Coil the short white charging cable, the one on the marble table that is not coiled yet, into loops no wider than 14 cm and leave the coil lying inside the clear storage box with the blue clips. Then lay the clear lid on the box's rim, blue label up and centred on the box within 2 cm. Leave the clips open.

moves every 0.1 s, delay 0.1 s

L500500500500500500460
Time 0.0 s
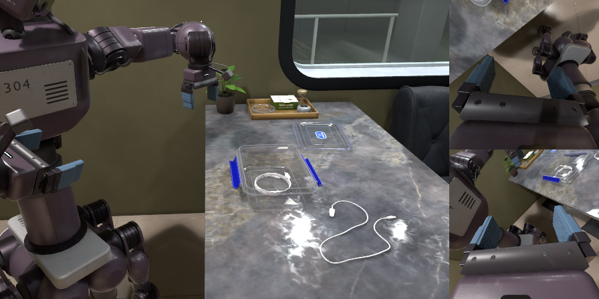C527 R422575385543519588580537453094e333616351 L481594509500600500432500427094e460557592

L504499498500501500460
L511499494499503500460
L523497486497506500500
L536495478496510500460
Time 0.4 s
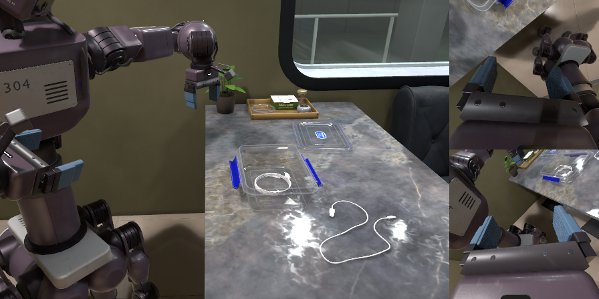C527 R422575385543519588580537453094e333616351 L486593506500600498429499430073e463556590

L549493470495513499460
L558492464494516499466
L561491463493516499500
L558491465493516499500e528445462
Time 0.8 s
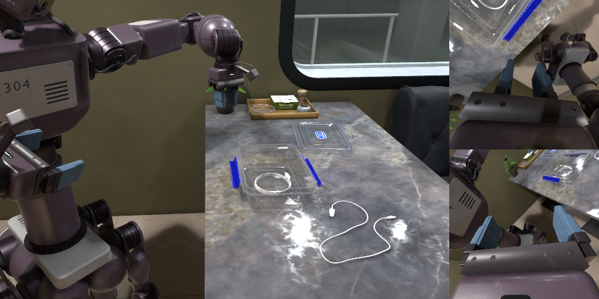C527 R423575385543519588580537453094e333616351 L510590491499599489415494448024e477542578

L554492467493515498500e522435456
L552492469494513497500e517432449
L550492471494512497500e514442445
L552493470494513497500e515457440
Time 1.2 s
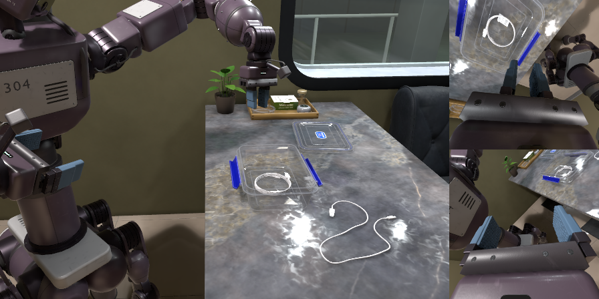C527 R422575385543519588580536453094e333616351 L530586478499598482406493466024e484516558

L559493465493516497500e518473435
L563492461493517496500
L561493461493516496500
L556493465493514496500
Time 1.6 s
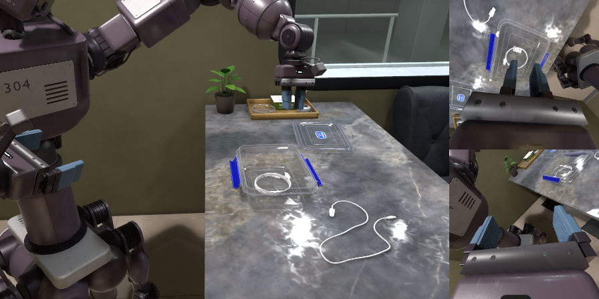C527 R423575385543519588580537453094e333616351 L551583464498597474401495486024e491510531

L550494469493513496500
L544495473494512496500
L533497479496509497500
L522498486497505498500e508522475
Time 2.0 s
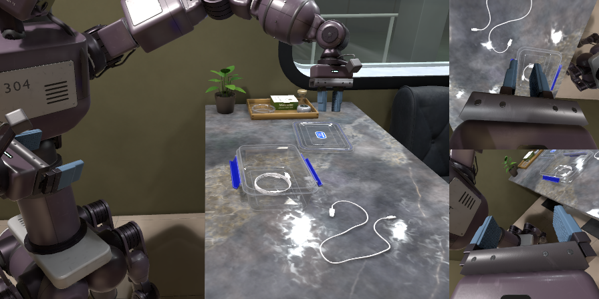C527 R423575385543519588580537453094e333616351 L568580453498594467400499503024e497519512

L511499493498502498500e505514490
L504500499499501499500
hold
hold
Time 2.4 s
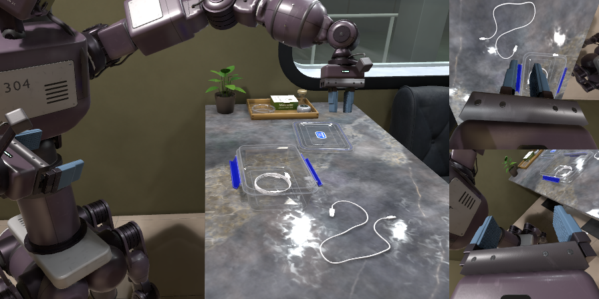C527 R422575385543519588580537453094e333616351 L571580451498594466400500505024e498523509

hold
R500502500 L501503500
R501507499e498504496 L501509499e504507501
R501515499501500501500e497510491 L501517499501500501500e507513505
R502522498e498518488 L501525499e511517509
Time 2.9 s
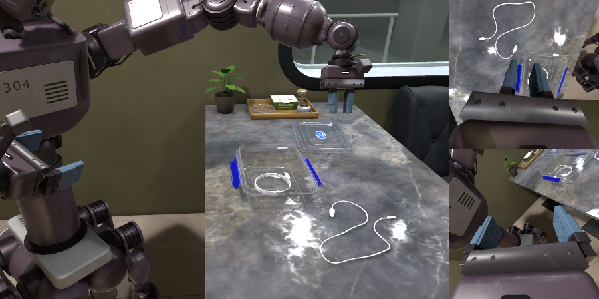C527 R422577385543519588580537453094e332618350 L571582451498594466400500505024e499526510

R502526498501500501500e498523488 L502528499501500501500e512518511
R501529500e498525489 L501530499e512520511
R500528500e498526490 L500528500e512520511
R500525499500500501500e500525490 L501526500500500501500e511520512
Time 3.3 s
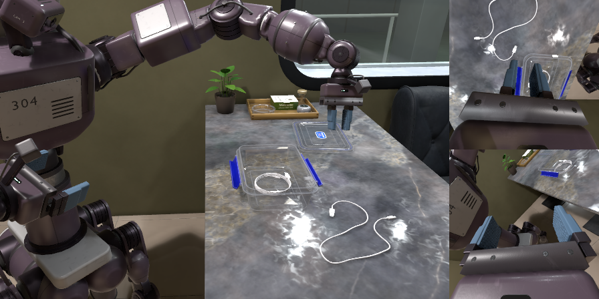C527 R423588385543518588580538453094e331628346 L572595451497595468400498505024e504534514

R500522499e501524489 L500523500e510520512
R500521500501500500500e502524489 L500521500e510520512
R500521500e503525489 L500520500e509522512
R500522500e502525489 L500522500e509525513
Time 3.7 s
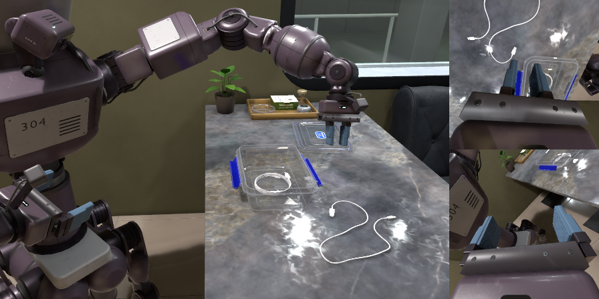C527 R423597385543518589579539454094e331638342 L572605451496595468400498505024e508542518

R500521500e504524489 L500521500e509526513
R500520501e504524489 L500519500e508528513
R499521501e504524489 L500519501e508530513
R499522501e503525489 L499521501e507533513
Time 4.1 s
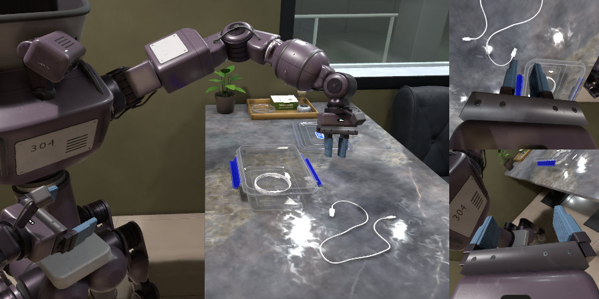C527 R423606385543518589580539454094e332648337 L572613451496595468400498505024e511554523

R499522500e503525489 L499521500e507536513
R499520500e504524489 L499519500500500499500e506538513
R499519501499500499500e505523489 L500517500e506540513
R499519501e504522490 L500517500499500499500e505541512
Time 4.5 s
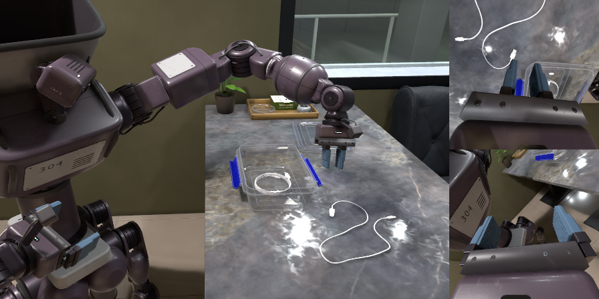C527 R423615385543518589579539454094e333658333 L572622451497595468400498505024e514569529

R499519501499500499500e504520490 L499516501e505541511
R499514501e505518489 L499511501499501499500e504541510
R499508501499500499500e504510490 Le503530507
Re502503494 L500500500499500499500
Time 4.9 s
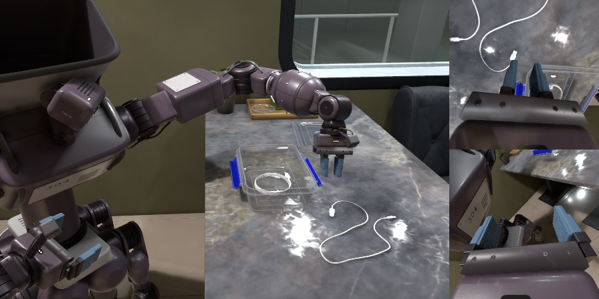C527 R423621385543519588580538453094e335664328 L571627451498594467400500505024e516585533

L499498500
hold
hold
hold
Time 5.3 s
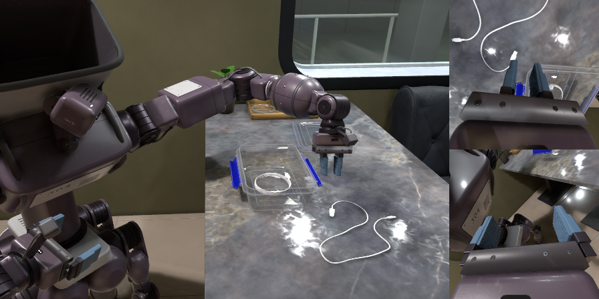C527 R422622385543519588580537453094e335664328 L571627451499594466400500505024e516585533

R500500500
R500500500 L504502498
L511505494
L522508487
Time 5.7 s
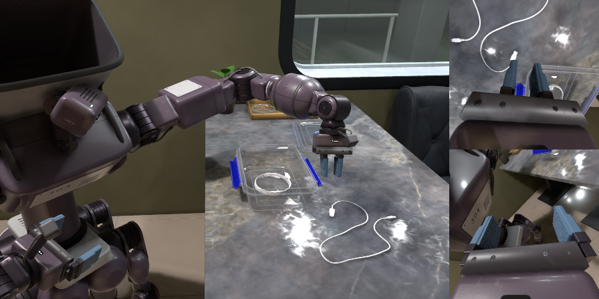C527 R422622385543519588580537453094e335664328 L572627451498594466400500505024e517584531

L535513479
L544518474
L546523473500500500500
L543527475
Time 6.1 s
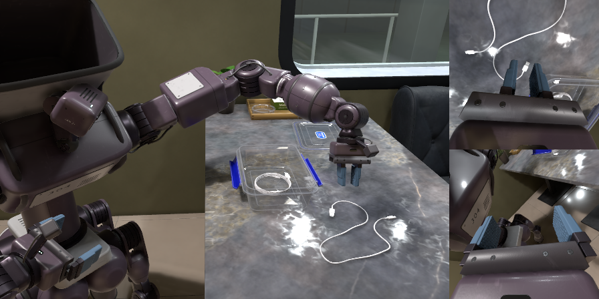C527 R423622385543519588580537453094e335664328 L588633441498594466400500505024e522574508

L539531478
L531530482
L521523487
L512514492e503521481
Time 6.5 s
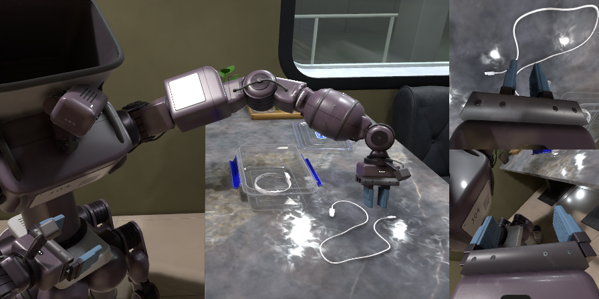C527 R423622385543519588580537453094e335664328 L600643433498594466400500506024e526583486

L505506497
hold
hold
hold
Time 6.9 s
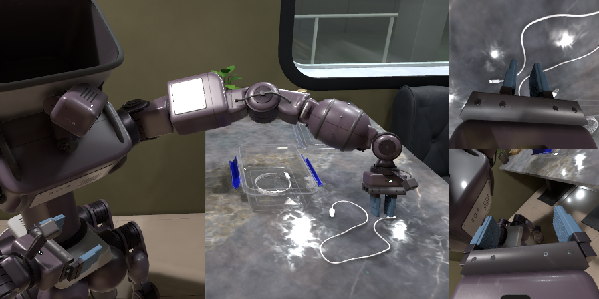C527 R422622385543519588580537453094e335664328 L602646432498594466400500506024e526586484

hold
L500501500
hold
L501501500
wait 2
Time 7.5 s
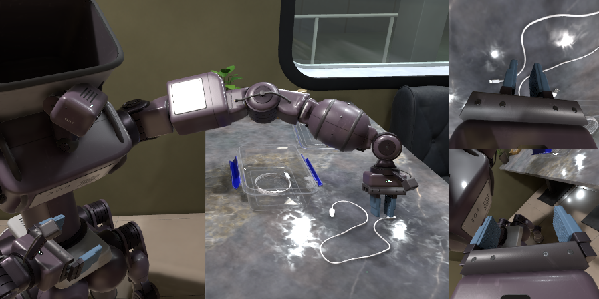C527 R423622385543519588580537453094e335664328 L602646432498594466400500505024e526586484

hold
L500505498
L500511495
L501519492
L501524492e502520491
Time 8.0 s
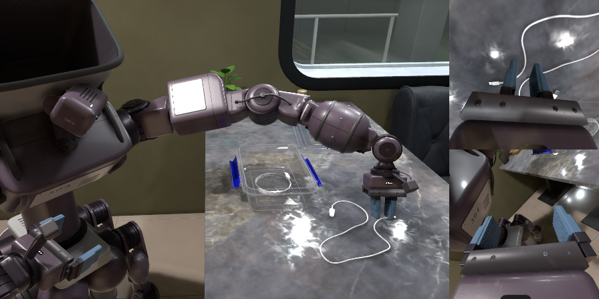C527 R422622385543519588580537453094e335664328 L602650430498594466400500505024e526588482

L501525494e501522494
L501523498e501519497
L500516499499500500500e500513498
L500511500e500509499
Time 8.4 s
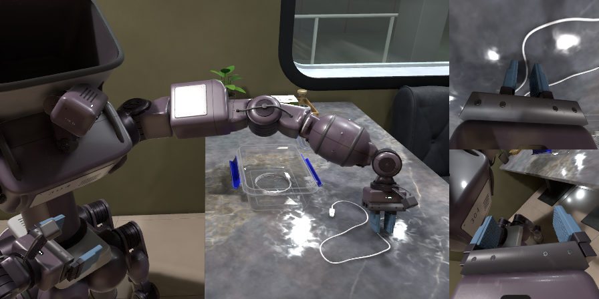C527 R422622385543519588580537453094e335664328 L603658429498594466400500505024e527596480

hold
hold
hold
hold
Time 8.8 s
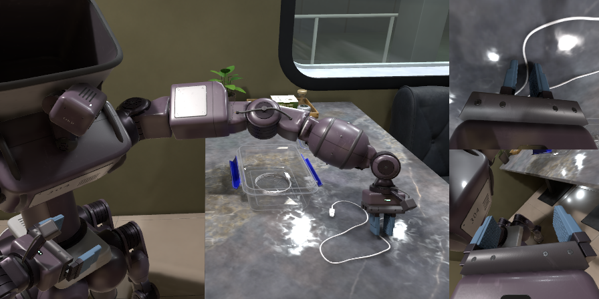C527 R422622385543519588580537453094e335664328 L603658429499594465400501505024e527596480

hold
L500504499500500501496
L500502499
hold
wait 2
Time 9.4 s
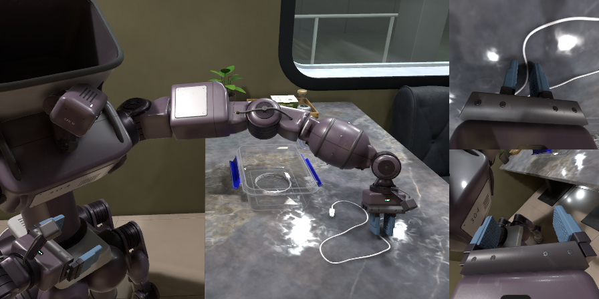C527 R422622385543519588580537453094e335664328 L603658429498594465400500505020e527596480

L499502500500500500496
hold
L499502500500500501496
hold
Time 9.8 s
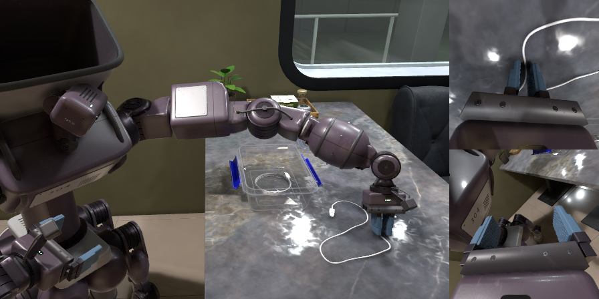C527 R422622385543519588580537453094e335664328 L603658429499594465400500505013e527596480

L498502499501500501497
hold
L498502499500500500497
hold
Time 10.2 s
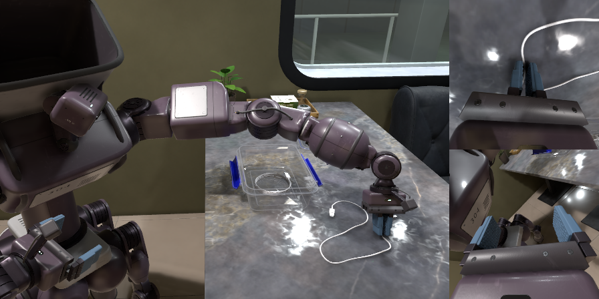C527 R422622385543519588580537453094e335664328 L603658429499594466400501505004e527596480

L499502500500501501497
hold
hold
L500498500
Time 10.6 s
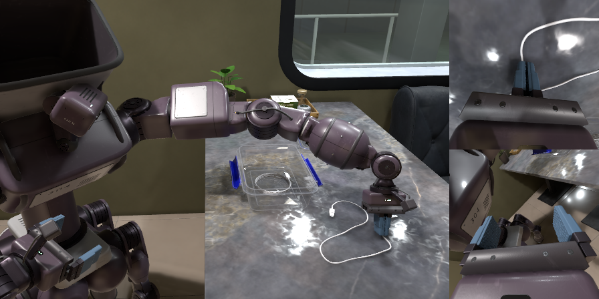C527 R422622385543519588580537453094e335664328 L603658429498594466400500506002e527596480

L500493501
L500487508501499500506
L500485518502499500500
L500488532503500500500
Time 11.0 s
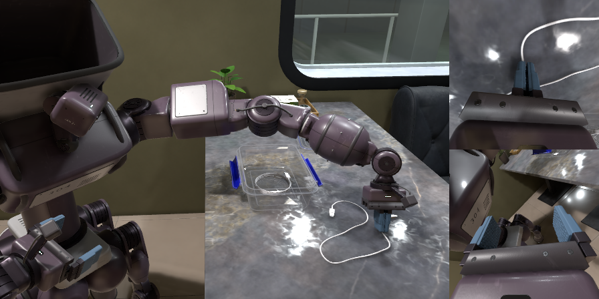C527 R422621385543519588580537453094e335664328 L603654432498594467400500505002e527593483

L500494543505500500500
L501498553506500500500
L501500557506500500500
L501501558506500500500
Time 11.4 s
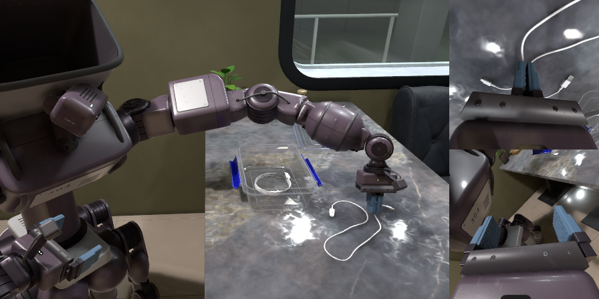C527 R422622385543519588580537453094e335664328 L604653454499597475400500505002e527589497

L500501558507499500500
L500500557507499500500
L501500557507500500500
L501501557507500500500
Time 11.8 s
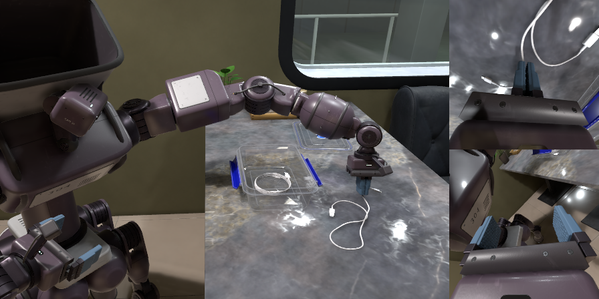C527 R423622385543519588580537453094e335664328 L604653478499599484400500504002e525587509

L501502556507500500500
L500504551507499500500
L500508542508499500500
L500513528508500500500
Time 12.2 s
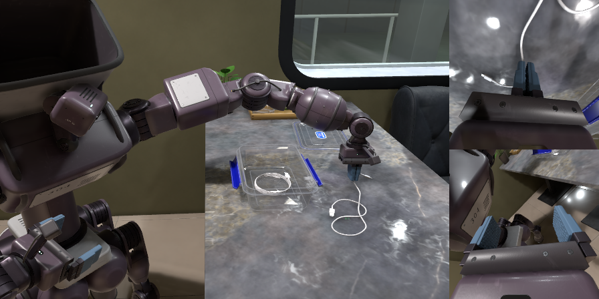C527 R422622385543519588580537453094e335664328 L605655495500600493400500503002e523587516

L500516515507500500500
L500514506
L500509502502500500500
L500504500
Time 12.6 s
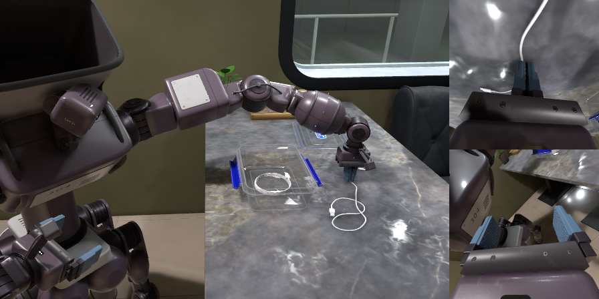C527 R422622385543519588580537453094e335664328 L605659500500600499400500503002e523588515

hold
hold
L500503500500490500500
L500503500501479500500
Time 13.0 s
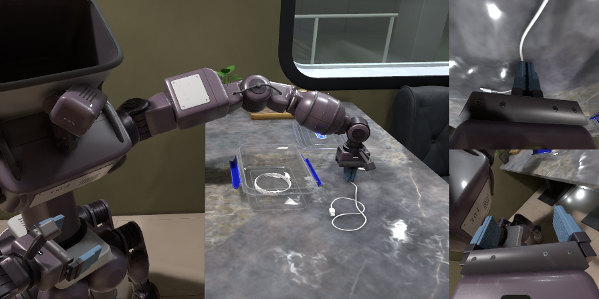C527 R422622385543519588580537453094e335664328 L605659499500600499400500499002e523588515

L500503500501464500500
L501503500501452501500
L501503500500445501500
L500503500501444500500
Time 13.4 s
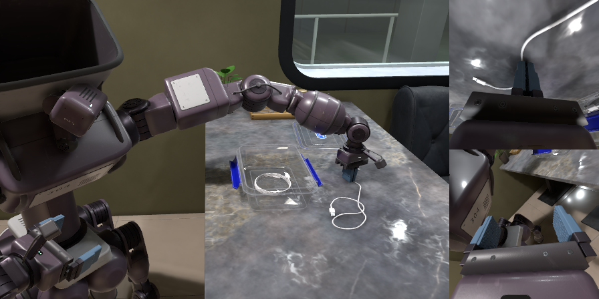C527 R422622385543519588580537453094e335664328 L605659499500600499418499443002e524588514

L500503501501444500500
L500503501501444500520
L500503501500444501500
L500503501500444501525
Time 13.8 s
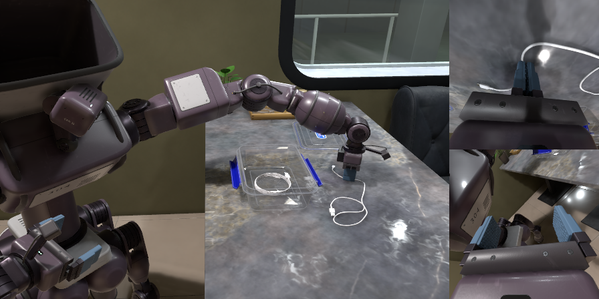C527 R422622385543519588580537453094e335664328 L605659499500600499491499400002e524587514

L500503501501443501500
L500503501501443501527
L499503502501444501500
L499503502501444500503e500502503
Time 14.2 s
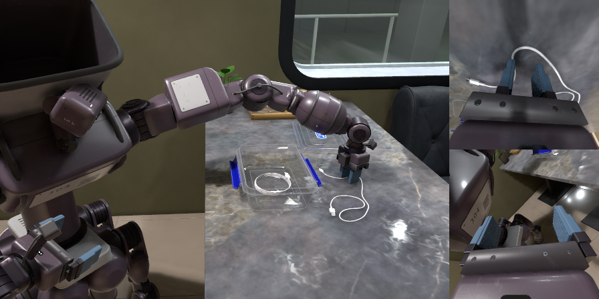C527 R422622385543519588580537453094e335664328 L605659499500600500556500417031e524587512

L499503500500444500500
L499503500500443500500
L499503498500444501500
L499503498500444501500
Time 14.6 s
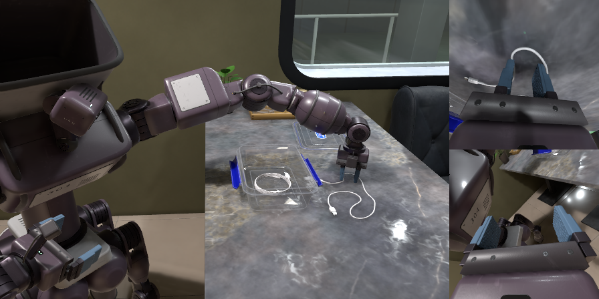C527 R422622385543519588580537453094e335664328 L605659500500600500599501489034e524587513

L500503498500444500500
L500503498500443499500
L500503497500444499500
L500503498500446500500
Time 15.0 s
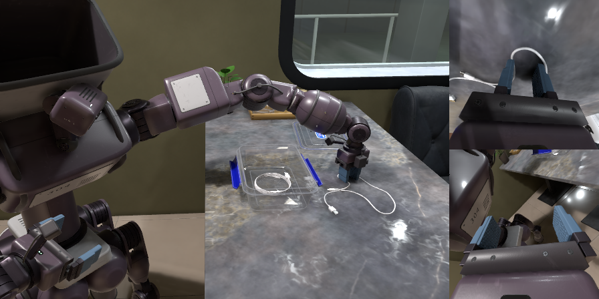C527 R422622385543519588580537453094e335664328 L605659500500600500584500554034e524586512

L500503498500456500500
L500503498500468500500
L501503498500483499500
L501503498500493499500
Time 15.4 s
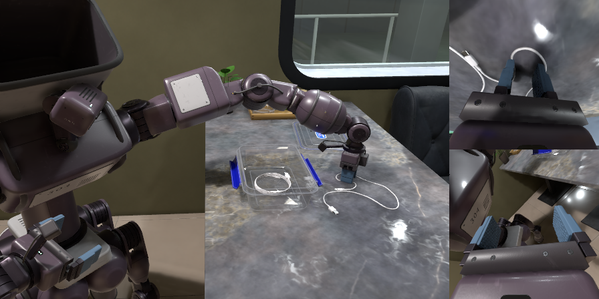C527 R422622385543519588580537453094e335664328 L605659500500600500551500586034e524586512

hold
hold
L501503498499515500500
L501502498499530500496
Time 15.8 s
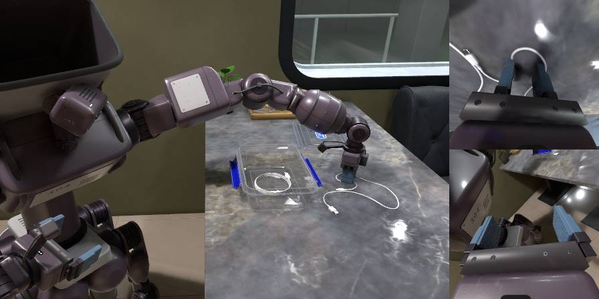C527 R422622385543519588580537453094e335664328 L605659500500600500555500584034e524586512

L500502499500537500500
L499500500500533500500
L499496501500521500500
L500492500500510500496
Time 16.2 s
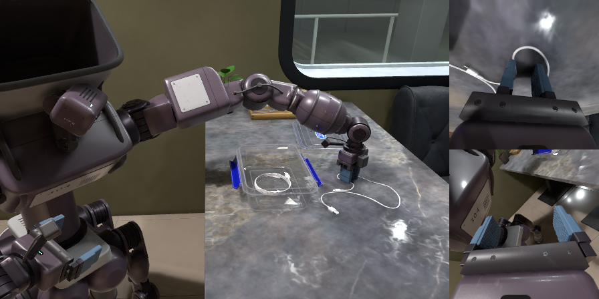C527 R423622385543519588580537453094e335664328 L605659500500600500585500553030e524586513

L500488499500515500500
L500488499500528500500
L500493500500543500500
L500497500499553500500
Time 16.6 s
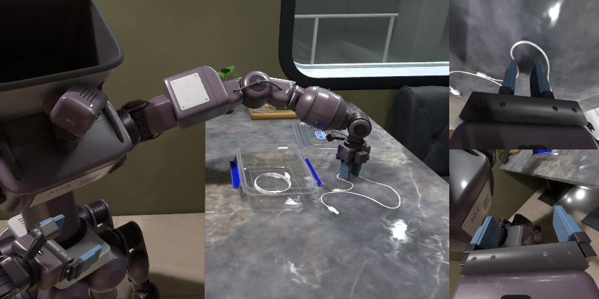C527 R422622385543519588580537453094e335664328 L605655499500600500599500510026e523585514

L500500500499558500500
L500500500499558500500
L500500500500559500500
L500501500500559500500
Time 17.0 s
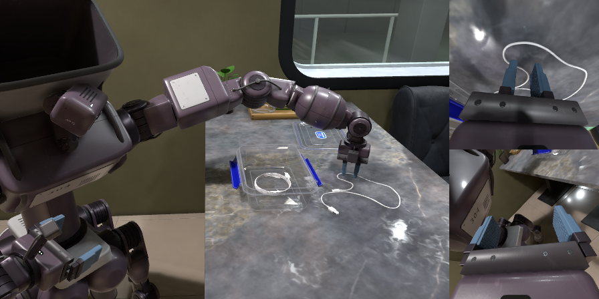C527 R422622385543519588580537453094e335664328 L605654499500600500575500434026e523585515

L500501500499559500500
L500500500499559500500
L500500500500559500500
L500500500500558500500
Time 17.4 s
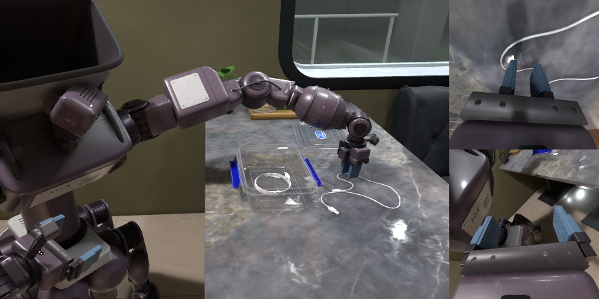C527 R422622385543519588580537453094e335664328 L605654499500600500513500401026e523585515

L500501500500558500500
L500500501499559500500
L500500500499556500500
L500500500500550500500
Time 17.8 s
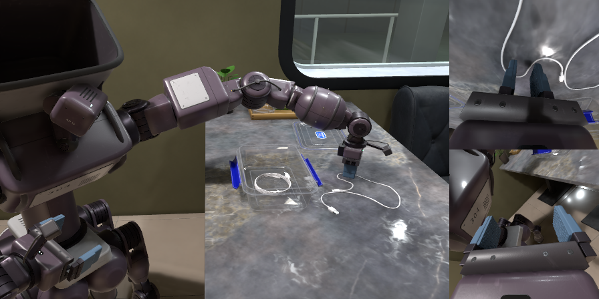C527 R422622385543519588580537453094e335664328 L605655499500600499437499422026e523586515

L500500500500538500500
L500500500500520500500
hold
hold
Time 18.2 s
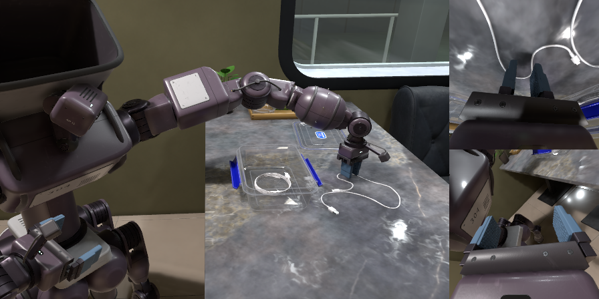C527 R422622385543519588580537453094e335664328 L605655499500600500415500448026e523586515

L497503498500489500506
L494507497500480500500
L493511498500480500500
L496512498500485500500
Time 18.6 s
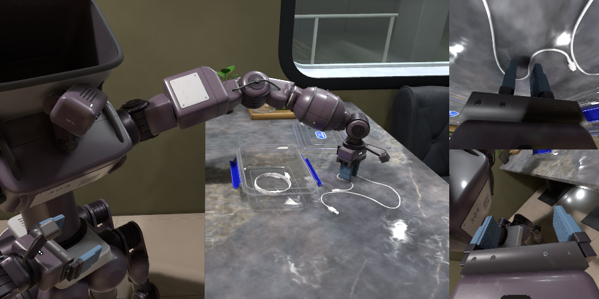C527 R422622385543519588580537453094e335664328 L603657499500600500427500432032e522586517

L498510499500486500500
L500507499500481500500
L501503501500466500500
L501501501500451500500
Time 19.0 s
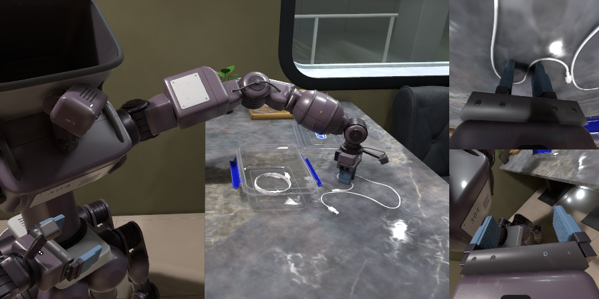C527 R422622385543519588580537453094e335664328 L603660499500600500450500413032e523586516

L502500501501442500500
L502500501501440501500e501504497
L502500501500440501500
L502501502500439500500
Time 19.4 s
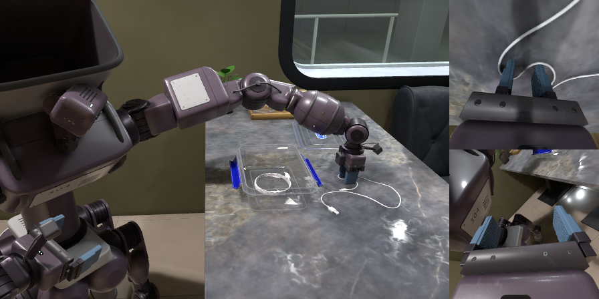C527 R422622385543519588580537453094e335664328 L604660499499600500540500408032e523587515

L503500502501439500500
L502500500501440500500
L502500501501440500500
L502500501501440500500
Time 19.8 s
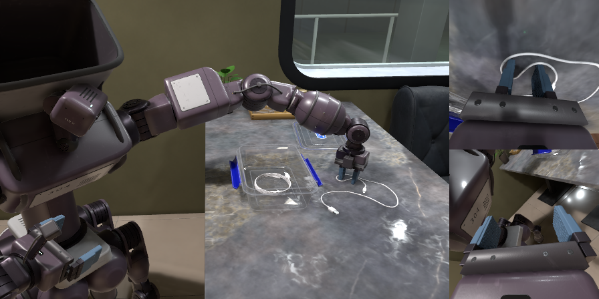C527 R422622385543519588580537453094e335664328 L605660499500600500595500469032e524587513

L502501500500440500500
L501500500500440500500
L500500501501439500500
L500500500501439500500
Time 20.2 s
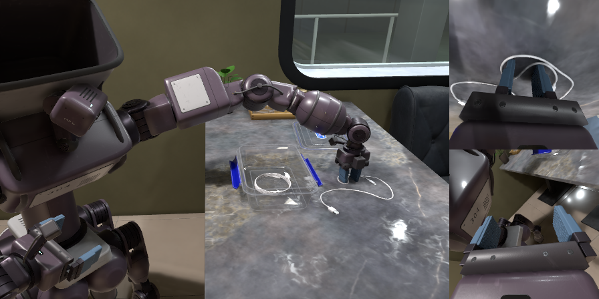C527 R422622385543519588580537453094e335664328 L605660500500600500591500541032e524586512

L500500499501452500500
L500500500500478500500
L500499500500504500500
L500499500499523500500
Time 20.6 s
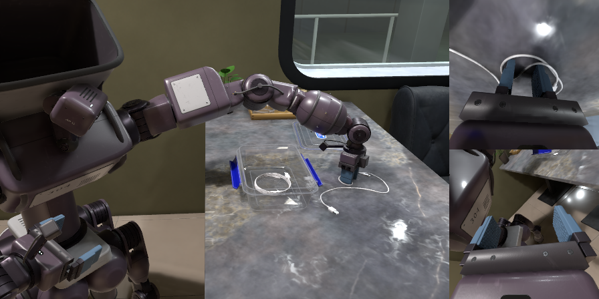C527 R423622385543519588580537453094e335664328 L605660499500600500570500572032e524586511

L500497500500526500496
L500494501500517500500
L500490500500512500500
L500487500499518500500
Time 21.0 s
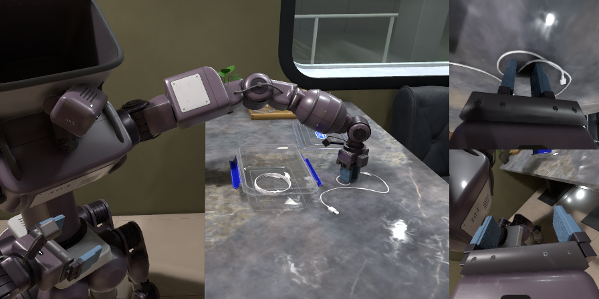C527 R422622385543519588580537453094e335664328 L605658499500600500586500550028e524585513

L500489499500532500500
L500493500500546500500
L500498500500555500500
L500500500499558500497
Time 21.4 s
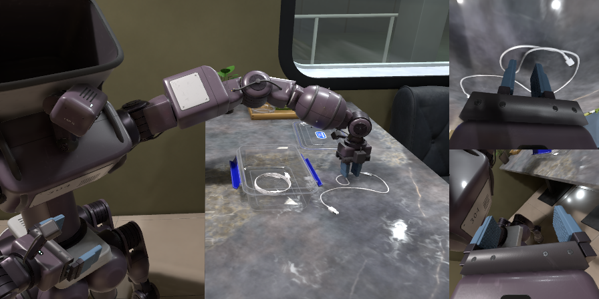C527 R422622385543519588580537453094e335664328 L605654499500600500600500495028e523585514

L500501500499559500500
L500500500499559500500
L500500500500559500500
L500500500500560500500
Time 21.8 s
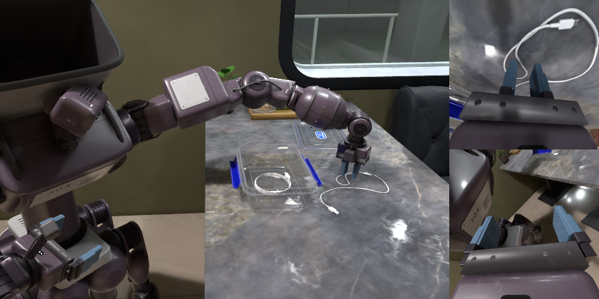C527 R423622385543519588580537453094e335664328 L605655499500600500564500423025e523585515

L500500500499560500500
L500500500499559500500
L500500500499559500500
L500500500500559500500
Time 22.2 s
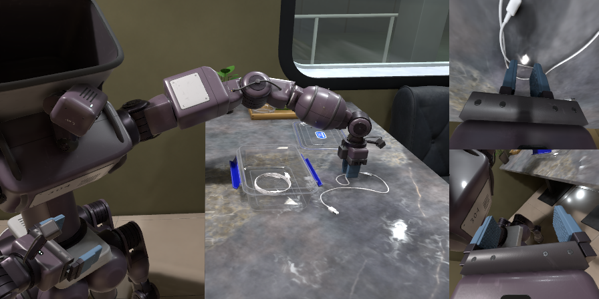C527 R422622385543519588580537453094e335664328 L605655499500600499476499403025e523585515

L500500500500559500500
L500500500500554500500
L500500500499547500500
L500500500499531500500
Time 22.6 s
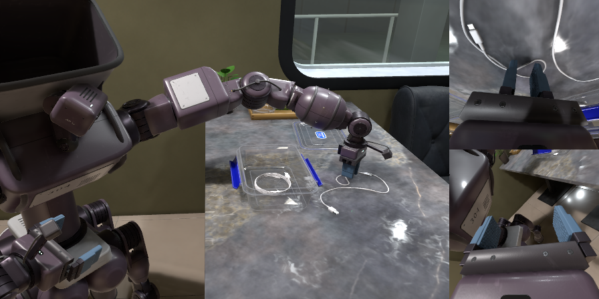C527 R422622385543519588580537453094e335664328 L605655499500600500418499443025e523586515

hold
L500500500
hold
hold
L500501499500511500500
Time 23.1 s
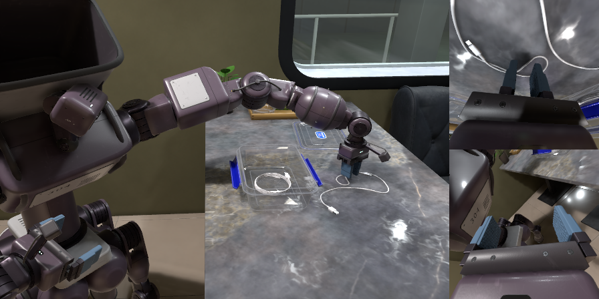C527 R422622385543519588580537453094e335664328 L605655499500600499415499448025e523586515

L500503498500523500500
L499504497500533500500
L499505497500537500500
L499505497500536500500
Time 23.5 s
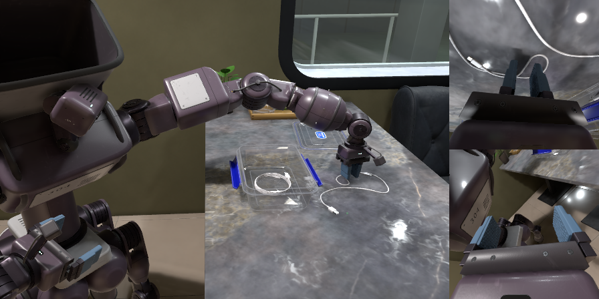C527 R422622385543519588580537453094e335664328 L605656498499600500401499485025e523586515

L499506498500531500507
L499509499500518500500
L500510500499504500500
L500508500500484500500
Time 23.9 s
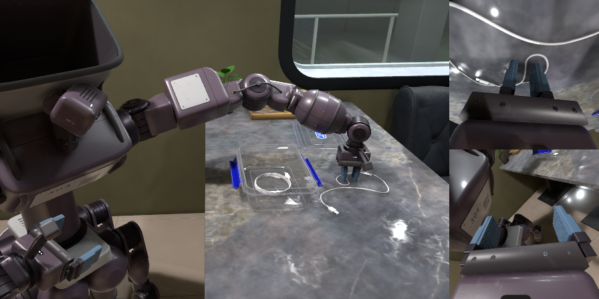C527 R423622385543519588580537453094e335664328 L605660498499600499401499511032e524587514

L500503500500468500500
L500500500501454500500
L501500502501445500500
L501500501501441500500
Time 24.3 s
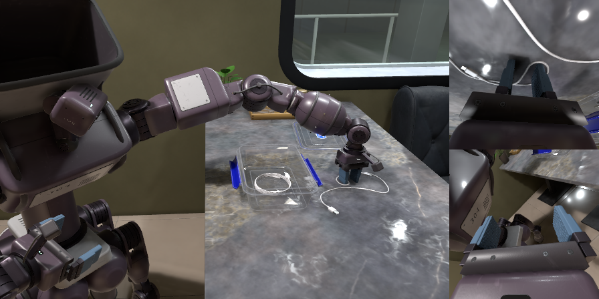C527 R423622385543519588580537453094e335664328 L605660498500600500415500447032e524587513

L500500502500441500500
L500500501500441500500
L500500501501440500500e499501502
L501500501501440500500
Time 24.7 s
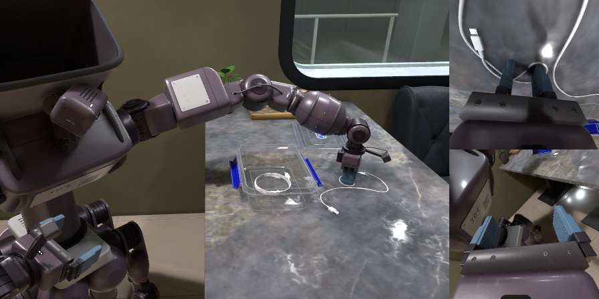C527 R423622385543519588580537453094e335664328 L605660498500600500482500402032e524587513

L500501502501440500500
L500500502500440500500
L500500501500441500500
L501500502501441500500
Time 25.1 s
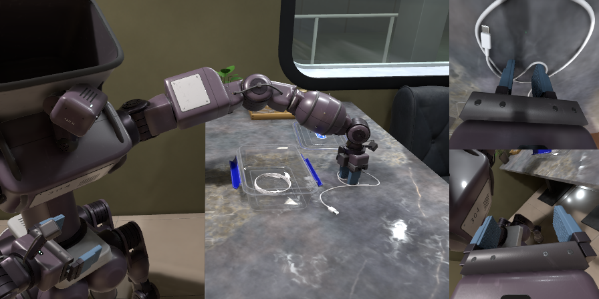C527 R422622385543519588580537453094e335664328 L605660499500600499552500415032e524587513

L500500501501440500500
L500500501501440500500
L500500500500440500500
L500500500500441500500
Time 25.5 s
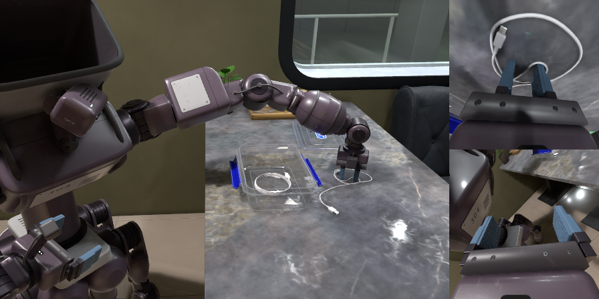C527 R422622385543519588580537453094e335664328 L605660499500600500598500482032e524586512

L500500500500444500500
L500500500500464500500
L500500499500485500500
hold
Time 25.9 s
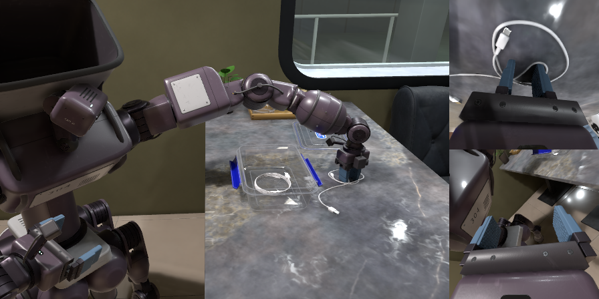C527 R423622385543519588580537453094e335664328 L605660499500600499594500534032e524586512

hold
hold
hold
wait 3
L500500500501477500500
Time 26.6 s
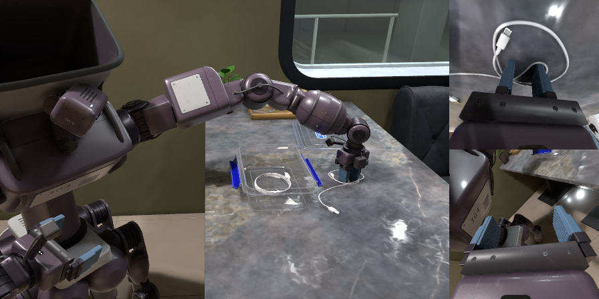C527 R423622385543519588580537453094e335664328 L605660499500600499594500534032e524585512

L500500500501456500500
L500499500500455500500
L500499501500472500500
L500499500500506500500
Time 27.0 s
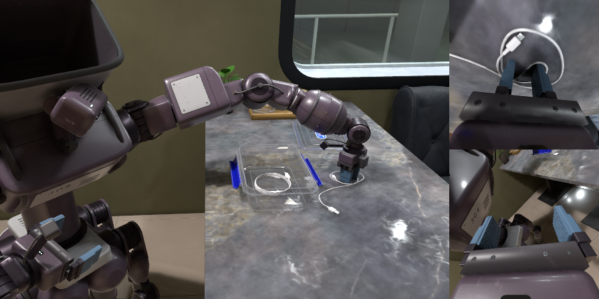C527 R422622385543519588580537453094e335664328 L605660499500600500565500576032e524585511

L500499499500537500500
L500499500499548500500
L500499501499541500496
L500496500500524500500
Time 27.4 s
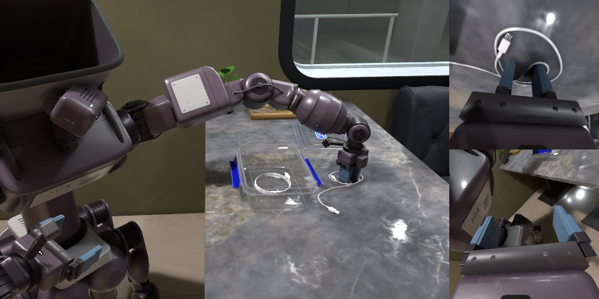C527 R422622385543519588580537453094e335664328 L605659499500600499592500539032e524585512

L500492499500511500500
L500488499500513500496
L500487501500525500500
L500491500500541500500
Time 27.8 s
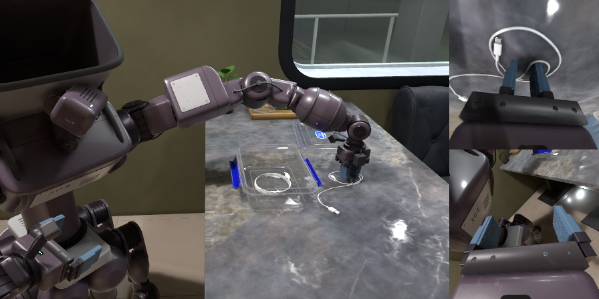C527 R422622385543519588580537453094e335664328 L605656499500600500599500515026e523584513

L500497500500552500500
L500500499500558500500
L500500500499559500500
L500500500499559500500
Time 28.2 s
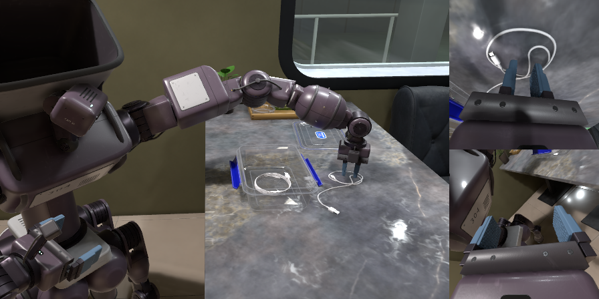C527 R423622385543519588580537453094e335664328 L605654499500600500578500437026e523584514

L500500500500559500500
L500500499500560500500
L500500500500560500500
L500500501499559500500
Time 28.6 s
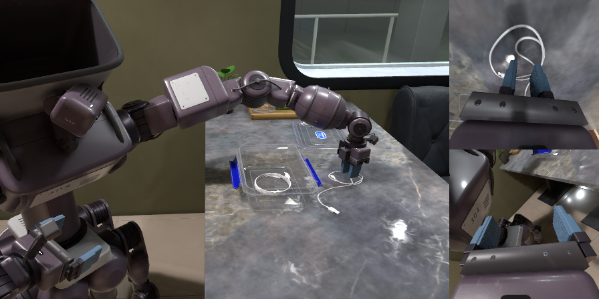C527 R422622385543519588580537453094e335664328 L605654499500600500516500401026e523585515

L500500500499559500500
L500500500500560500500
L500500500500560500500
L500501500500556500500
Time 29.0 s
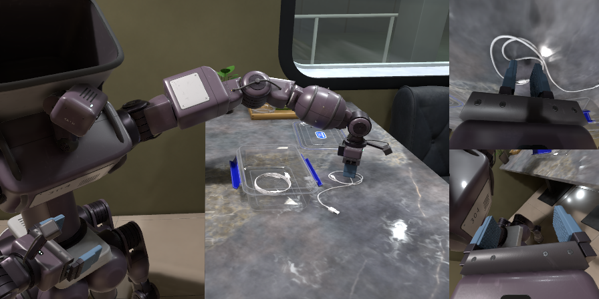C527 R422622385543519588580537453094e335664328 L605654499500600500438500422026e523585515

L500500500499550500500
L500500500500538500500
L500500500500520500500
hold
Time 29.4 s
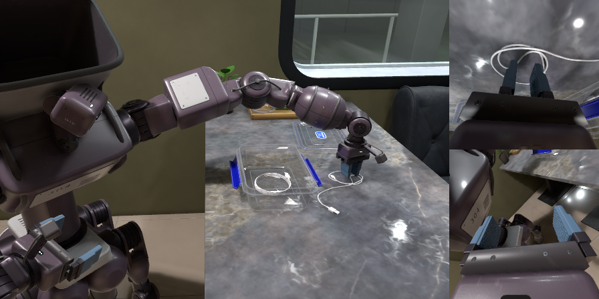C527 R422622385543519588580537453094e335664328 L605654499500600500404500473026e523585515

hold
L500500500500500500500
hold
hold
L501501502500511500500
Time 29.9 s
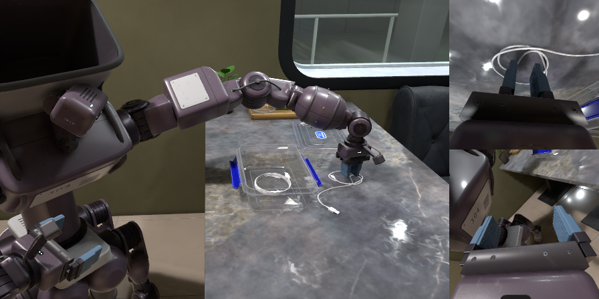C527 R422622385543519588580537453094e335664328 L605654499500600500403500476026e523586515

L503503503500524500500
L504504504500534500500
L504505504499536500500
L503507504499527500500
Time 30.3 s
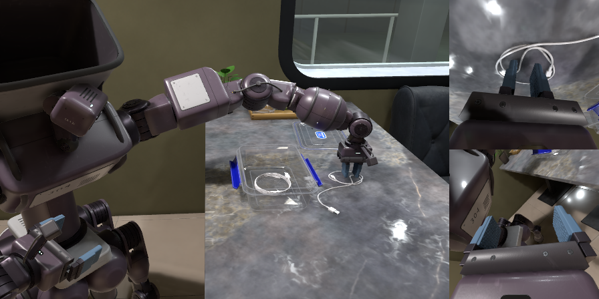C527 R423622385543519588580537453094e335664328 L606656501500600500401500516026e524587513

L501510502500515500500
L501510500
L500509500
L500506500
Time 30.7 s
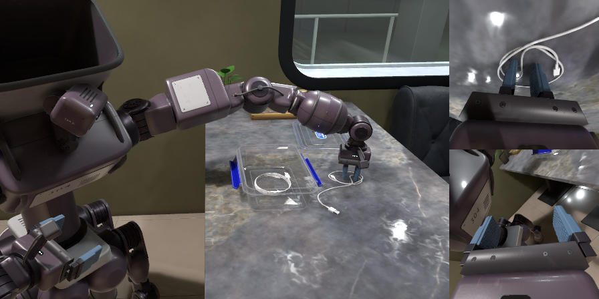C527 R423622385543519588580537453094e335664328 L607660501500600500404500528026e524589511

hold
hold
hold
L500501500500496500508
L500502500500490500500
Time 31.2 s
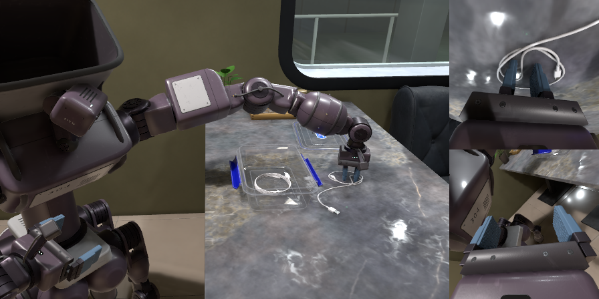C527 R422622385543519588580537453094e335664328 L607660501500600500403500525026e524589511

L500502500500476500500
L499502500500461501500
L498502501500449501500
L498502501501444501500
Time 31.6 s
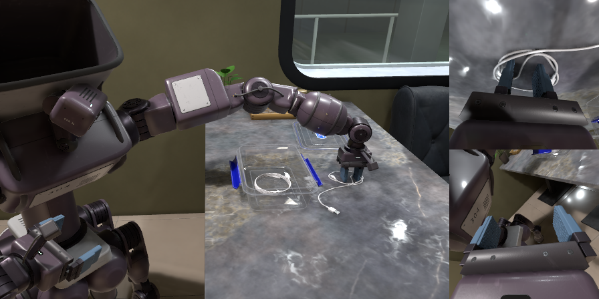C527 R422622385543519588580537453094e335664328 L607660500500600499404500470034e524589511

L498502501501442501500
L498502500500441501500
L498502501501441501500
L498502502501441501500
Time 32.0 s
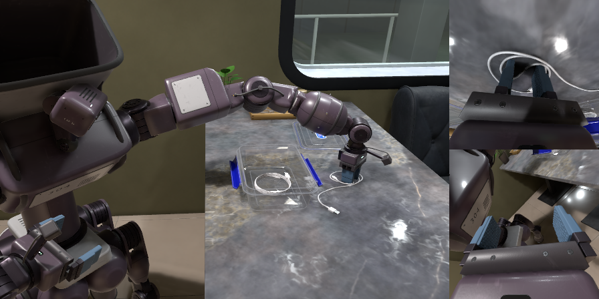C527 R422622385543519588580537453094e335664328 L606660500500600500447500415033e524588511

L498502501501441501500
L498502500500441500500
L498502499500441500500
L499502500500441501500
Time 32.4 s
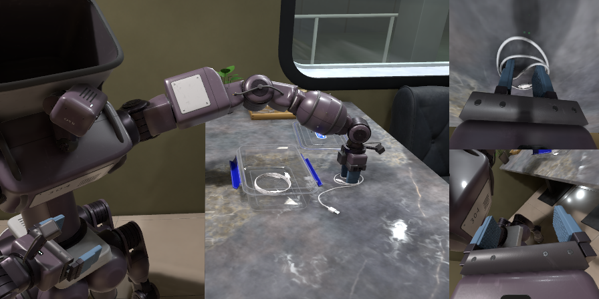C527 R422622385543519588580537453094e335664328 L606660500501600500526500403033e524586511

L499502499500441501500
L498502499501441501500e500500500
L499502499501441500500
L500502501500442500500
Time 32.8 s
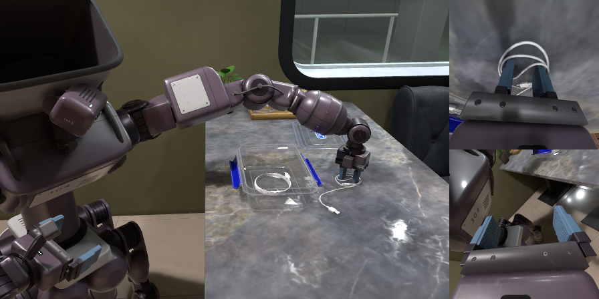C527 R422622385543519588580537453094e335664328 L605660499500600500588500453034e524586511

L500502503501441500500
L499502503501440501500
L500502502500439501500
L500502502500438500500
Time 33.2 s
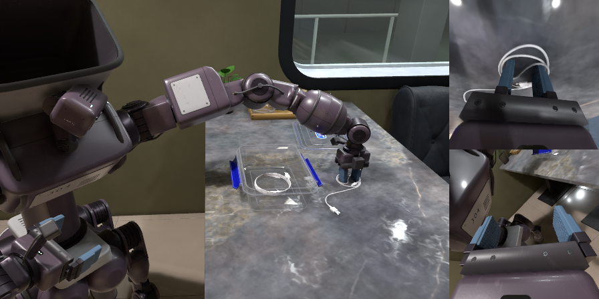C527 R422622385543519588580537453094e335664328 L605660499500600499594500533034e524585510

L500502502501442501500
L499502502501452501500
L500502501501467500500
L499502501500483500500
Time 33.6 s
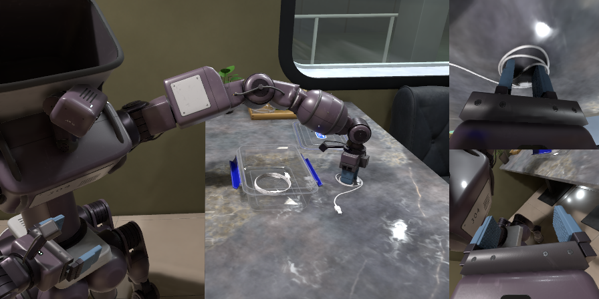C527 R422622385543519588580537453094e335664328 L605660499500600500554500584033e524584508

hold
hold
L499501501500516501500
L500501501500533501500
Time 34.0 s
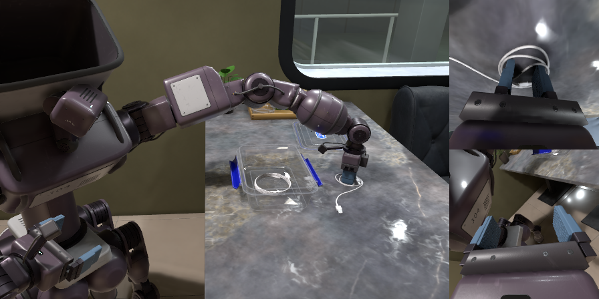C527 R422622385543519588580537453094e335664328 L605660500500600500560500580034e524584509

L500501499499547500500
L500500498499552500496
L500500498499542500500
L501498499500526501500
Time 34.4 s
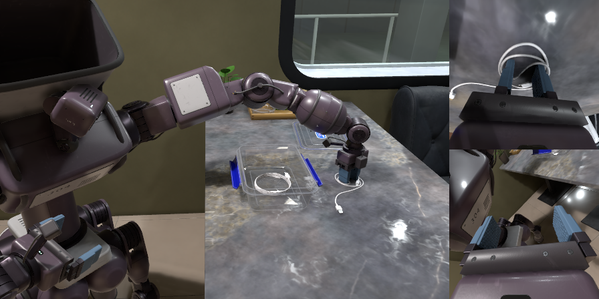C527 R423622385543519588580537453094e335664328 L605660499500600500594500535034e524585511

L500491499500512500500
L500484500500508500496
L500485500499521500500
L500491500500537500500
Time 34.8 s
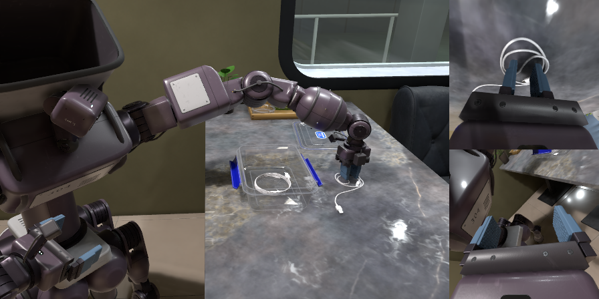C527 R422622385543519588580537453094e335664328 L605655499500600499600500507026e523583512

L500498500500549500500
L500499500499554500500
L500500500499556500500
L500501500500556500500
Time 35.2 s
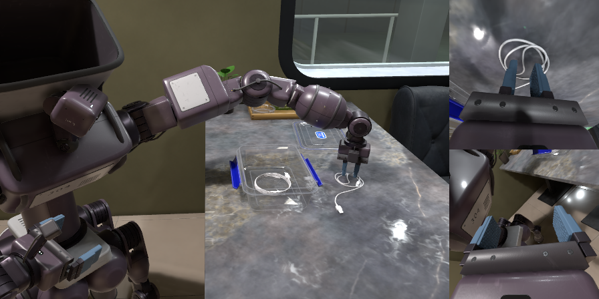C527 R422622385543519588580537453094e335664328 L605654499500600499584500445026e523584514

L500500500500556500500
L500500500500557500500
L500500500499557500500
L500501499499556500500
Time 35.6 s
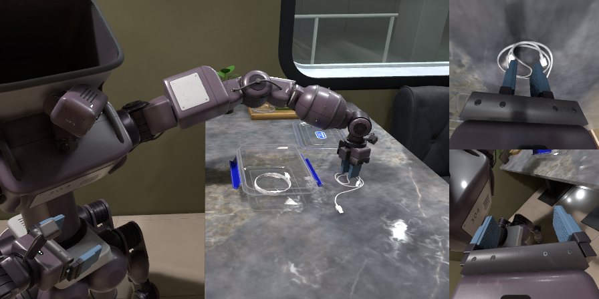C527 R423622385543519588580537453094e335664328 L605655499500600500519500402026e523584514

L500500500499556500500
L500500500500556500500
L500500500500556500500
L500500500500556500500
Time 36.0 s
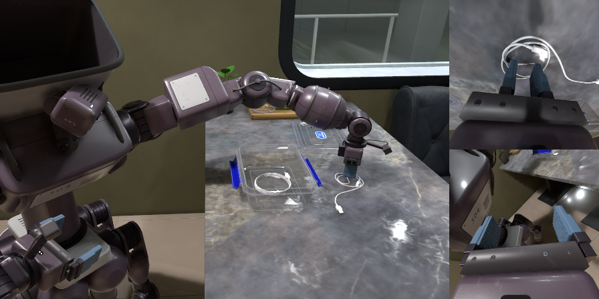C527 R422622385543519588580537453094e335664328 L605654499500600500437500423026e523585515

L500500500499557500500
L500500500499556500500
L500500500500550500500
L500500500500540500500
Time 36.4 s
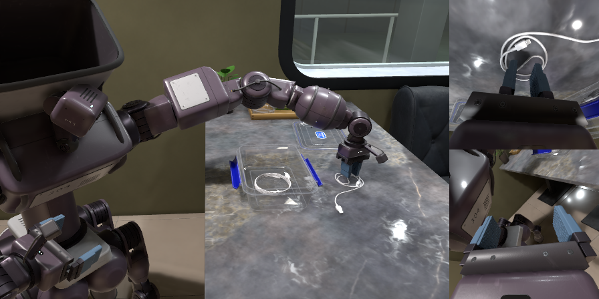C527 R422622385543519588580537453094e335664328 L605654499500600500402500478026e523585515

L500501500500524500500
hold
L500500500
L500500500500500500500
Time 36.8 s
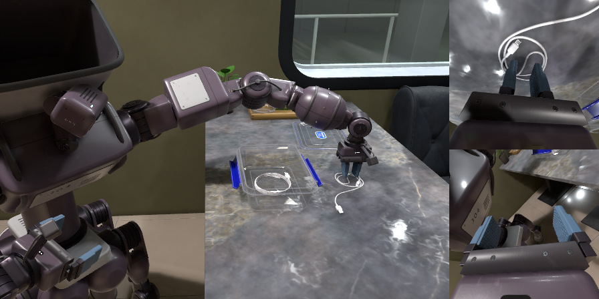C527 R422622385543519588580537453094e335664328 L605655499500600500400500500026e523586515

hold
L500500500
L500501499500505500496
L500504499500514500500
L500508499500518500500
L500510499500514500500
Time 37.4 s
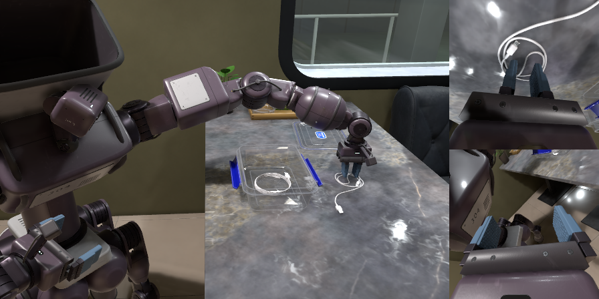C527 R423622385543519588580537453094e335664328 L605656499499600500401499515022e523586514

L500511499500508500496
L500511500
L500509500
hold
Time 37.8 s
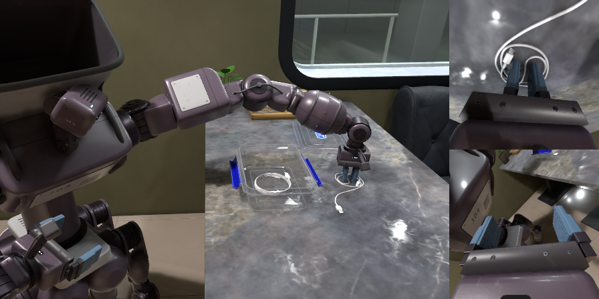C527 R423622385543519588580537453094e335664328 L605660499499600500402499522018e524587513

L500502500
hold
hold
L500502500500496500517
L500502500500490500500
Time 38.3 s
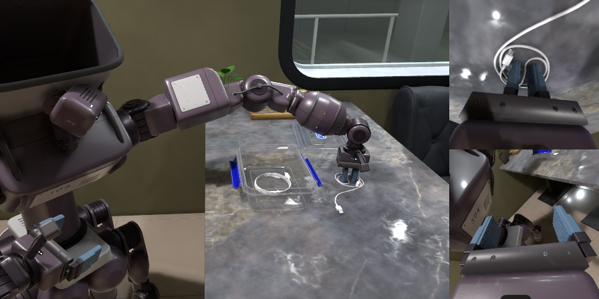C527 R422622385543519588580537453094e335664328 L605660499500600500402500520017e524587513

L500502500500476500500
L499502501500462500500
L499502502500450501500
L499502503501444501500
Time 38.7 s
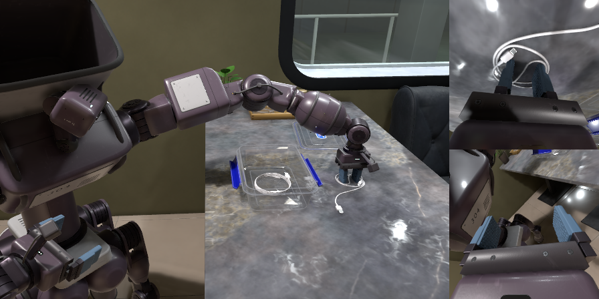C527 R422622385543519588580537453094e335664328 L605660498500600499406500465034e524587513

L498502503501442501500
L497502502501442500500
L498502503500442501500
L498502502500442501500
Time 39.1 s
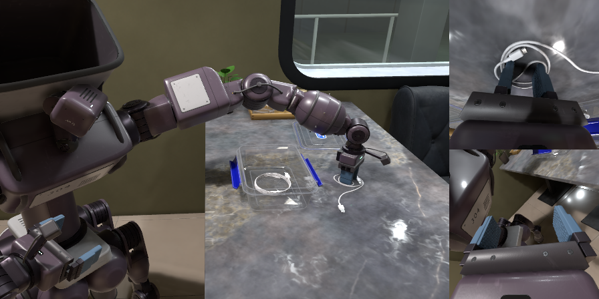C527 R422622385543519588580537453094e335664328 L604660499500600500452500412034e524586513

L498502502500442501500
L497502501501442501500
L497502501501442501500
L498502501500442501500
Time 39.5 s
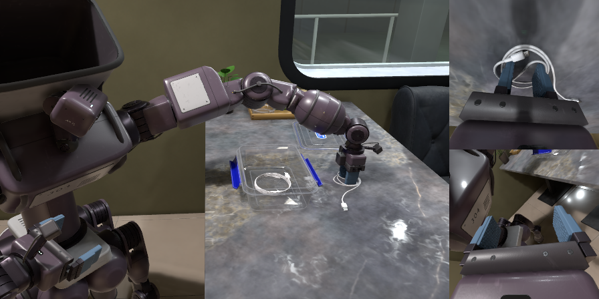C527 R422622385543519588580537453094e335664328 L604660499500600500539500408034e524585513

L499502501500442500500
L499502502501441500500
L499502500500440501500
L499501502500439501500
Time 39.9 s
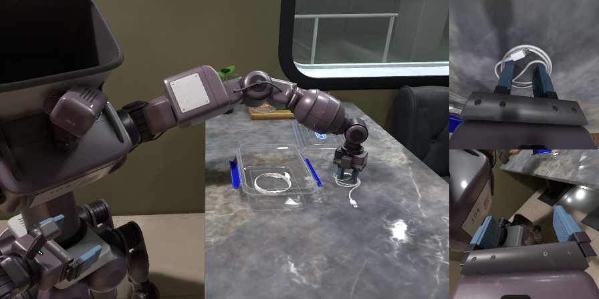C527 R422622385543519588580537453094e335664328 L603660499500600499594500466034e523584513

L500502502501439501500
L500502502501439500500
L500502501501439500500
L500502502500439500500
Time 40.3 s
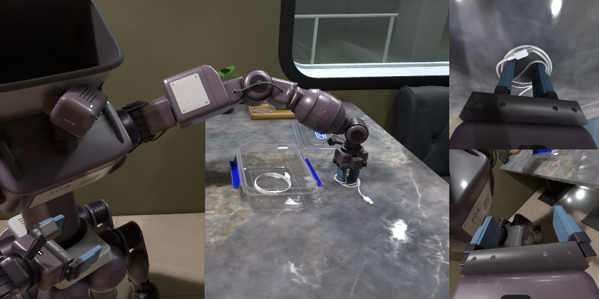C527 R422622385543519588580537453094e335664328 L603660499500600500592500538034e523583511

L500502502500445501500
L500502501501456501500
L499502501501471501500
L499502501500486500500
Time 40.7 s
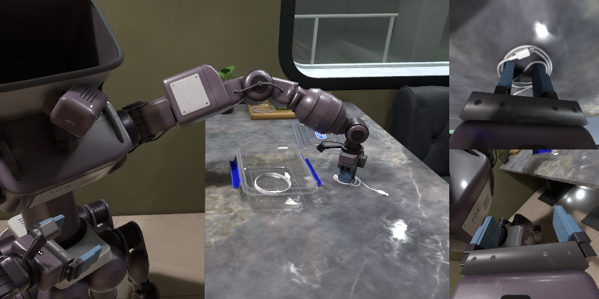C527 R422622385543519588580537453094e335664328 L604660499500600500552500585034e524582510

hold
hold
L499501501500500501500
hold
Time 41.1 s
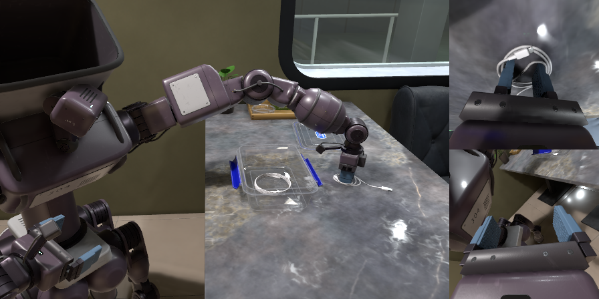C527 R422622385543519588580537453094e335664328 L603660499500600500549500587034e524582510

hold
hold
L498501500500514500500
L497501500500529500500
L495500498500544501500
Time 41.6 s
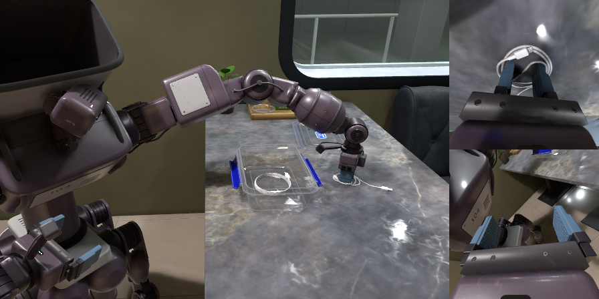C527 R422622385543519588580537453094e335664328 L603660500500600500559500581034e523582512

L495500497500551501496
L495500498499544500500
L497498500499530500500
L499492500499515500500
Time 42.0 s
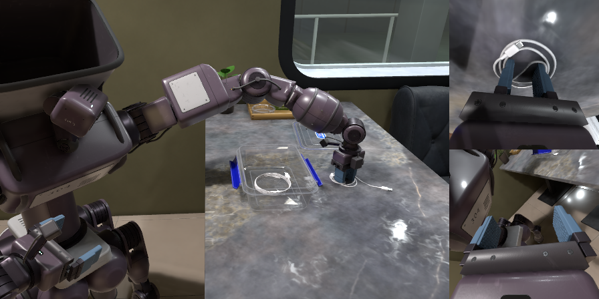C527 R422622385543519588580537453094e335664328 L601660499500600500594500533031e522582516

L503485499500507500504
L512485502500509500500
L522488503500516500510
L525493502500518501500
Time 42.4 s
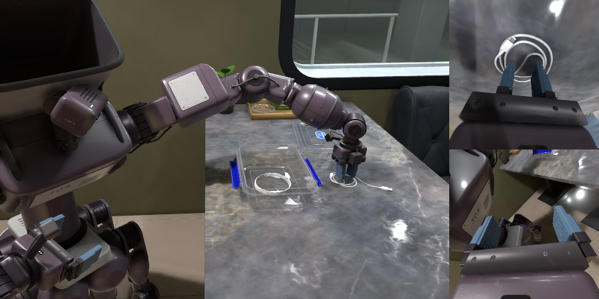C527 R422621385543519588580537453094e335664328 L604655500500600499598500517037e523582512

L522496501500516500500
L514499500500511500500
hold
hold
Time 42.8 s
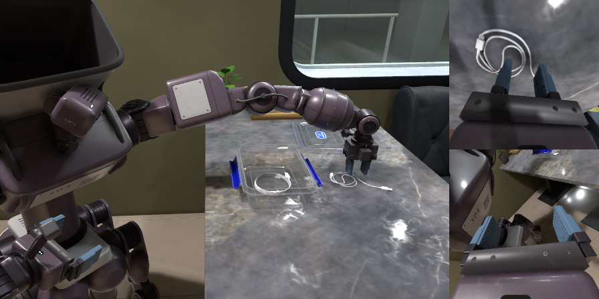C527 R423622385543519588580537453094e335664328 L611653500499600500600501497040e526591501

hold
hold
L501502500500500500508
L502503500500500500511
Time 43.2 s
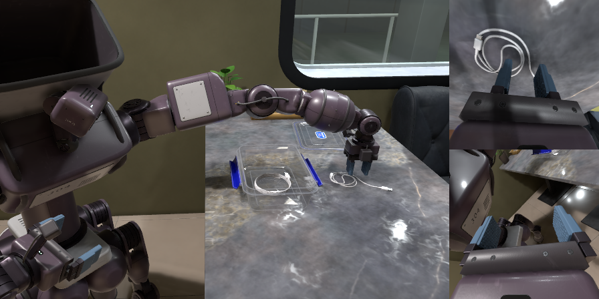C527 R422622385543519588580537453094e335664328 L611653500500600500600500498040e526591501

L503506500
L503509500
L502514499
L500517499
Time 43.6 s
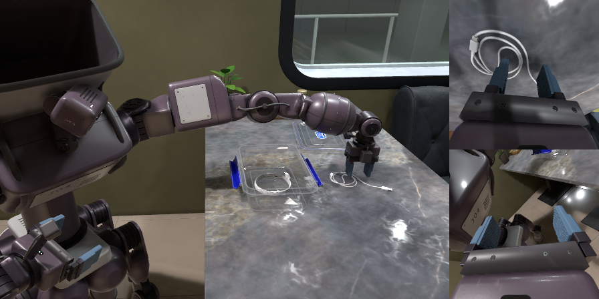C527 R423622385543519588580537453094e335664328 L612656500500600500600500498051e527597498

L500516500
L500511500
L500507500e499508501
Le499505502
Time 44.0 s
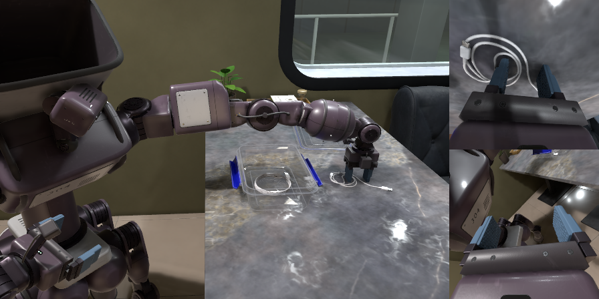C527 R422621385543519588580537453094e335664328 L612660499500600500600500498051e527600497

hold
L500507500500501501500
hold
hold
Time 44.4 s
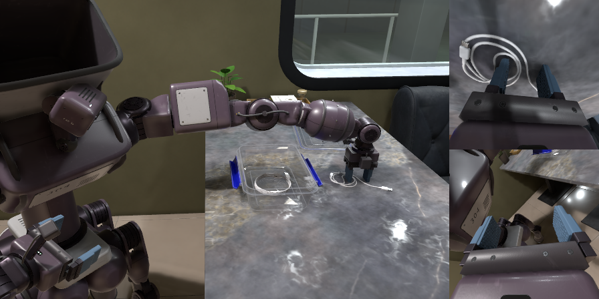C527 R422622385543519588580537453094e335664328 L612660500501600500600499497050e527601498

L499507500500500501460
L499507500500500501460
L499507500500500501460
hold
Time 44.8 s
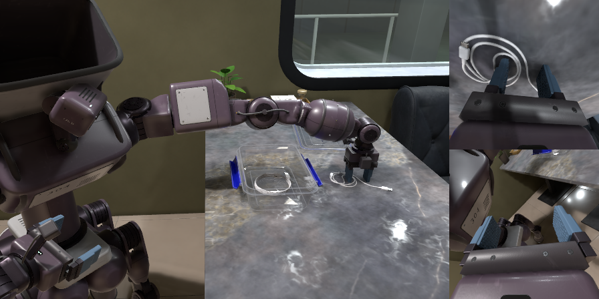C527 R422622385543519588580537453094e335664328 L613660500501600500600499498051e527599498

L500507500500500501460
L499507500500500501470
hold
hold
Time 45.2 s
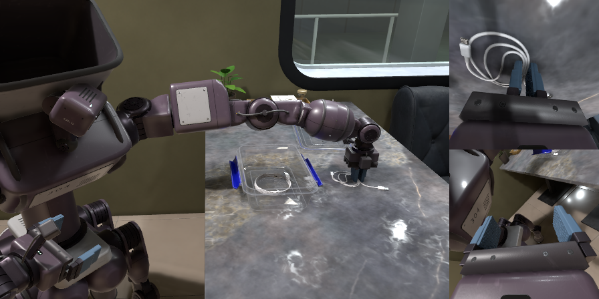C527 R422622385543519588580537453094e335664328 L613660500501600500600499498011e527600498

hold
hold
L499505499
L499501499
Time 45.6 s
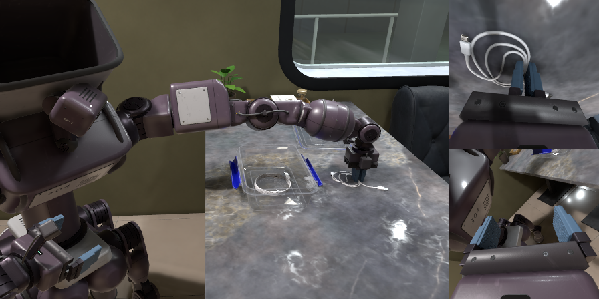C527 R422622385543519588580537453094e335664328 L613660500501600500600499498007e527600498

L499493499500500500500
L498482499500501498500e496473522
L498472500500501495500e491467533
L498465500500500491500e488467543
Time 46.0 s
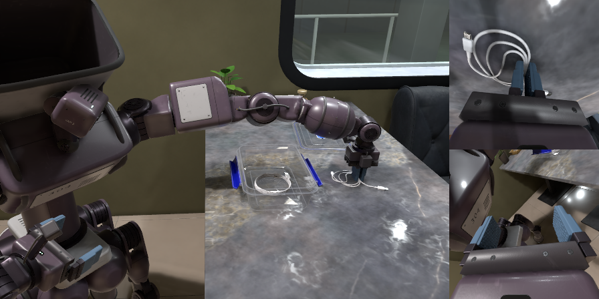C527 R423622385543519588580537453094e335664328 L612656500502600500600498497007e526591506

L498463498501500488500e483474549
L498458498501501485500
L498454499501501484500
L498459500501500486500
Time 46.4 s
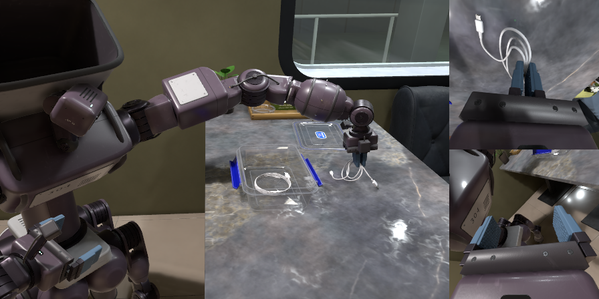C527 R422621385543519588580537453094e335664328 L611637499522598501598478497007e519583525

L498471500501500489500
L499484500501500493500
L500493500
hold
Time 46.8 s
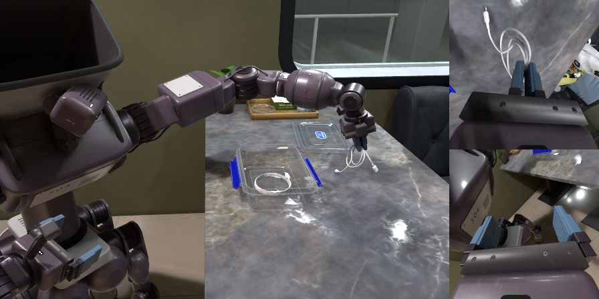C527 R422622385543519588580537453094e335664328 L610629499532595502595468497007e516584533

hold
hold
L500501501
hold
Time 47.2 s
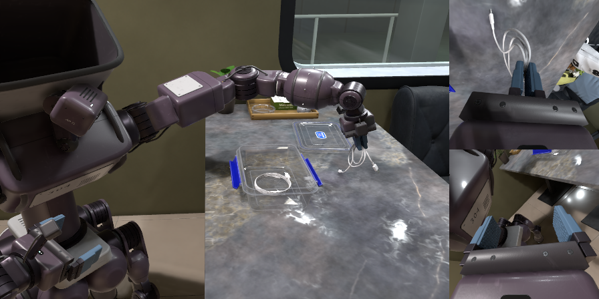C527 R422622385543519588580537453094e335664328 L611629499532595502595468497007e516584532

hold
L500501500
hold
L500501500
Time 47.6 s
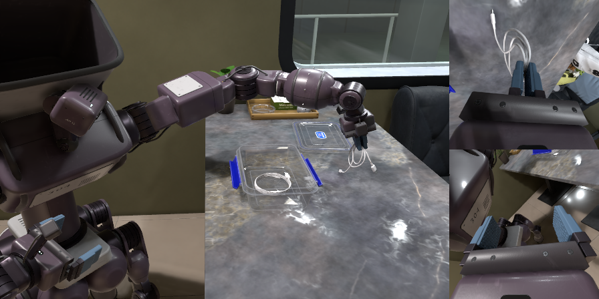C527 R422622385543519588580537453094e335664328 L611629500532595502595468497007e516584532

hold
hold
hold
hold
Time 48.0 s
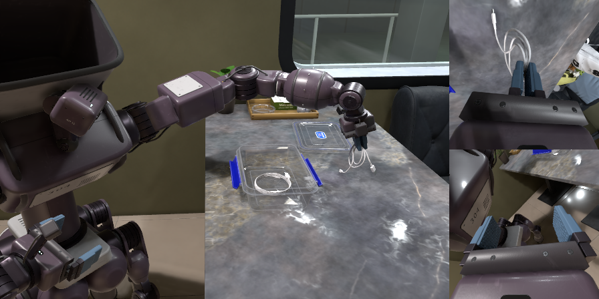C527 R422622385543519588580537453094e335664328 L611629500532595502595468497007e516584532

hold
hold
hold
hold
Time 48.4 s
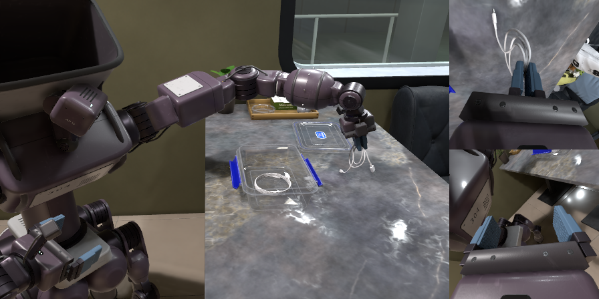C527 R422622385543519588580537453094e335664328 L611629500532595502595468497007e516584532

L499496500500502499500
L497490500501504499500
L495481500501507499500
L492473498502510499500
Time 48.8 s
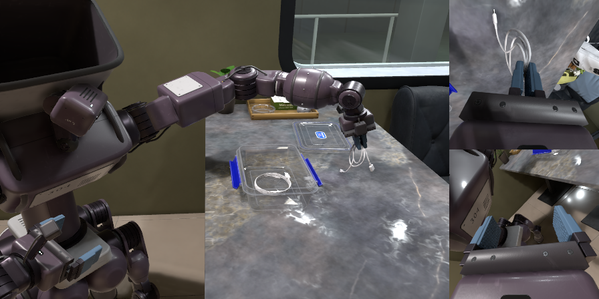C527 R423622385543519588580537453094e335664328 L609626500533594501594467492007e515584534

L490463498503513499500
L487456498503516498500
L485452498503518498500
L482454499504519498500
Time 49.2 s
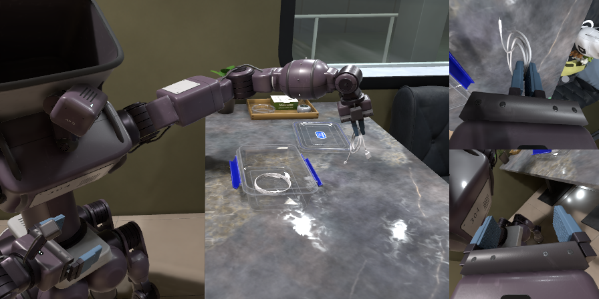C527 R422622385543519588580537453094e335664328 L604609499535594497589466471007e513586538

L477459497505520498500
L471467497506522498500
L463477496507524498500e488508518
L456485496508526499500
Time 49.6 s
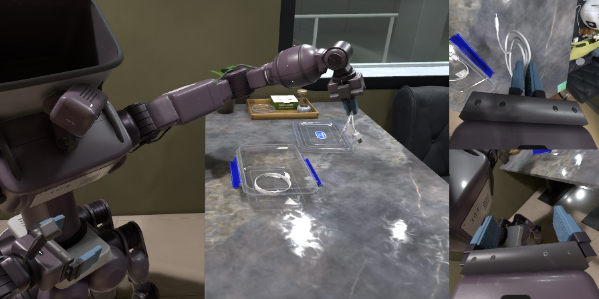C527 R423622385543519588580537453094e335664328 L595596499536593494578466447007e510589544

L450492495509527499500
L447495495509528499500
L447499495510527499500
L448501495510526500500
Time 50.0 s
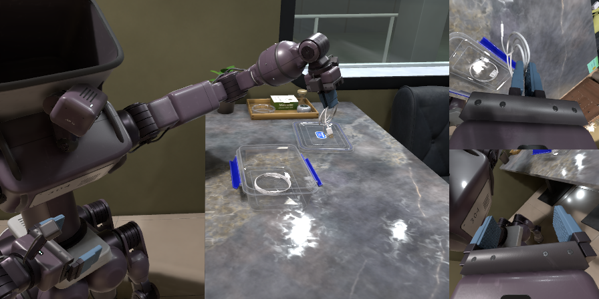C527 R423622385543519588580537453094e335664328 L575592497537593492551473419007e504595553

L451504496511523501500e483502516
L453507497511521502500e480495518
L455508497511519503500e479487517
L458508497510517503500e480486515
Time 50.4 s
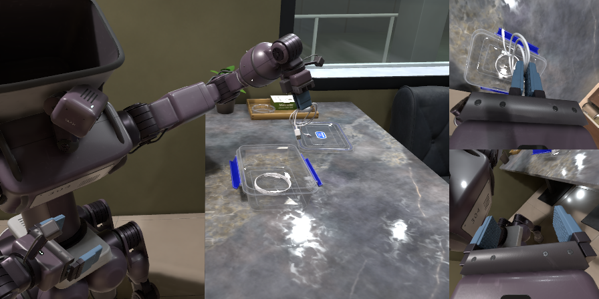C527 R423622385543519588580537453094e335664328 L556594496535594495523486404007e496595560

L465509497510514503500e483485512
L472508497508512502500e486488509
L480505498505508501500e489488506
L487503500503505501500e492491504
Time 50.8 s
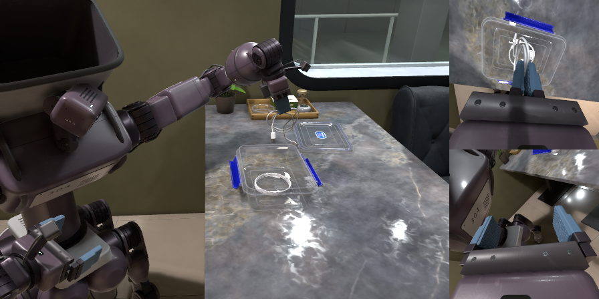C527 R422622385543519588580537453094e335664328 L542596496533594501505499400006e490590565

L495502499
L498501499
hold
hold
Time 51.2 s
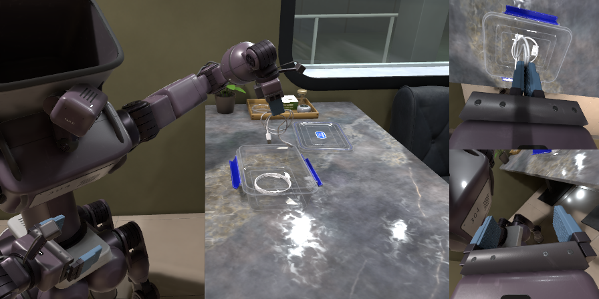C527 R422622385543519588580537453094e335664328 L540597496533595501503501400006e489589565

hold
hold
hold
L500499500
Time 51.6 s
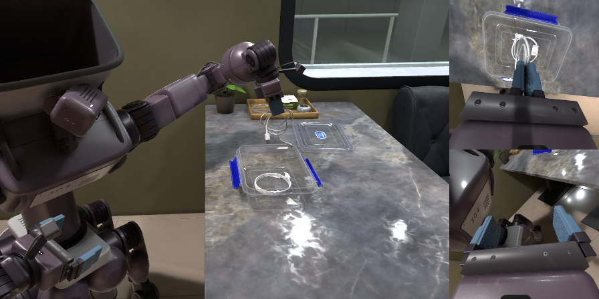C527 R422622385543519588580537453094e335664328 L540597496532595501503501400006e489589565

L500499500501501500500
hold
hold
L498507498e496495502
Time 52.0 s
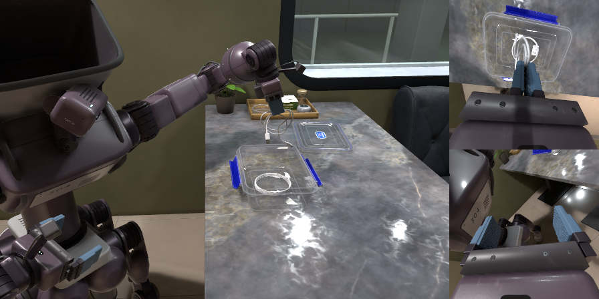C527 R423622385543519588580537453094e335664328 L540597495533595502502501400006e489589565

L496517496500500501500e491491505
L492530494e489493506
L490540492
L489544491
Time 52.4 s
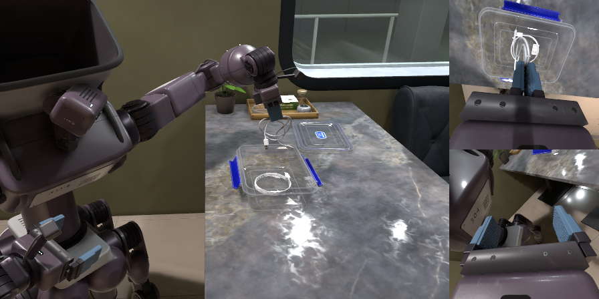C527 R422622385543519588580537453094e335664328 L538605494532595502502502400006e486587567

L490544492
L493539495
L496534499e497508503
L499528504e494509506
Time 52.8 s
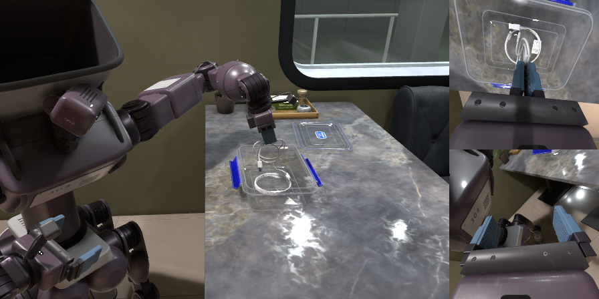C527 R422622385543519588580537453094e335664328 L535624491532595502502502400006e484589568

L500523509e491506506
L501518513e487504509
L502515516500500500500e485504510
L502514517e485504509
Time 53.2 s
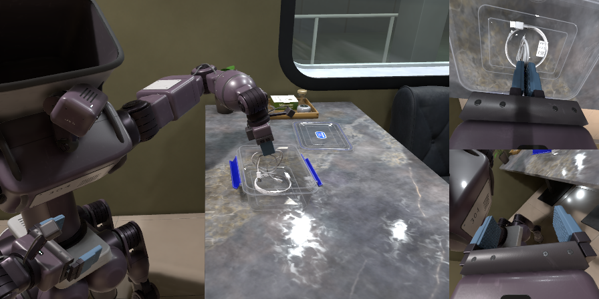C527 R422622385543519588580537453094e335664328 L535631495532595502502501400006e480591571

L502513517e485502508
L501510513
L501506509
L500503505
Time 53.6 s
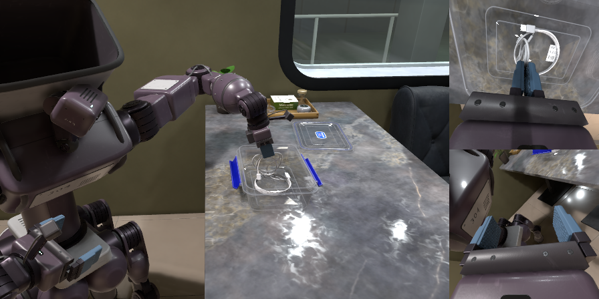C527 R423622385543519588580537453094e335664328 L536636501532595502502501400006e475592574

hold
hold
hold
hold
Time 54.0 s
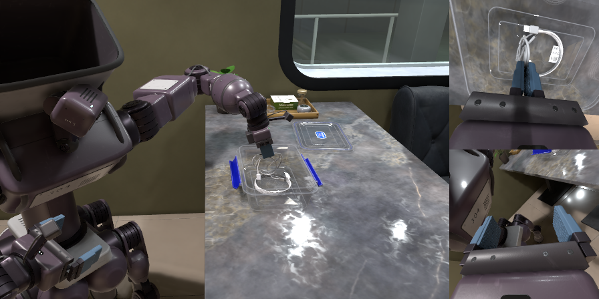C527 R423622385543519588580537453094e335664328 L536637502532595502502501400006e475592574

hold
hold
L500501497
L500503494
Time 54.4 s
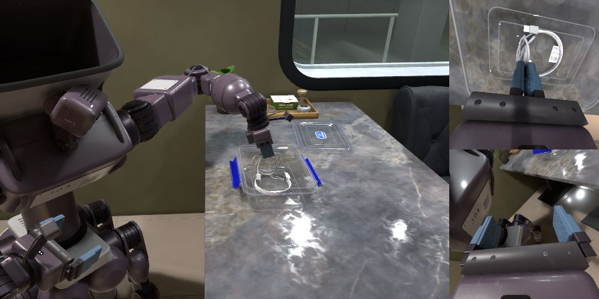C527 R423622385543519588580537453094e335664328 L536637502532595502502501400006e475592574

L501504489
L501504486500500501500
L501504482500500502500
L501505481500500502500
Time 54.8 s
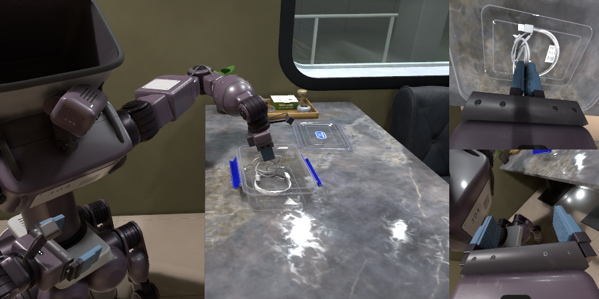C527 R422622385543519588580537453094e335664328 L536638496531595502502501400006e481591571

L501506480500500503500
L500507480499500503500
L500506483499500503500
L500505487
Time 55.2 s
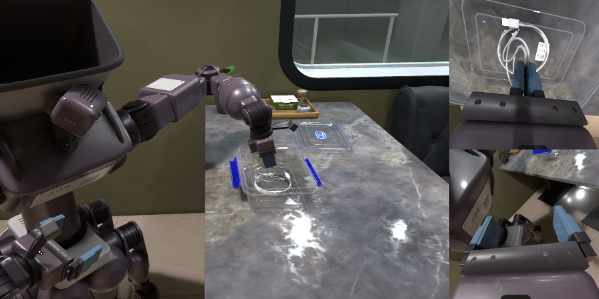C527 R423622385543519588580537453094e335664328 L536641489528596501503501400006e488590566

L500503493
L500501497
hold
hold
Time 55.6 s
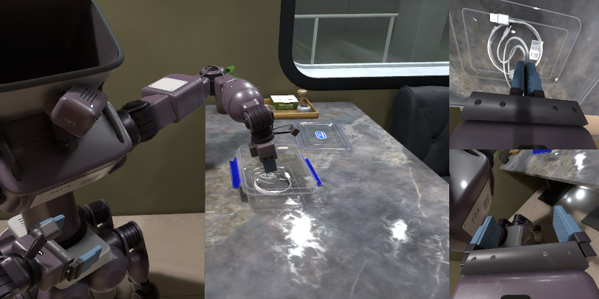C527 R422622385543519588580537453094e335664328 L536642486527596501502500400006e490590565

hold
hold
hold
hold
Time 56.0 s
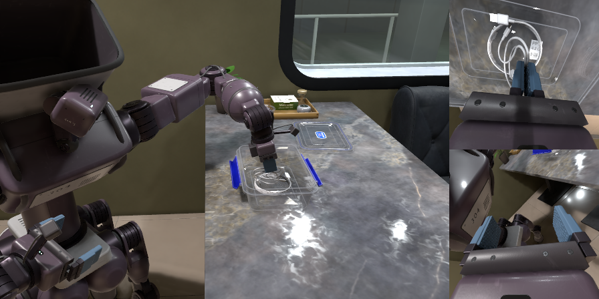C527 R422622385543519588580537453094e335664328 L536642486527596501502500400006e490590565

hold
hold
hold
hold
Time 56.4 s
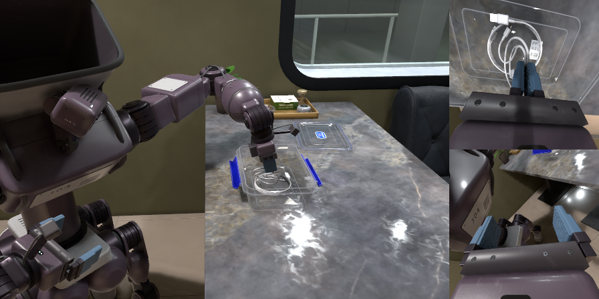C527 R422622385543519588580537453094e335664328 L536642486527596501502500400006e490590565

L501501496500500501500
L501503492
L501505487500501502500
L500507485500501503500
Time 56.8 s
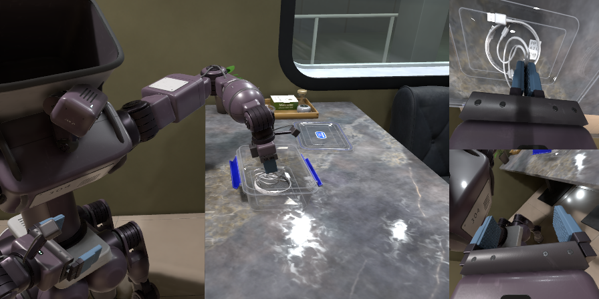C527 R423622385543519588580537453094e335664328 L536642484526597501503500400006e492590563

L500509484500500504500
L500512485500500505500
L500514490500500505500
L500516494500500505500
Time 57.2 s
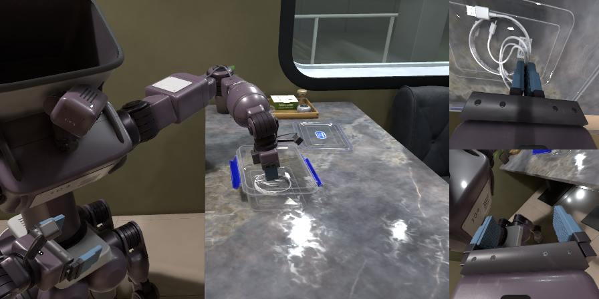C527 R423622385543519588580537453094e335664328 L536647477519598501502501400006e498589557

L500514497500500504500
L500510499500500503500
L500505500
hold
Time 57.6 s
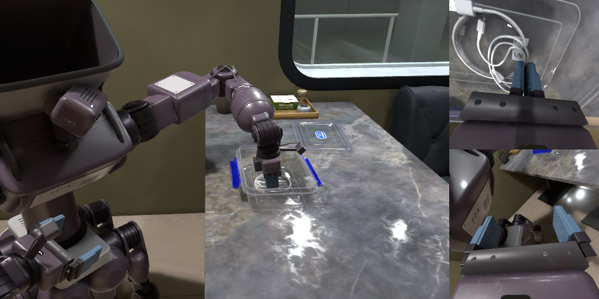C527 R422622385543519588580537453094e335664328 L536652477515599501502500400006e500589556

hold
hold
hold
hold
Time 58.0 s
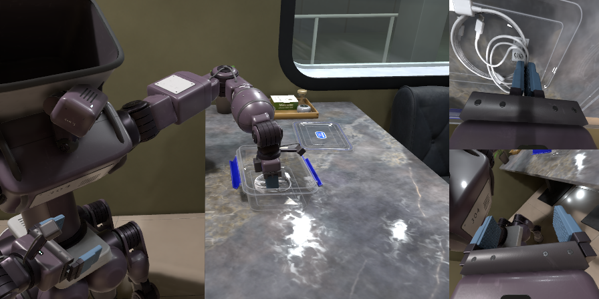C527 R422622385543519588580537453094e335664328 L536652477515599501502501400006e500589556

L500500500500500500521
hold
hold
hold
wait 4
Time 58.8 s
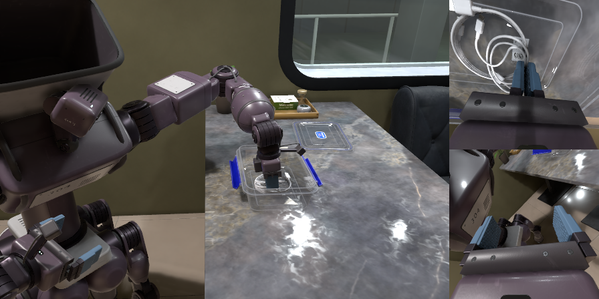C527 R422622385543519588580537453094e335664328 L536652477515599501502500400006e500589556

hold
hold
L500497500
L500492500e499496500
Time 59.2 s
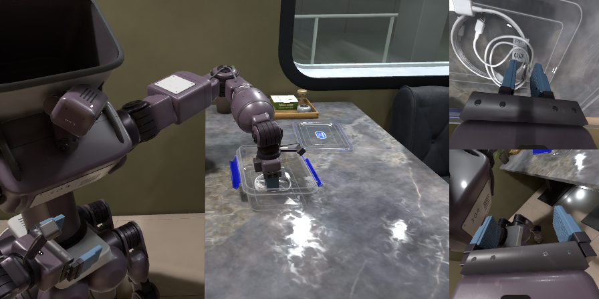C527 R423622385543519588580537453094e335664328 L536651477515599501502501400027e500589556

L500482500
L500472501500500499500
L502463502500500497510
L503458504501500494500
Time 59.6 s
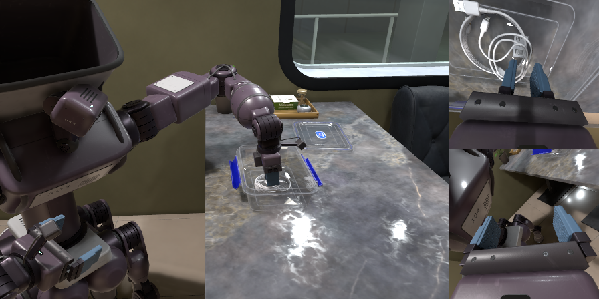C527 R423622385543519588580537453094e335664328 L537641477517599501502500400027e498588557

L502461504501500493513
L502470504501500494500
L502483503
L501493501500500499500
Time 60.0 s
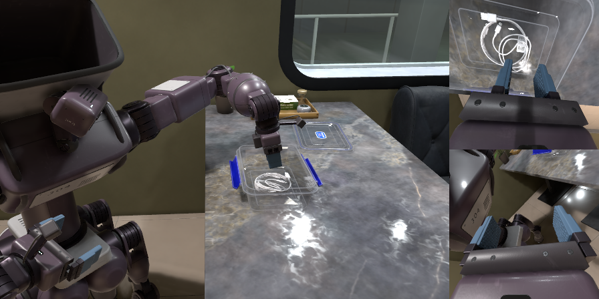C527 R422622385543519588580537453094e335664328 L537629479524597501502501400040e497589559

hold
hold
hold
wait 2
L504500505
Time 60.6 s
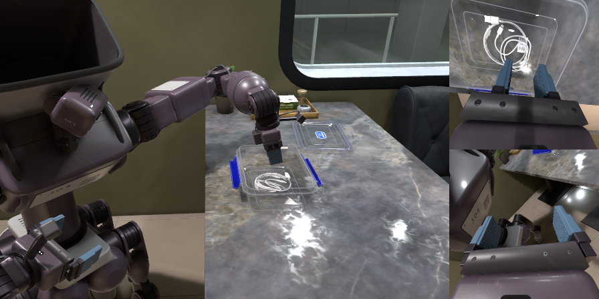C527 R422622385543519588580537453094e335664328 L537628479524597501502501400040e496589559

L510500511500501500508
L519499520e490500509
L526499529500501500500e488502510
L536499539500502500500e486501511
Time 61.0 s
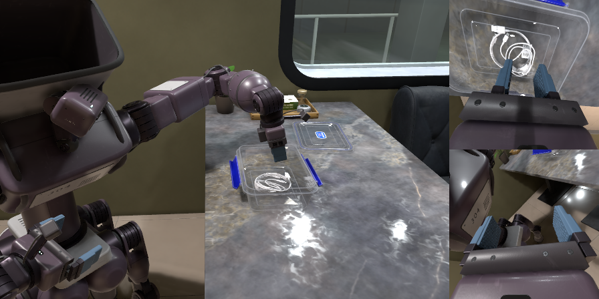C527 R422622385543519588580537453094e335664328 L544628486524597501501501400048e493590562

L543499547500502500506
L547499551500502500500
L547498553500502499500
L547500553500502499500
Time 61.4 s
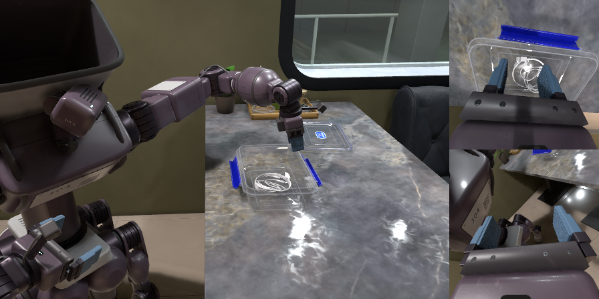C527 R422622385543519588580537453094e335664328 L562627506524597500498500400054e490592565

L548501553500502499500e504498497
L547505552500502500500
L546509551500502500500
L545515548500502500500
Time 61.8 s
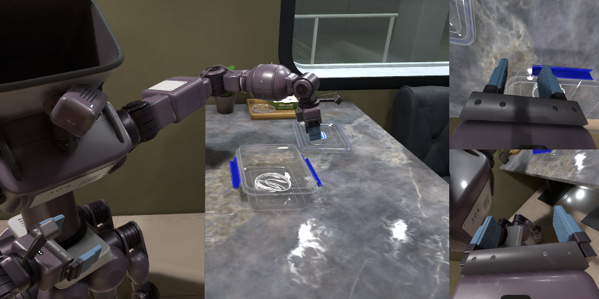C527 R422622385543519588580537453094e335664328 L584630529523597498495499400054e492591563

L544519547500502499500
L541522545
L539524543501502499500
L534522536
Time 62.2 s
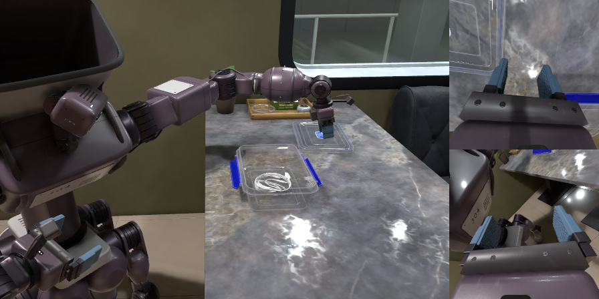C527 R422622385543519588580537453094e335664328 L598638545523597497492499400054e502593555

L528518530500501500500e530493467
L520513522
L515507516501500499500
L509503509
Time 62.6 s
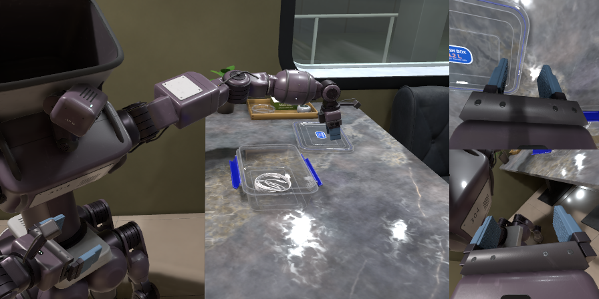C527 R422622385543519588580537453094e335664328 L607644554523597497491499400054e511591543

hold
hold
hold
hold
L499504501
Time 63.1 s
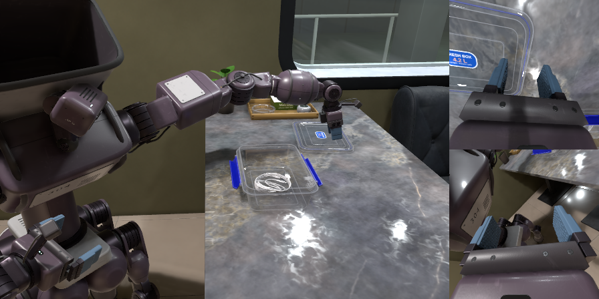C527 R423622385543519588580537453094e335664328 L608644555523597498491500400054e512591541

L498510502
L496519505
L496525506500499500500
L496526505
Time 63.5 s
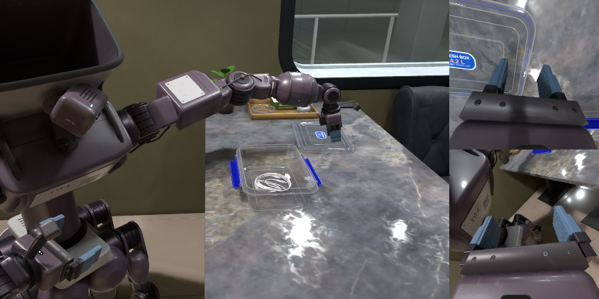C527 R422622385543519588580537453094e335664328 L607650557523597498492500400054e512593542

L498523502
L499517501
L500511501
hold
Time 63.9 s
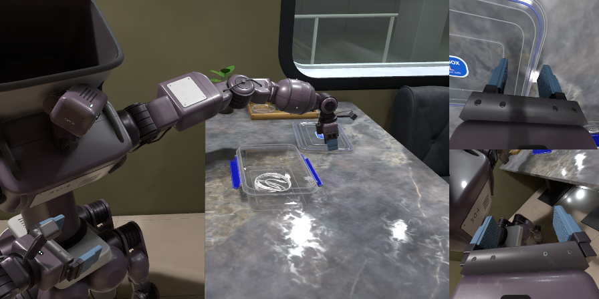C527 R423622385543519588580537453094e335664328 L606657557523597498492500400054e512595542

hold
hold
L499503500
hold
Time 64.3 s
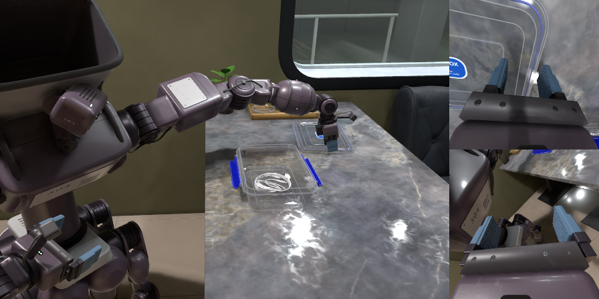C527 R422622385543519588580537453094e335664328 L606657557524597498492500400054e512595542

hold
hold
L500503501499500500460
L500503501499500500460
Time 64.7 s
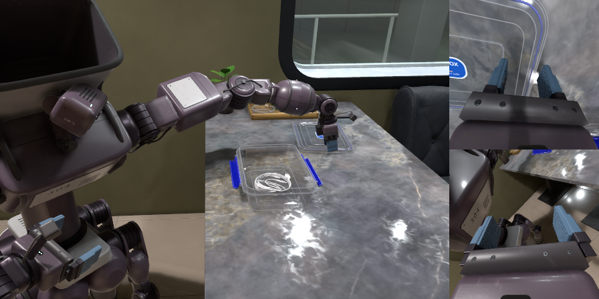C527 R422622385543519588580537453094e335664328 L606657557524597498492500400053e512595542

L500504501499500500460
hold
L499504500499500500460
L499504500500500500463
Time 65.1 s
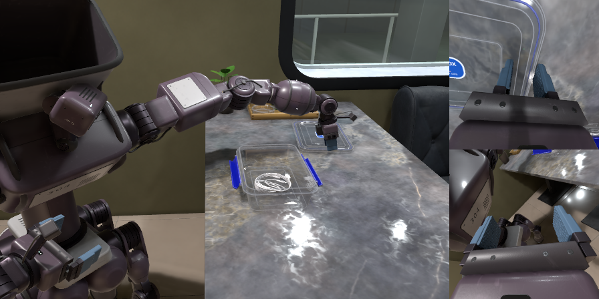C527 R422622385543519588580537453094e335664328 L606657557524597498492500400029e512596542

L499504501
hold
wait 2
L500501501
L500498500
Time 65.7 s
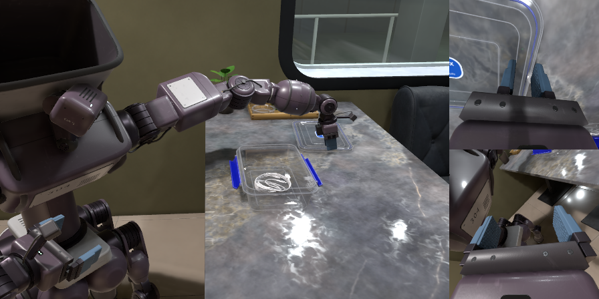C527 R422622385543519588580537453094e335664328 L606657557524597498492500400029e512595542

L499490498
L497481495
L495475492500500500500e490493512
L495473490e489497514
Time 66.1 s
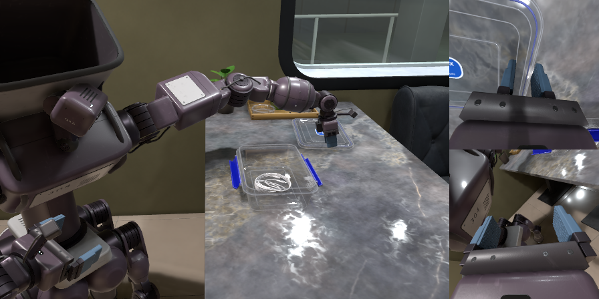C527 R422622385543519588580537453094e335664328 L605651556524597498492500400029e510593545

L494471488
L490466484
L487462479
L486462476
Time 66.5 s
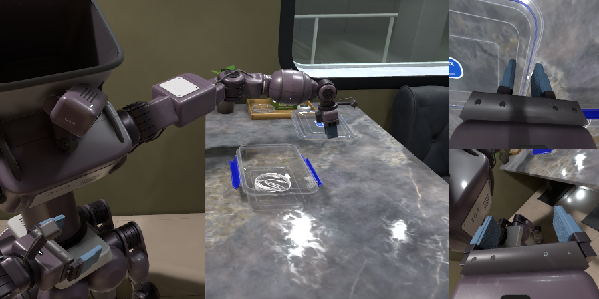C527 R422622385543519588580537453094e335664328 L601636548524597498492500400029e504591552

L485467472
L481475468
L477483462500499500500e487497512
L474492457e488498511
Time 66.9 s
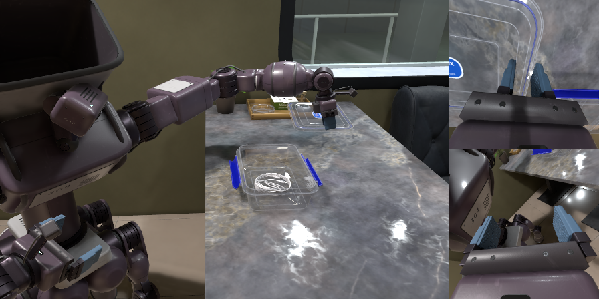C527 R423622385543519588580537453094e335664328 L594627538524597498493500400029e499590557

L472498452500499501500e490497508
L470501451500499501500
L469501449500499501500
L470501450500499501500
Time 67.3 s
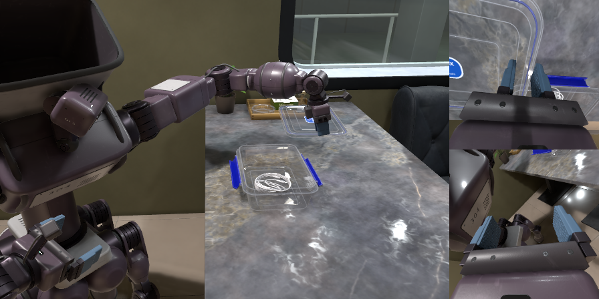C527 R423622385543519588580537453094e335664328 L580626516524597499496500400029e495590560

L470502450499498501500
L470502450
L469502449500499501500e507494493
L469501450500499501500
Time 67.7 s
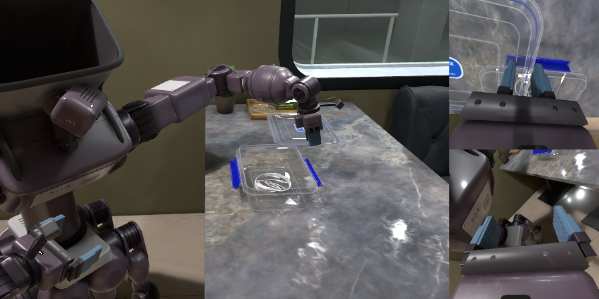C527 R423622385543519588580537453094e335664328 L570626499524597499498500400029e496589559

L469502450500499501500
L470501450500499501500
L470502450500499501500
L470501450500498501500
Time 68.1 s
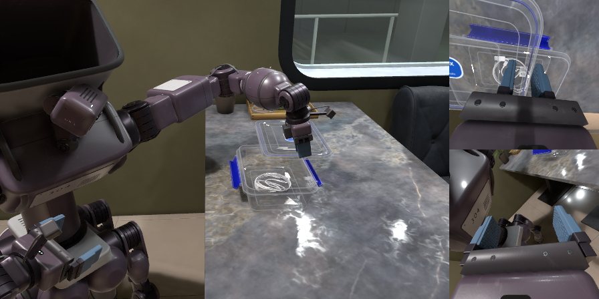C527 R423622385543519588580537453094e335664328 L555626477524597500501499400029e502587553

L472502453
L475504458501499501500
L479508466
L485510476500499500500
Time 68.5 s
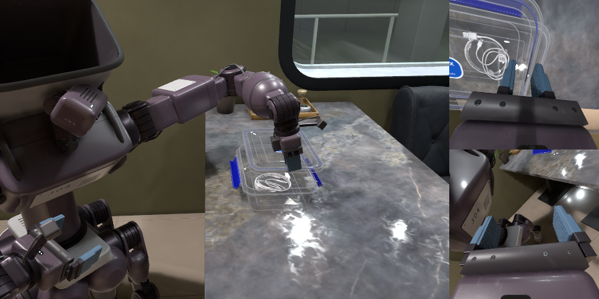C527 R423622385543519588580537453094e335664328 L546628462523597501503500400029e509585544

L491510486
L496508494
L498506498
hold
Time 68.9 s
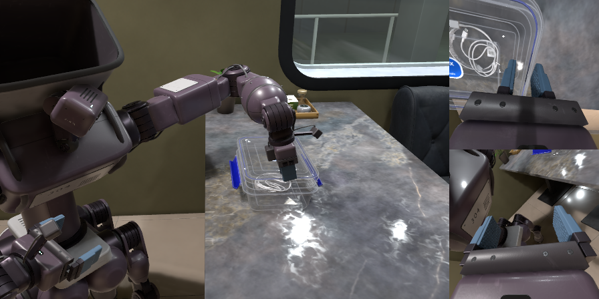C527 R422622385543519588580537453094e335664328 L544631458524597500503499400029e511585542

hold
hold
L500503499
L500507497
L500511496
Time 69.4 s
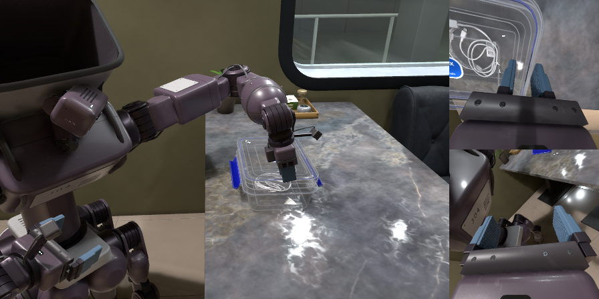C527 R422622385543519588580537453094e335664328 L544632458524597500503499400029e511585541

L499512496
L499511498
L500507500
L500503500
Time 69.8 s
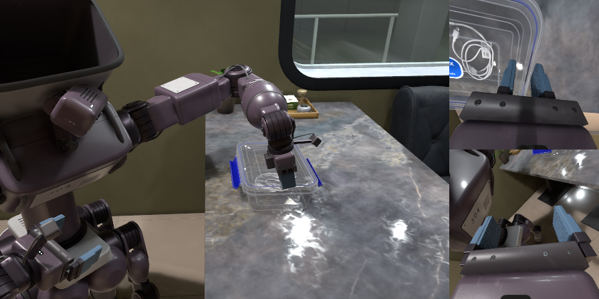C527 R423622385543519588580537453094e335664328 L544637457524597500503500400029e512585540

L500501500
hold
hold
L500500500500501500514
hold
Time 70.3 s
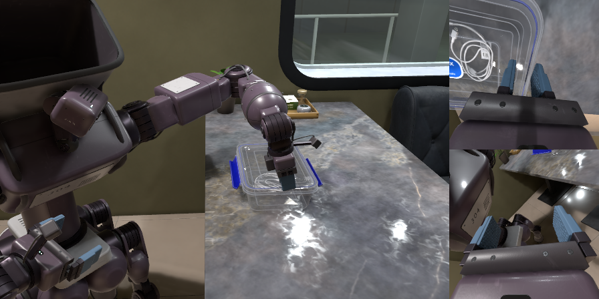C527 R422622385543519588580537453094e335664328 L544637457524597501503500400029e512584540

hold
hold
hold
hold
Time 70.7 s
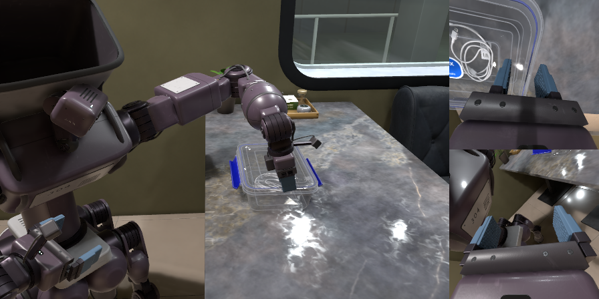C527 R423622385543519588580537453094e335664328 L544637457524597500502500400043e512585540

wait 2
L500495500
L500489501
L502479502
L504470504500499500510e497497503
L508460509e495496506
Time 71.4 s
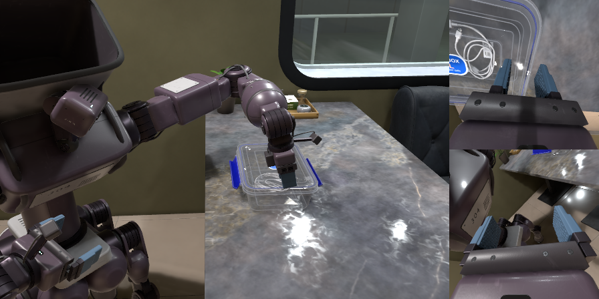C527 R423622385543519588580537453094e335664328 L544631457524597500503500400043e511584541

L511455514500500500517
L514453518
L515455518
L511465515
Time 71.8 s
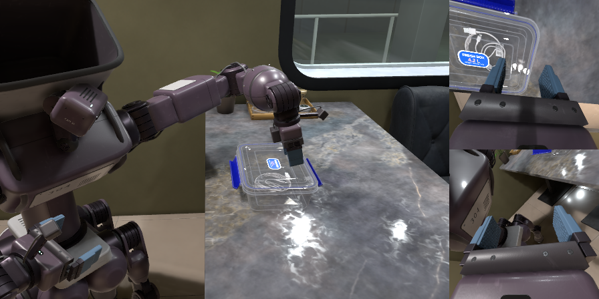C527 R423622385543519588580537453094e335664328 L549613463524597500503499400060e509584543

L508477510
L504489504
hold
hold
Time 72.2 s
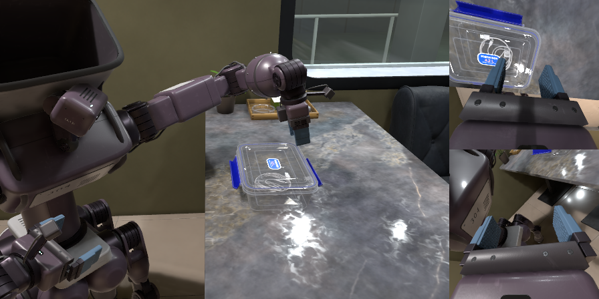C527 R423622385543519588580537453094e335664328 L552605467523597500503499400060e509584543

L500500500
hold
hold
hold
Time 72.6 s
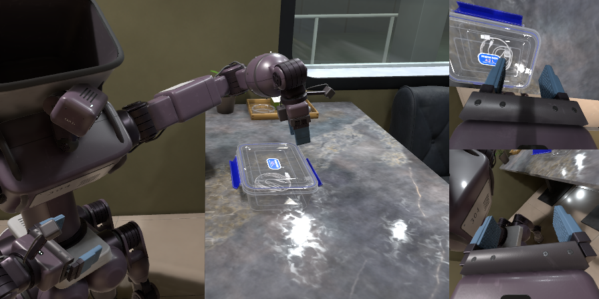C527 R422622385543519588580537453094e335664328 L552605467524597500503500400060e509584543

hold
hold
hold
hold
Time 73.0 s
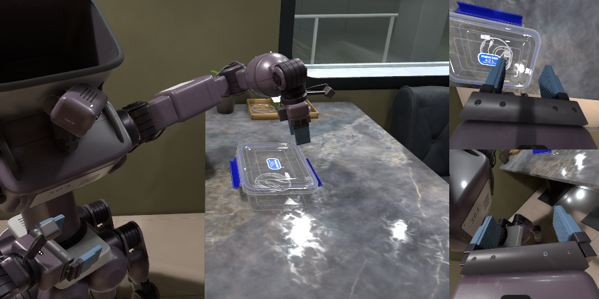C527 R422622385543519588580537453094e335664328 L552605467524597500503500400060e509584543

done
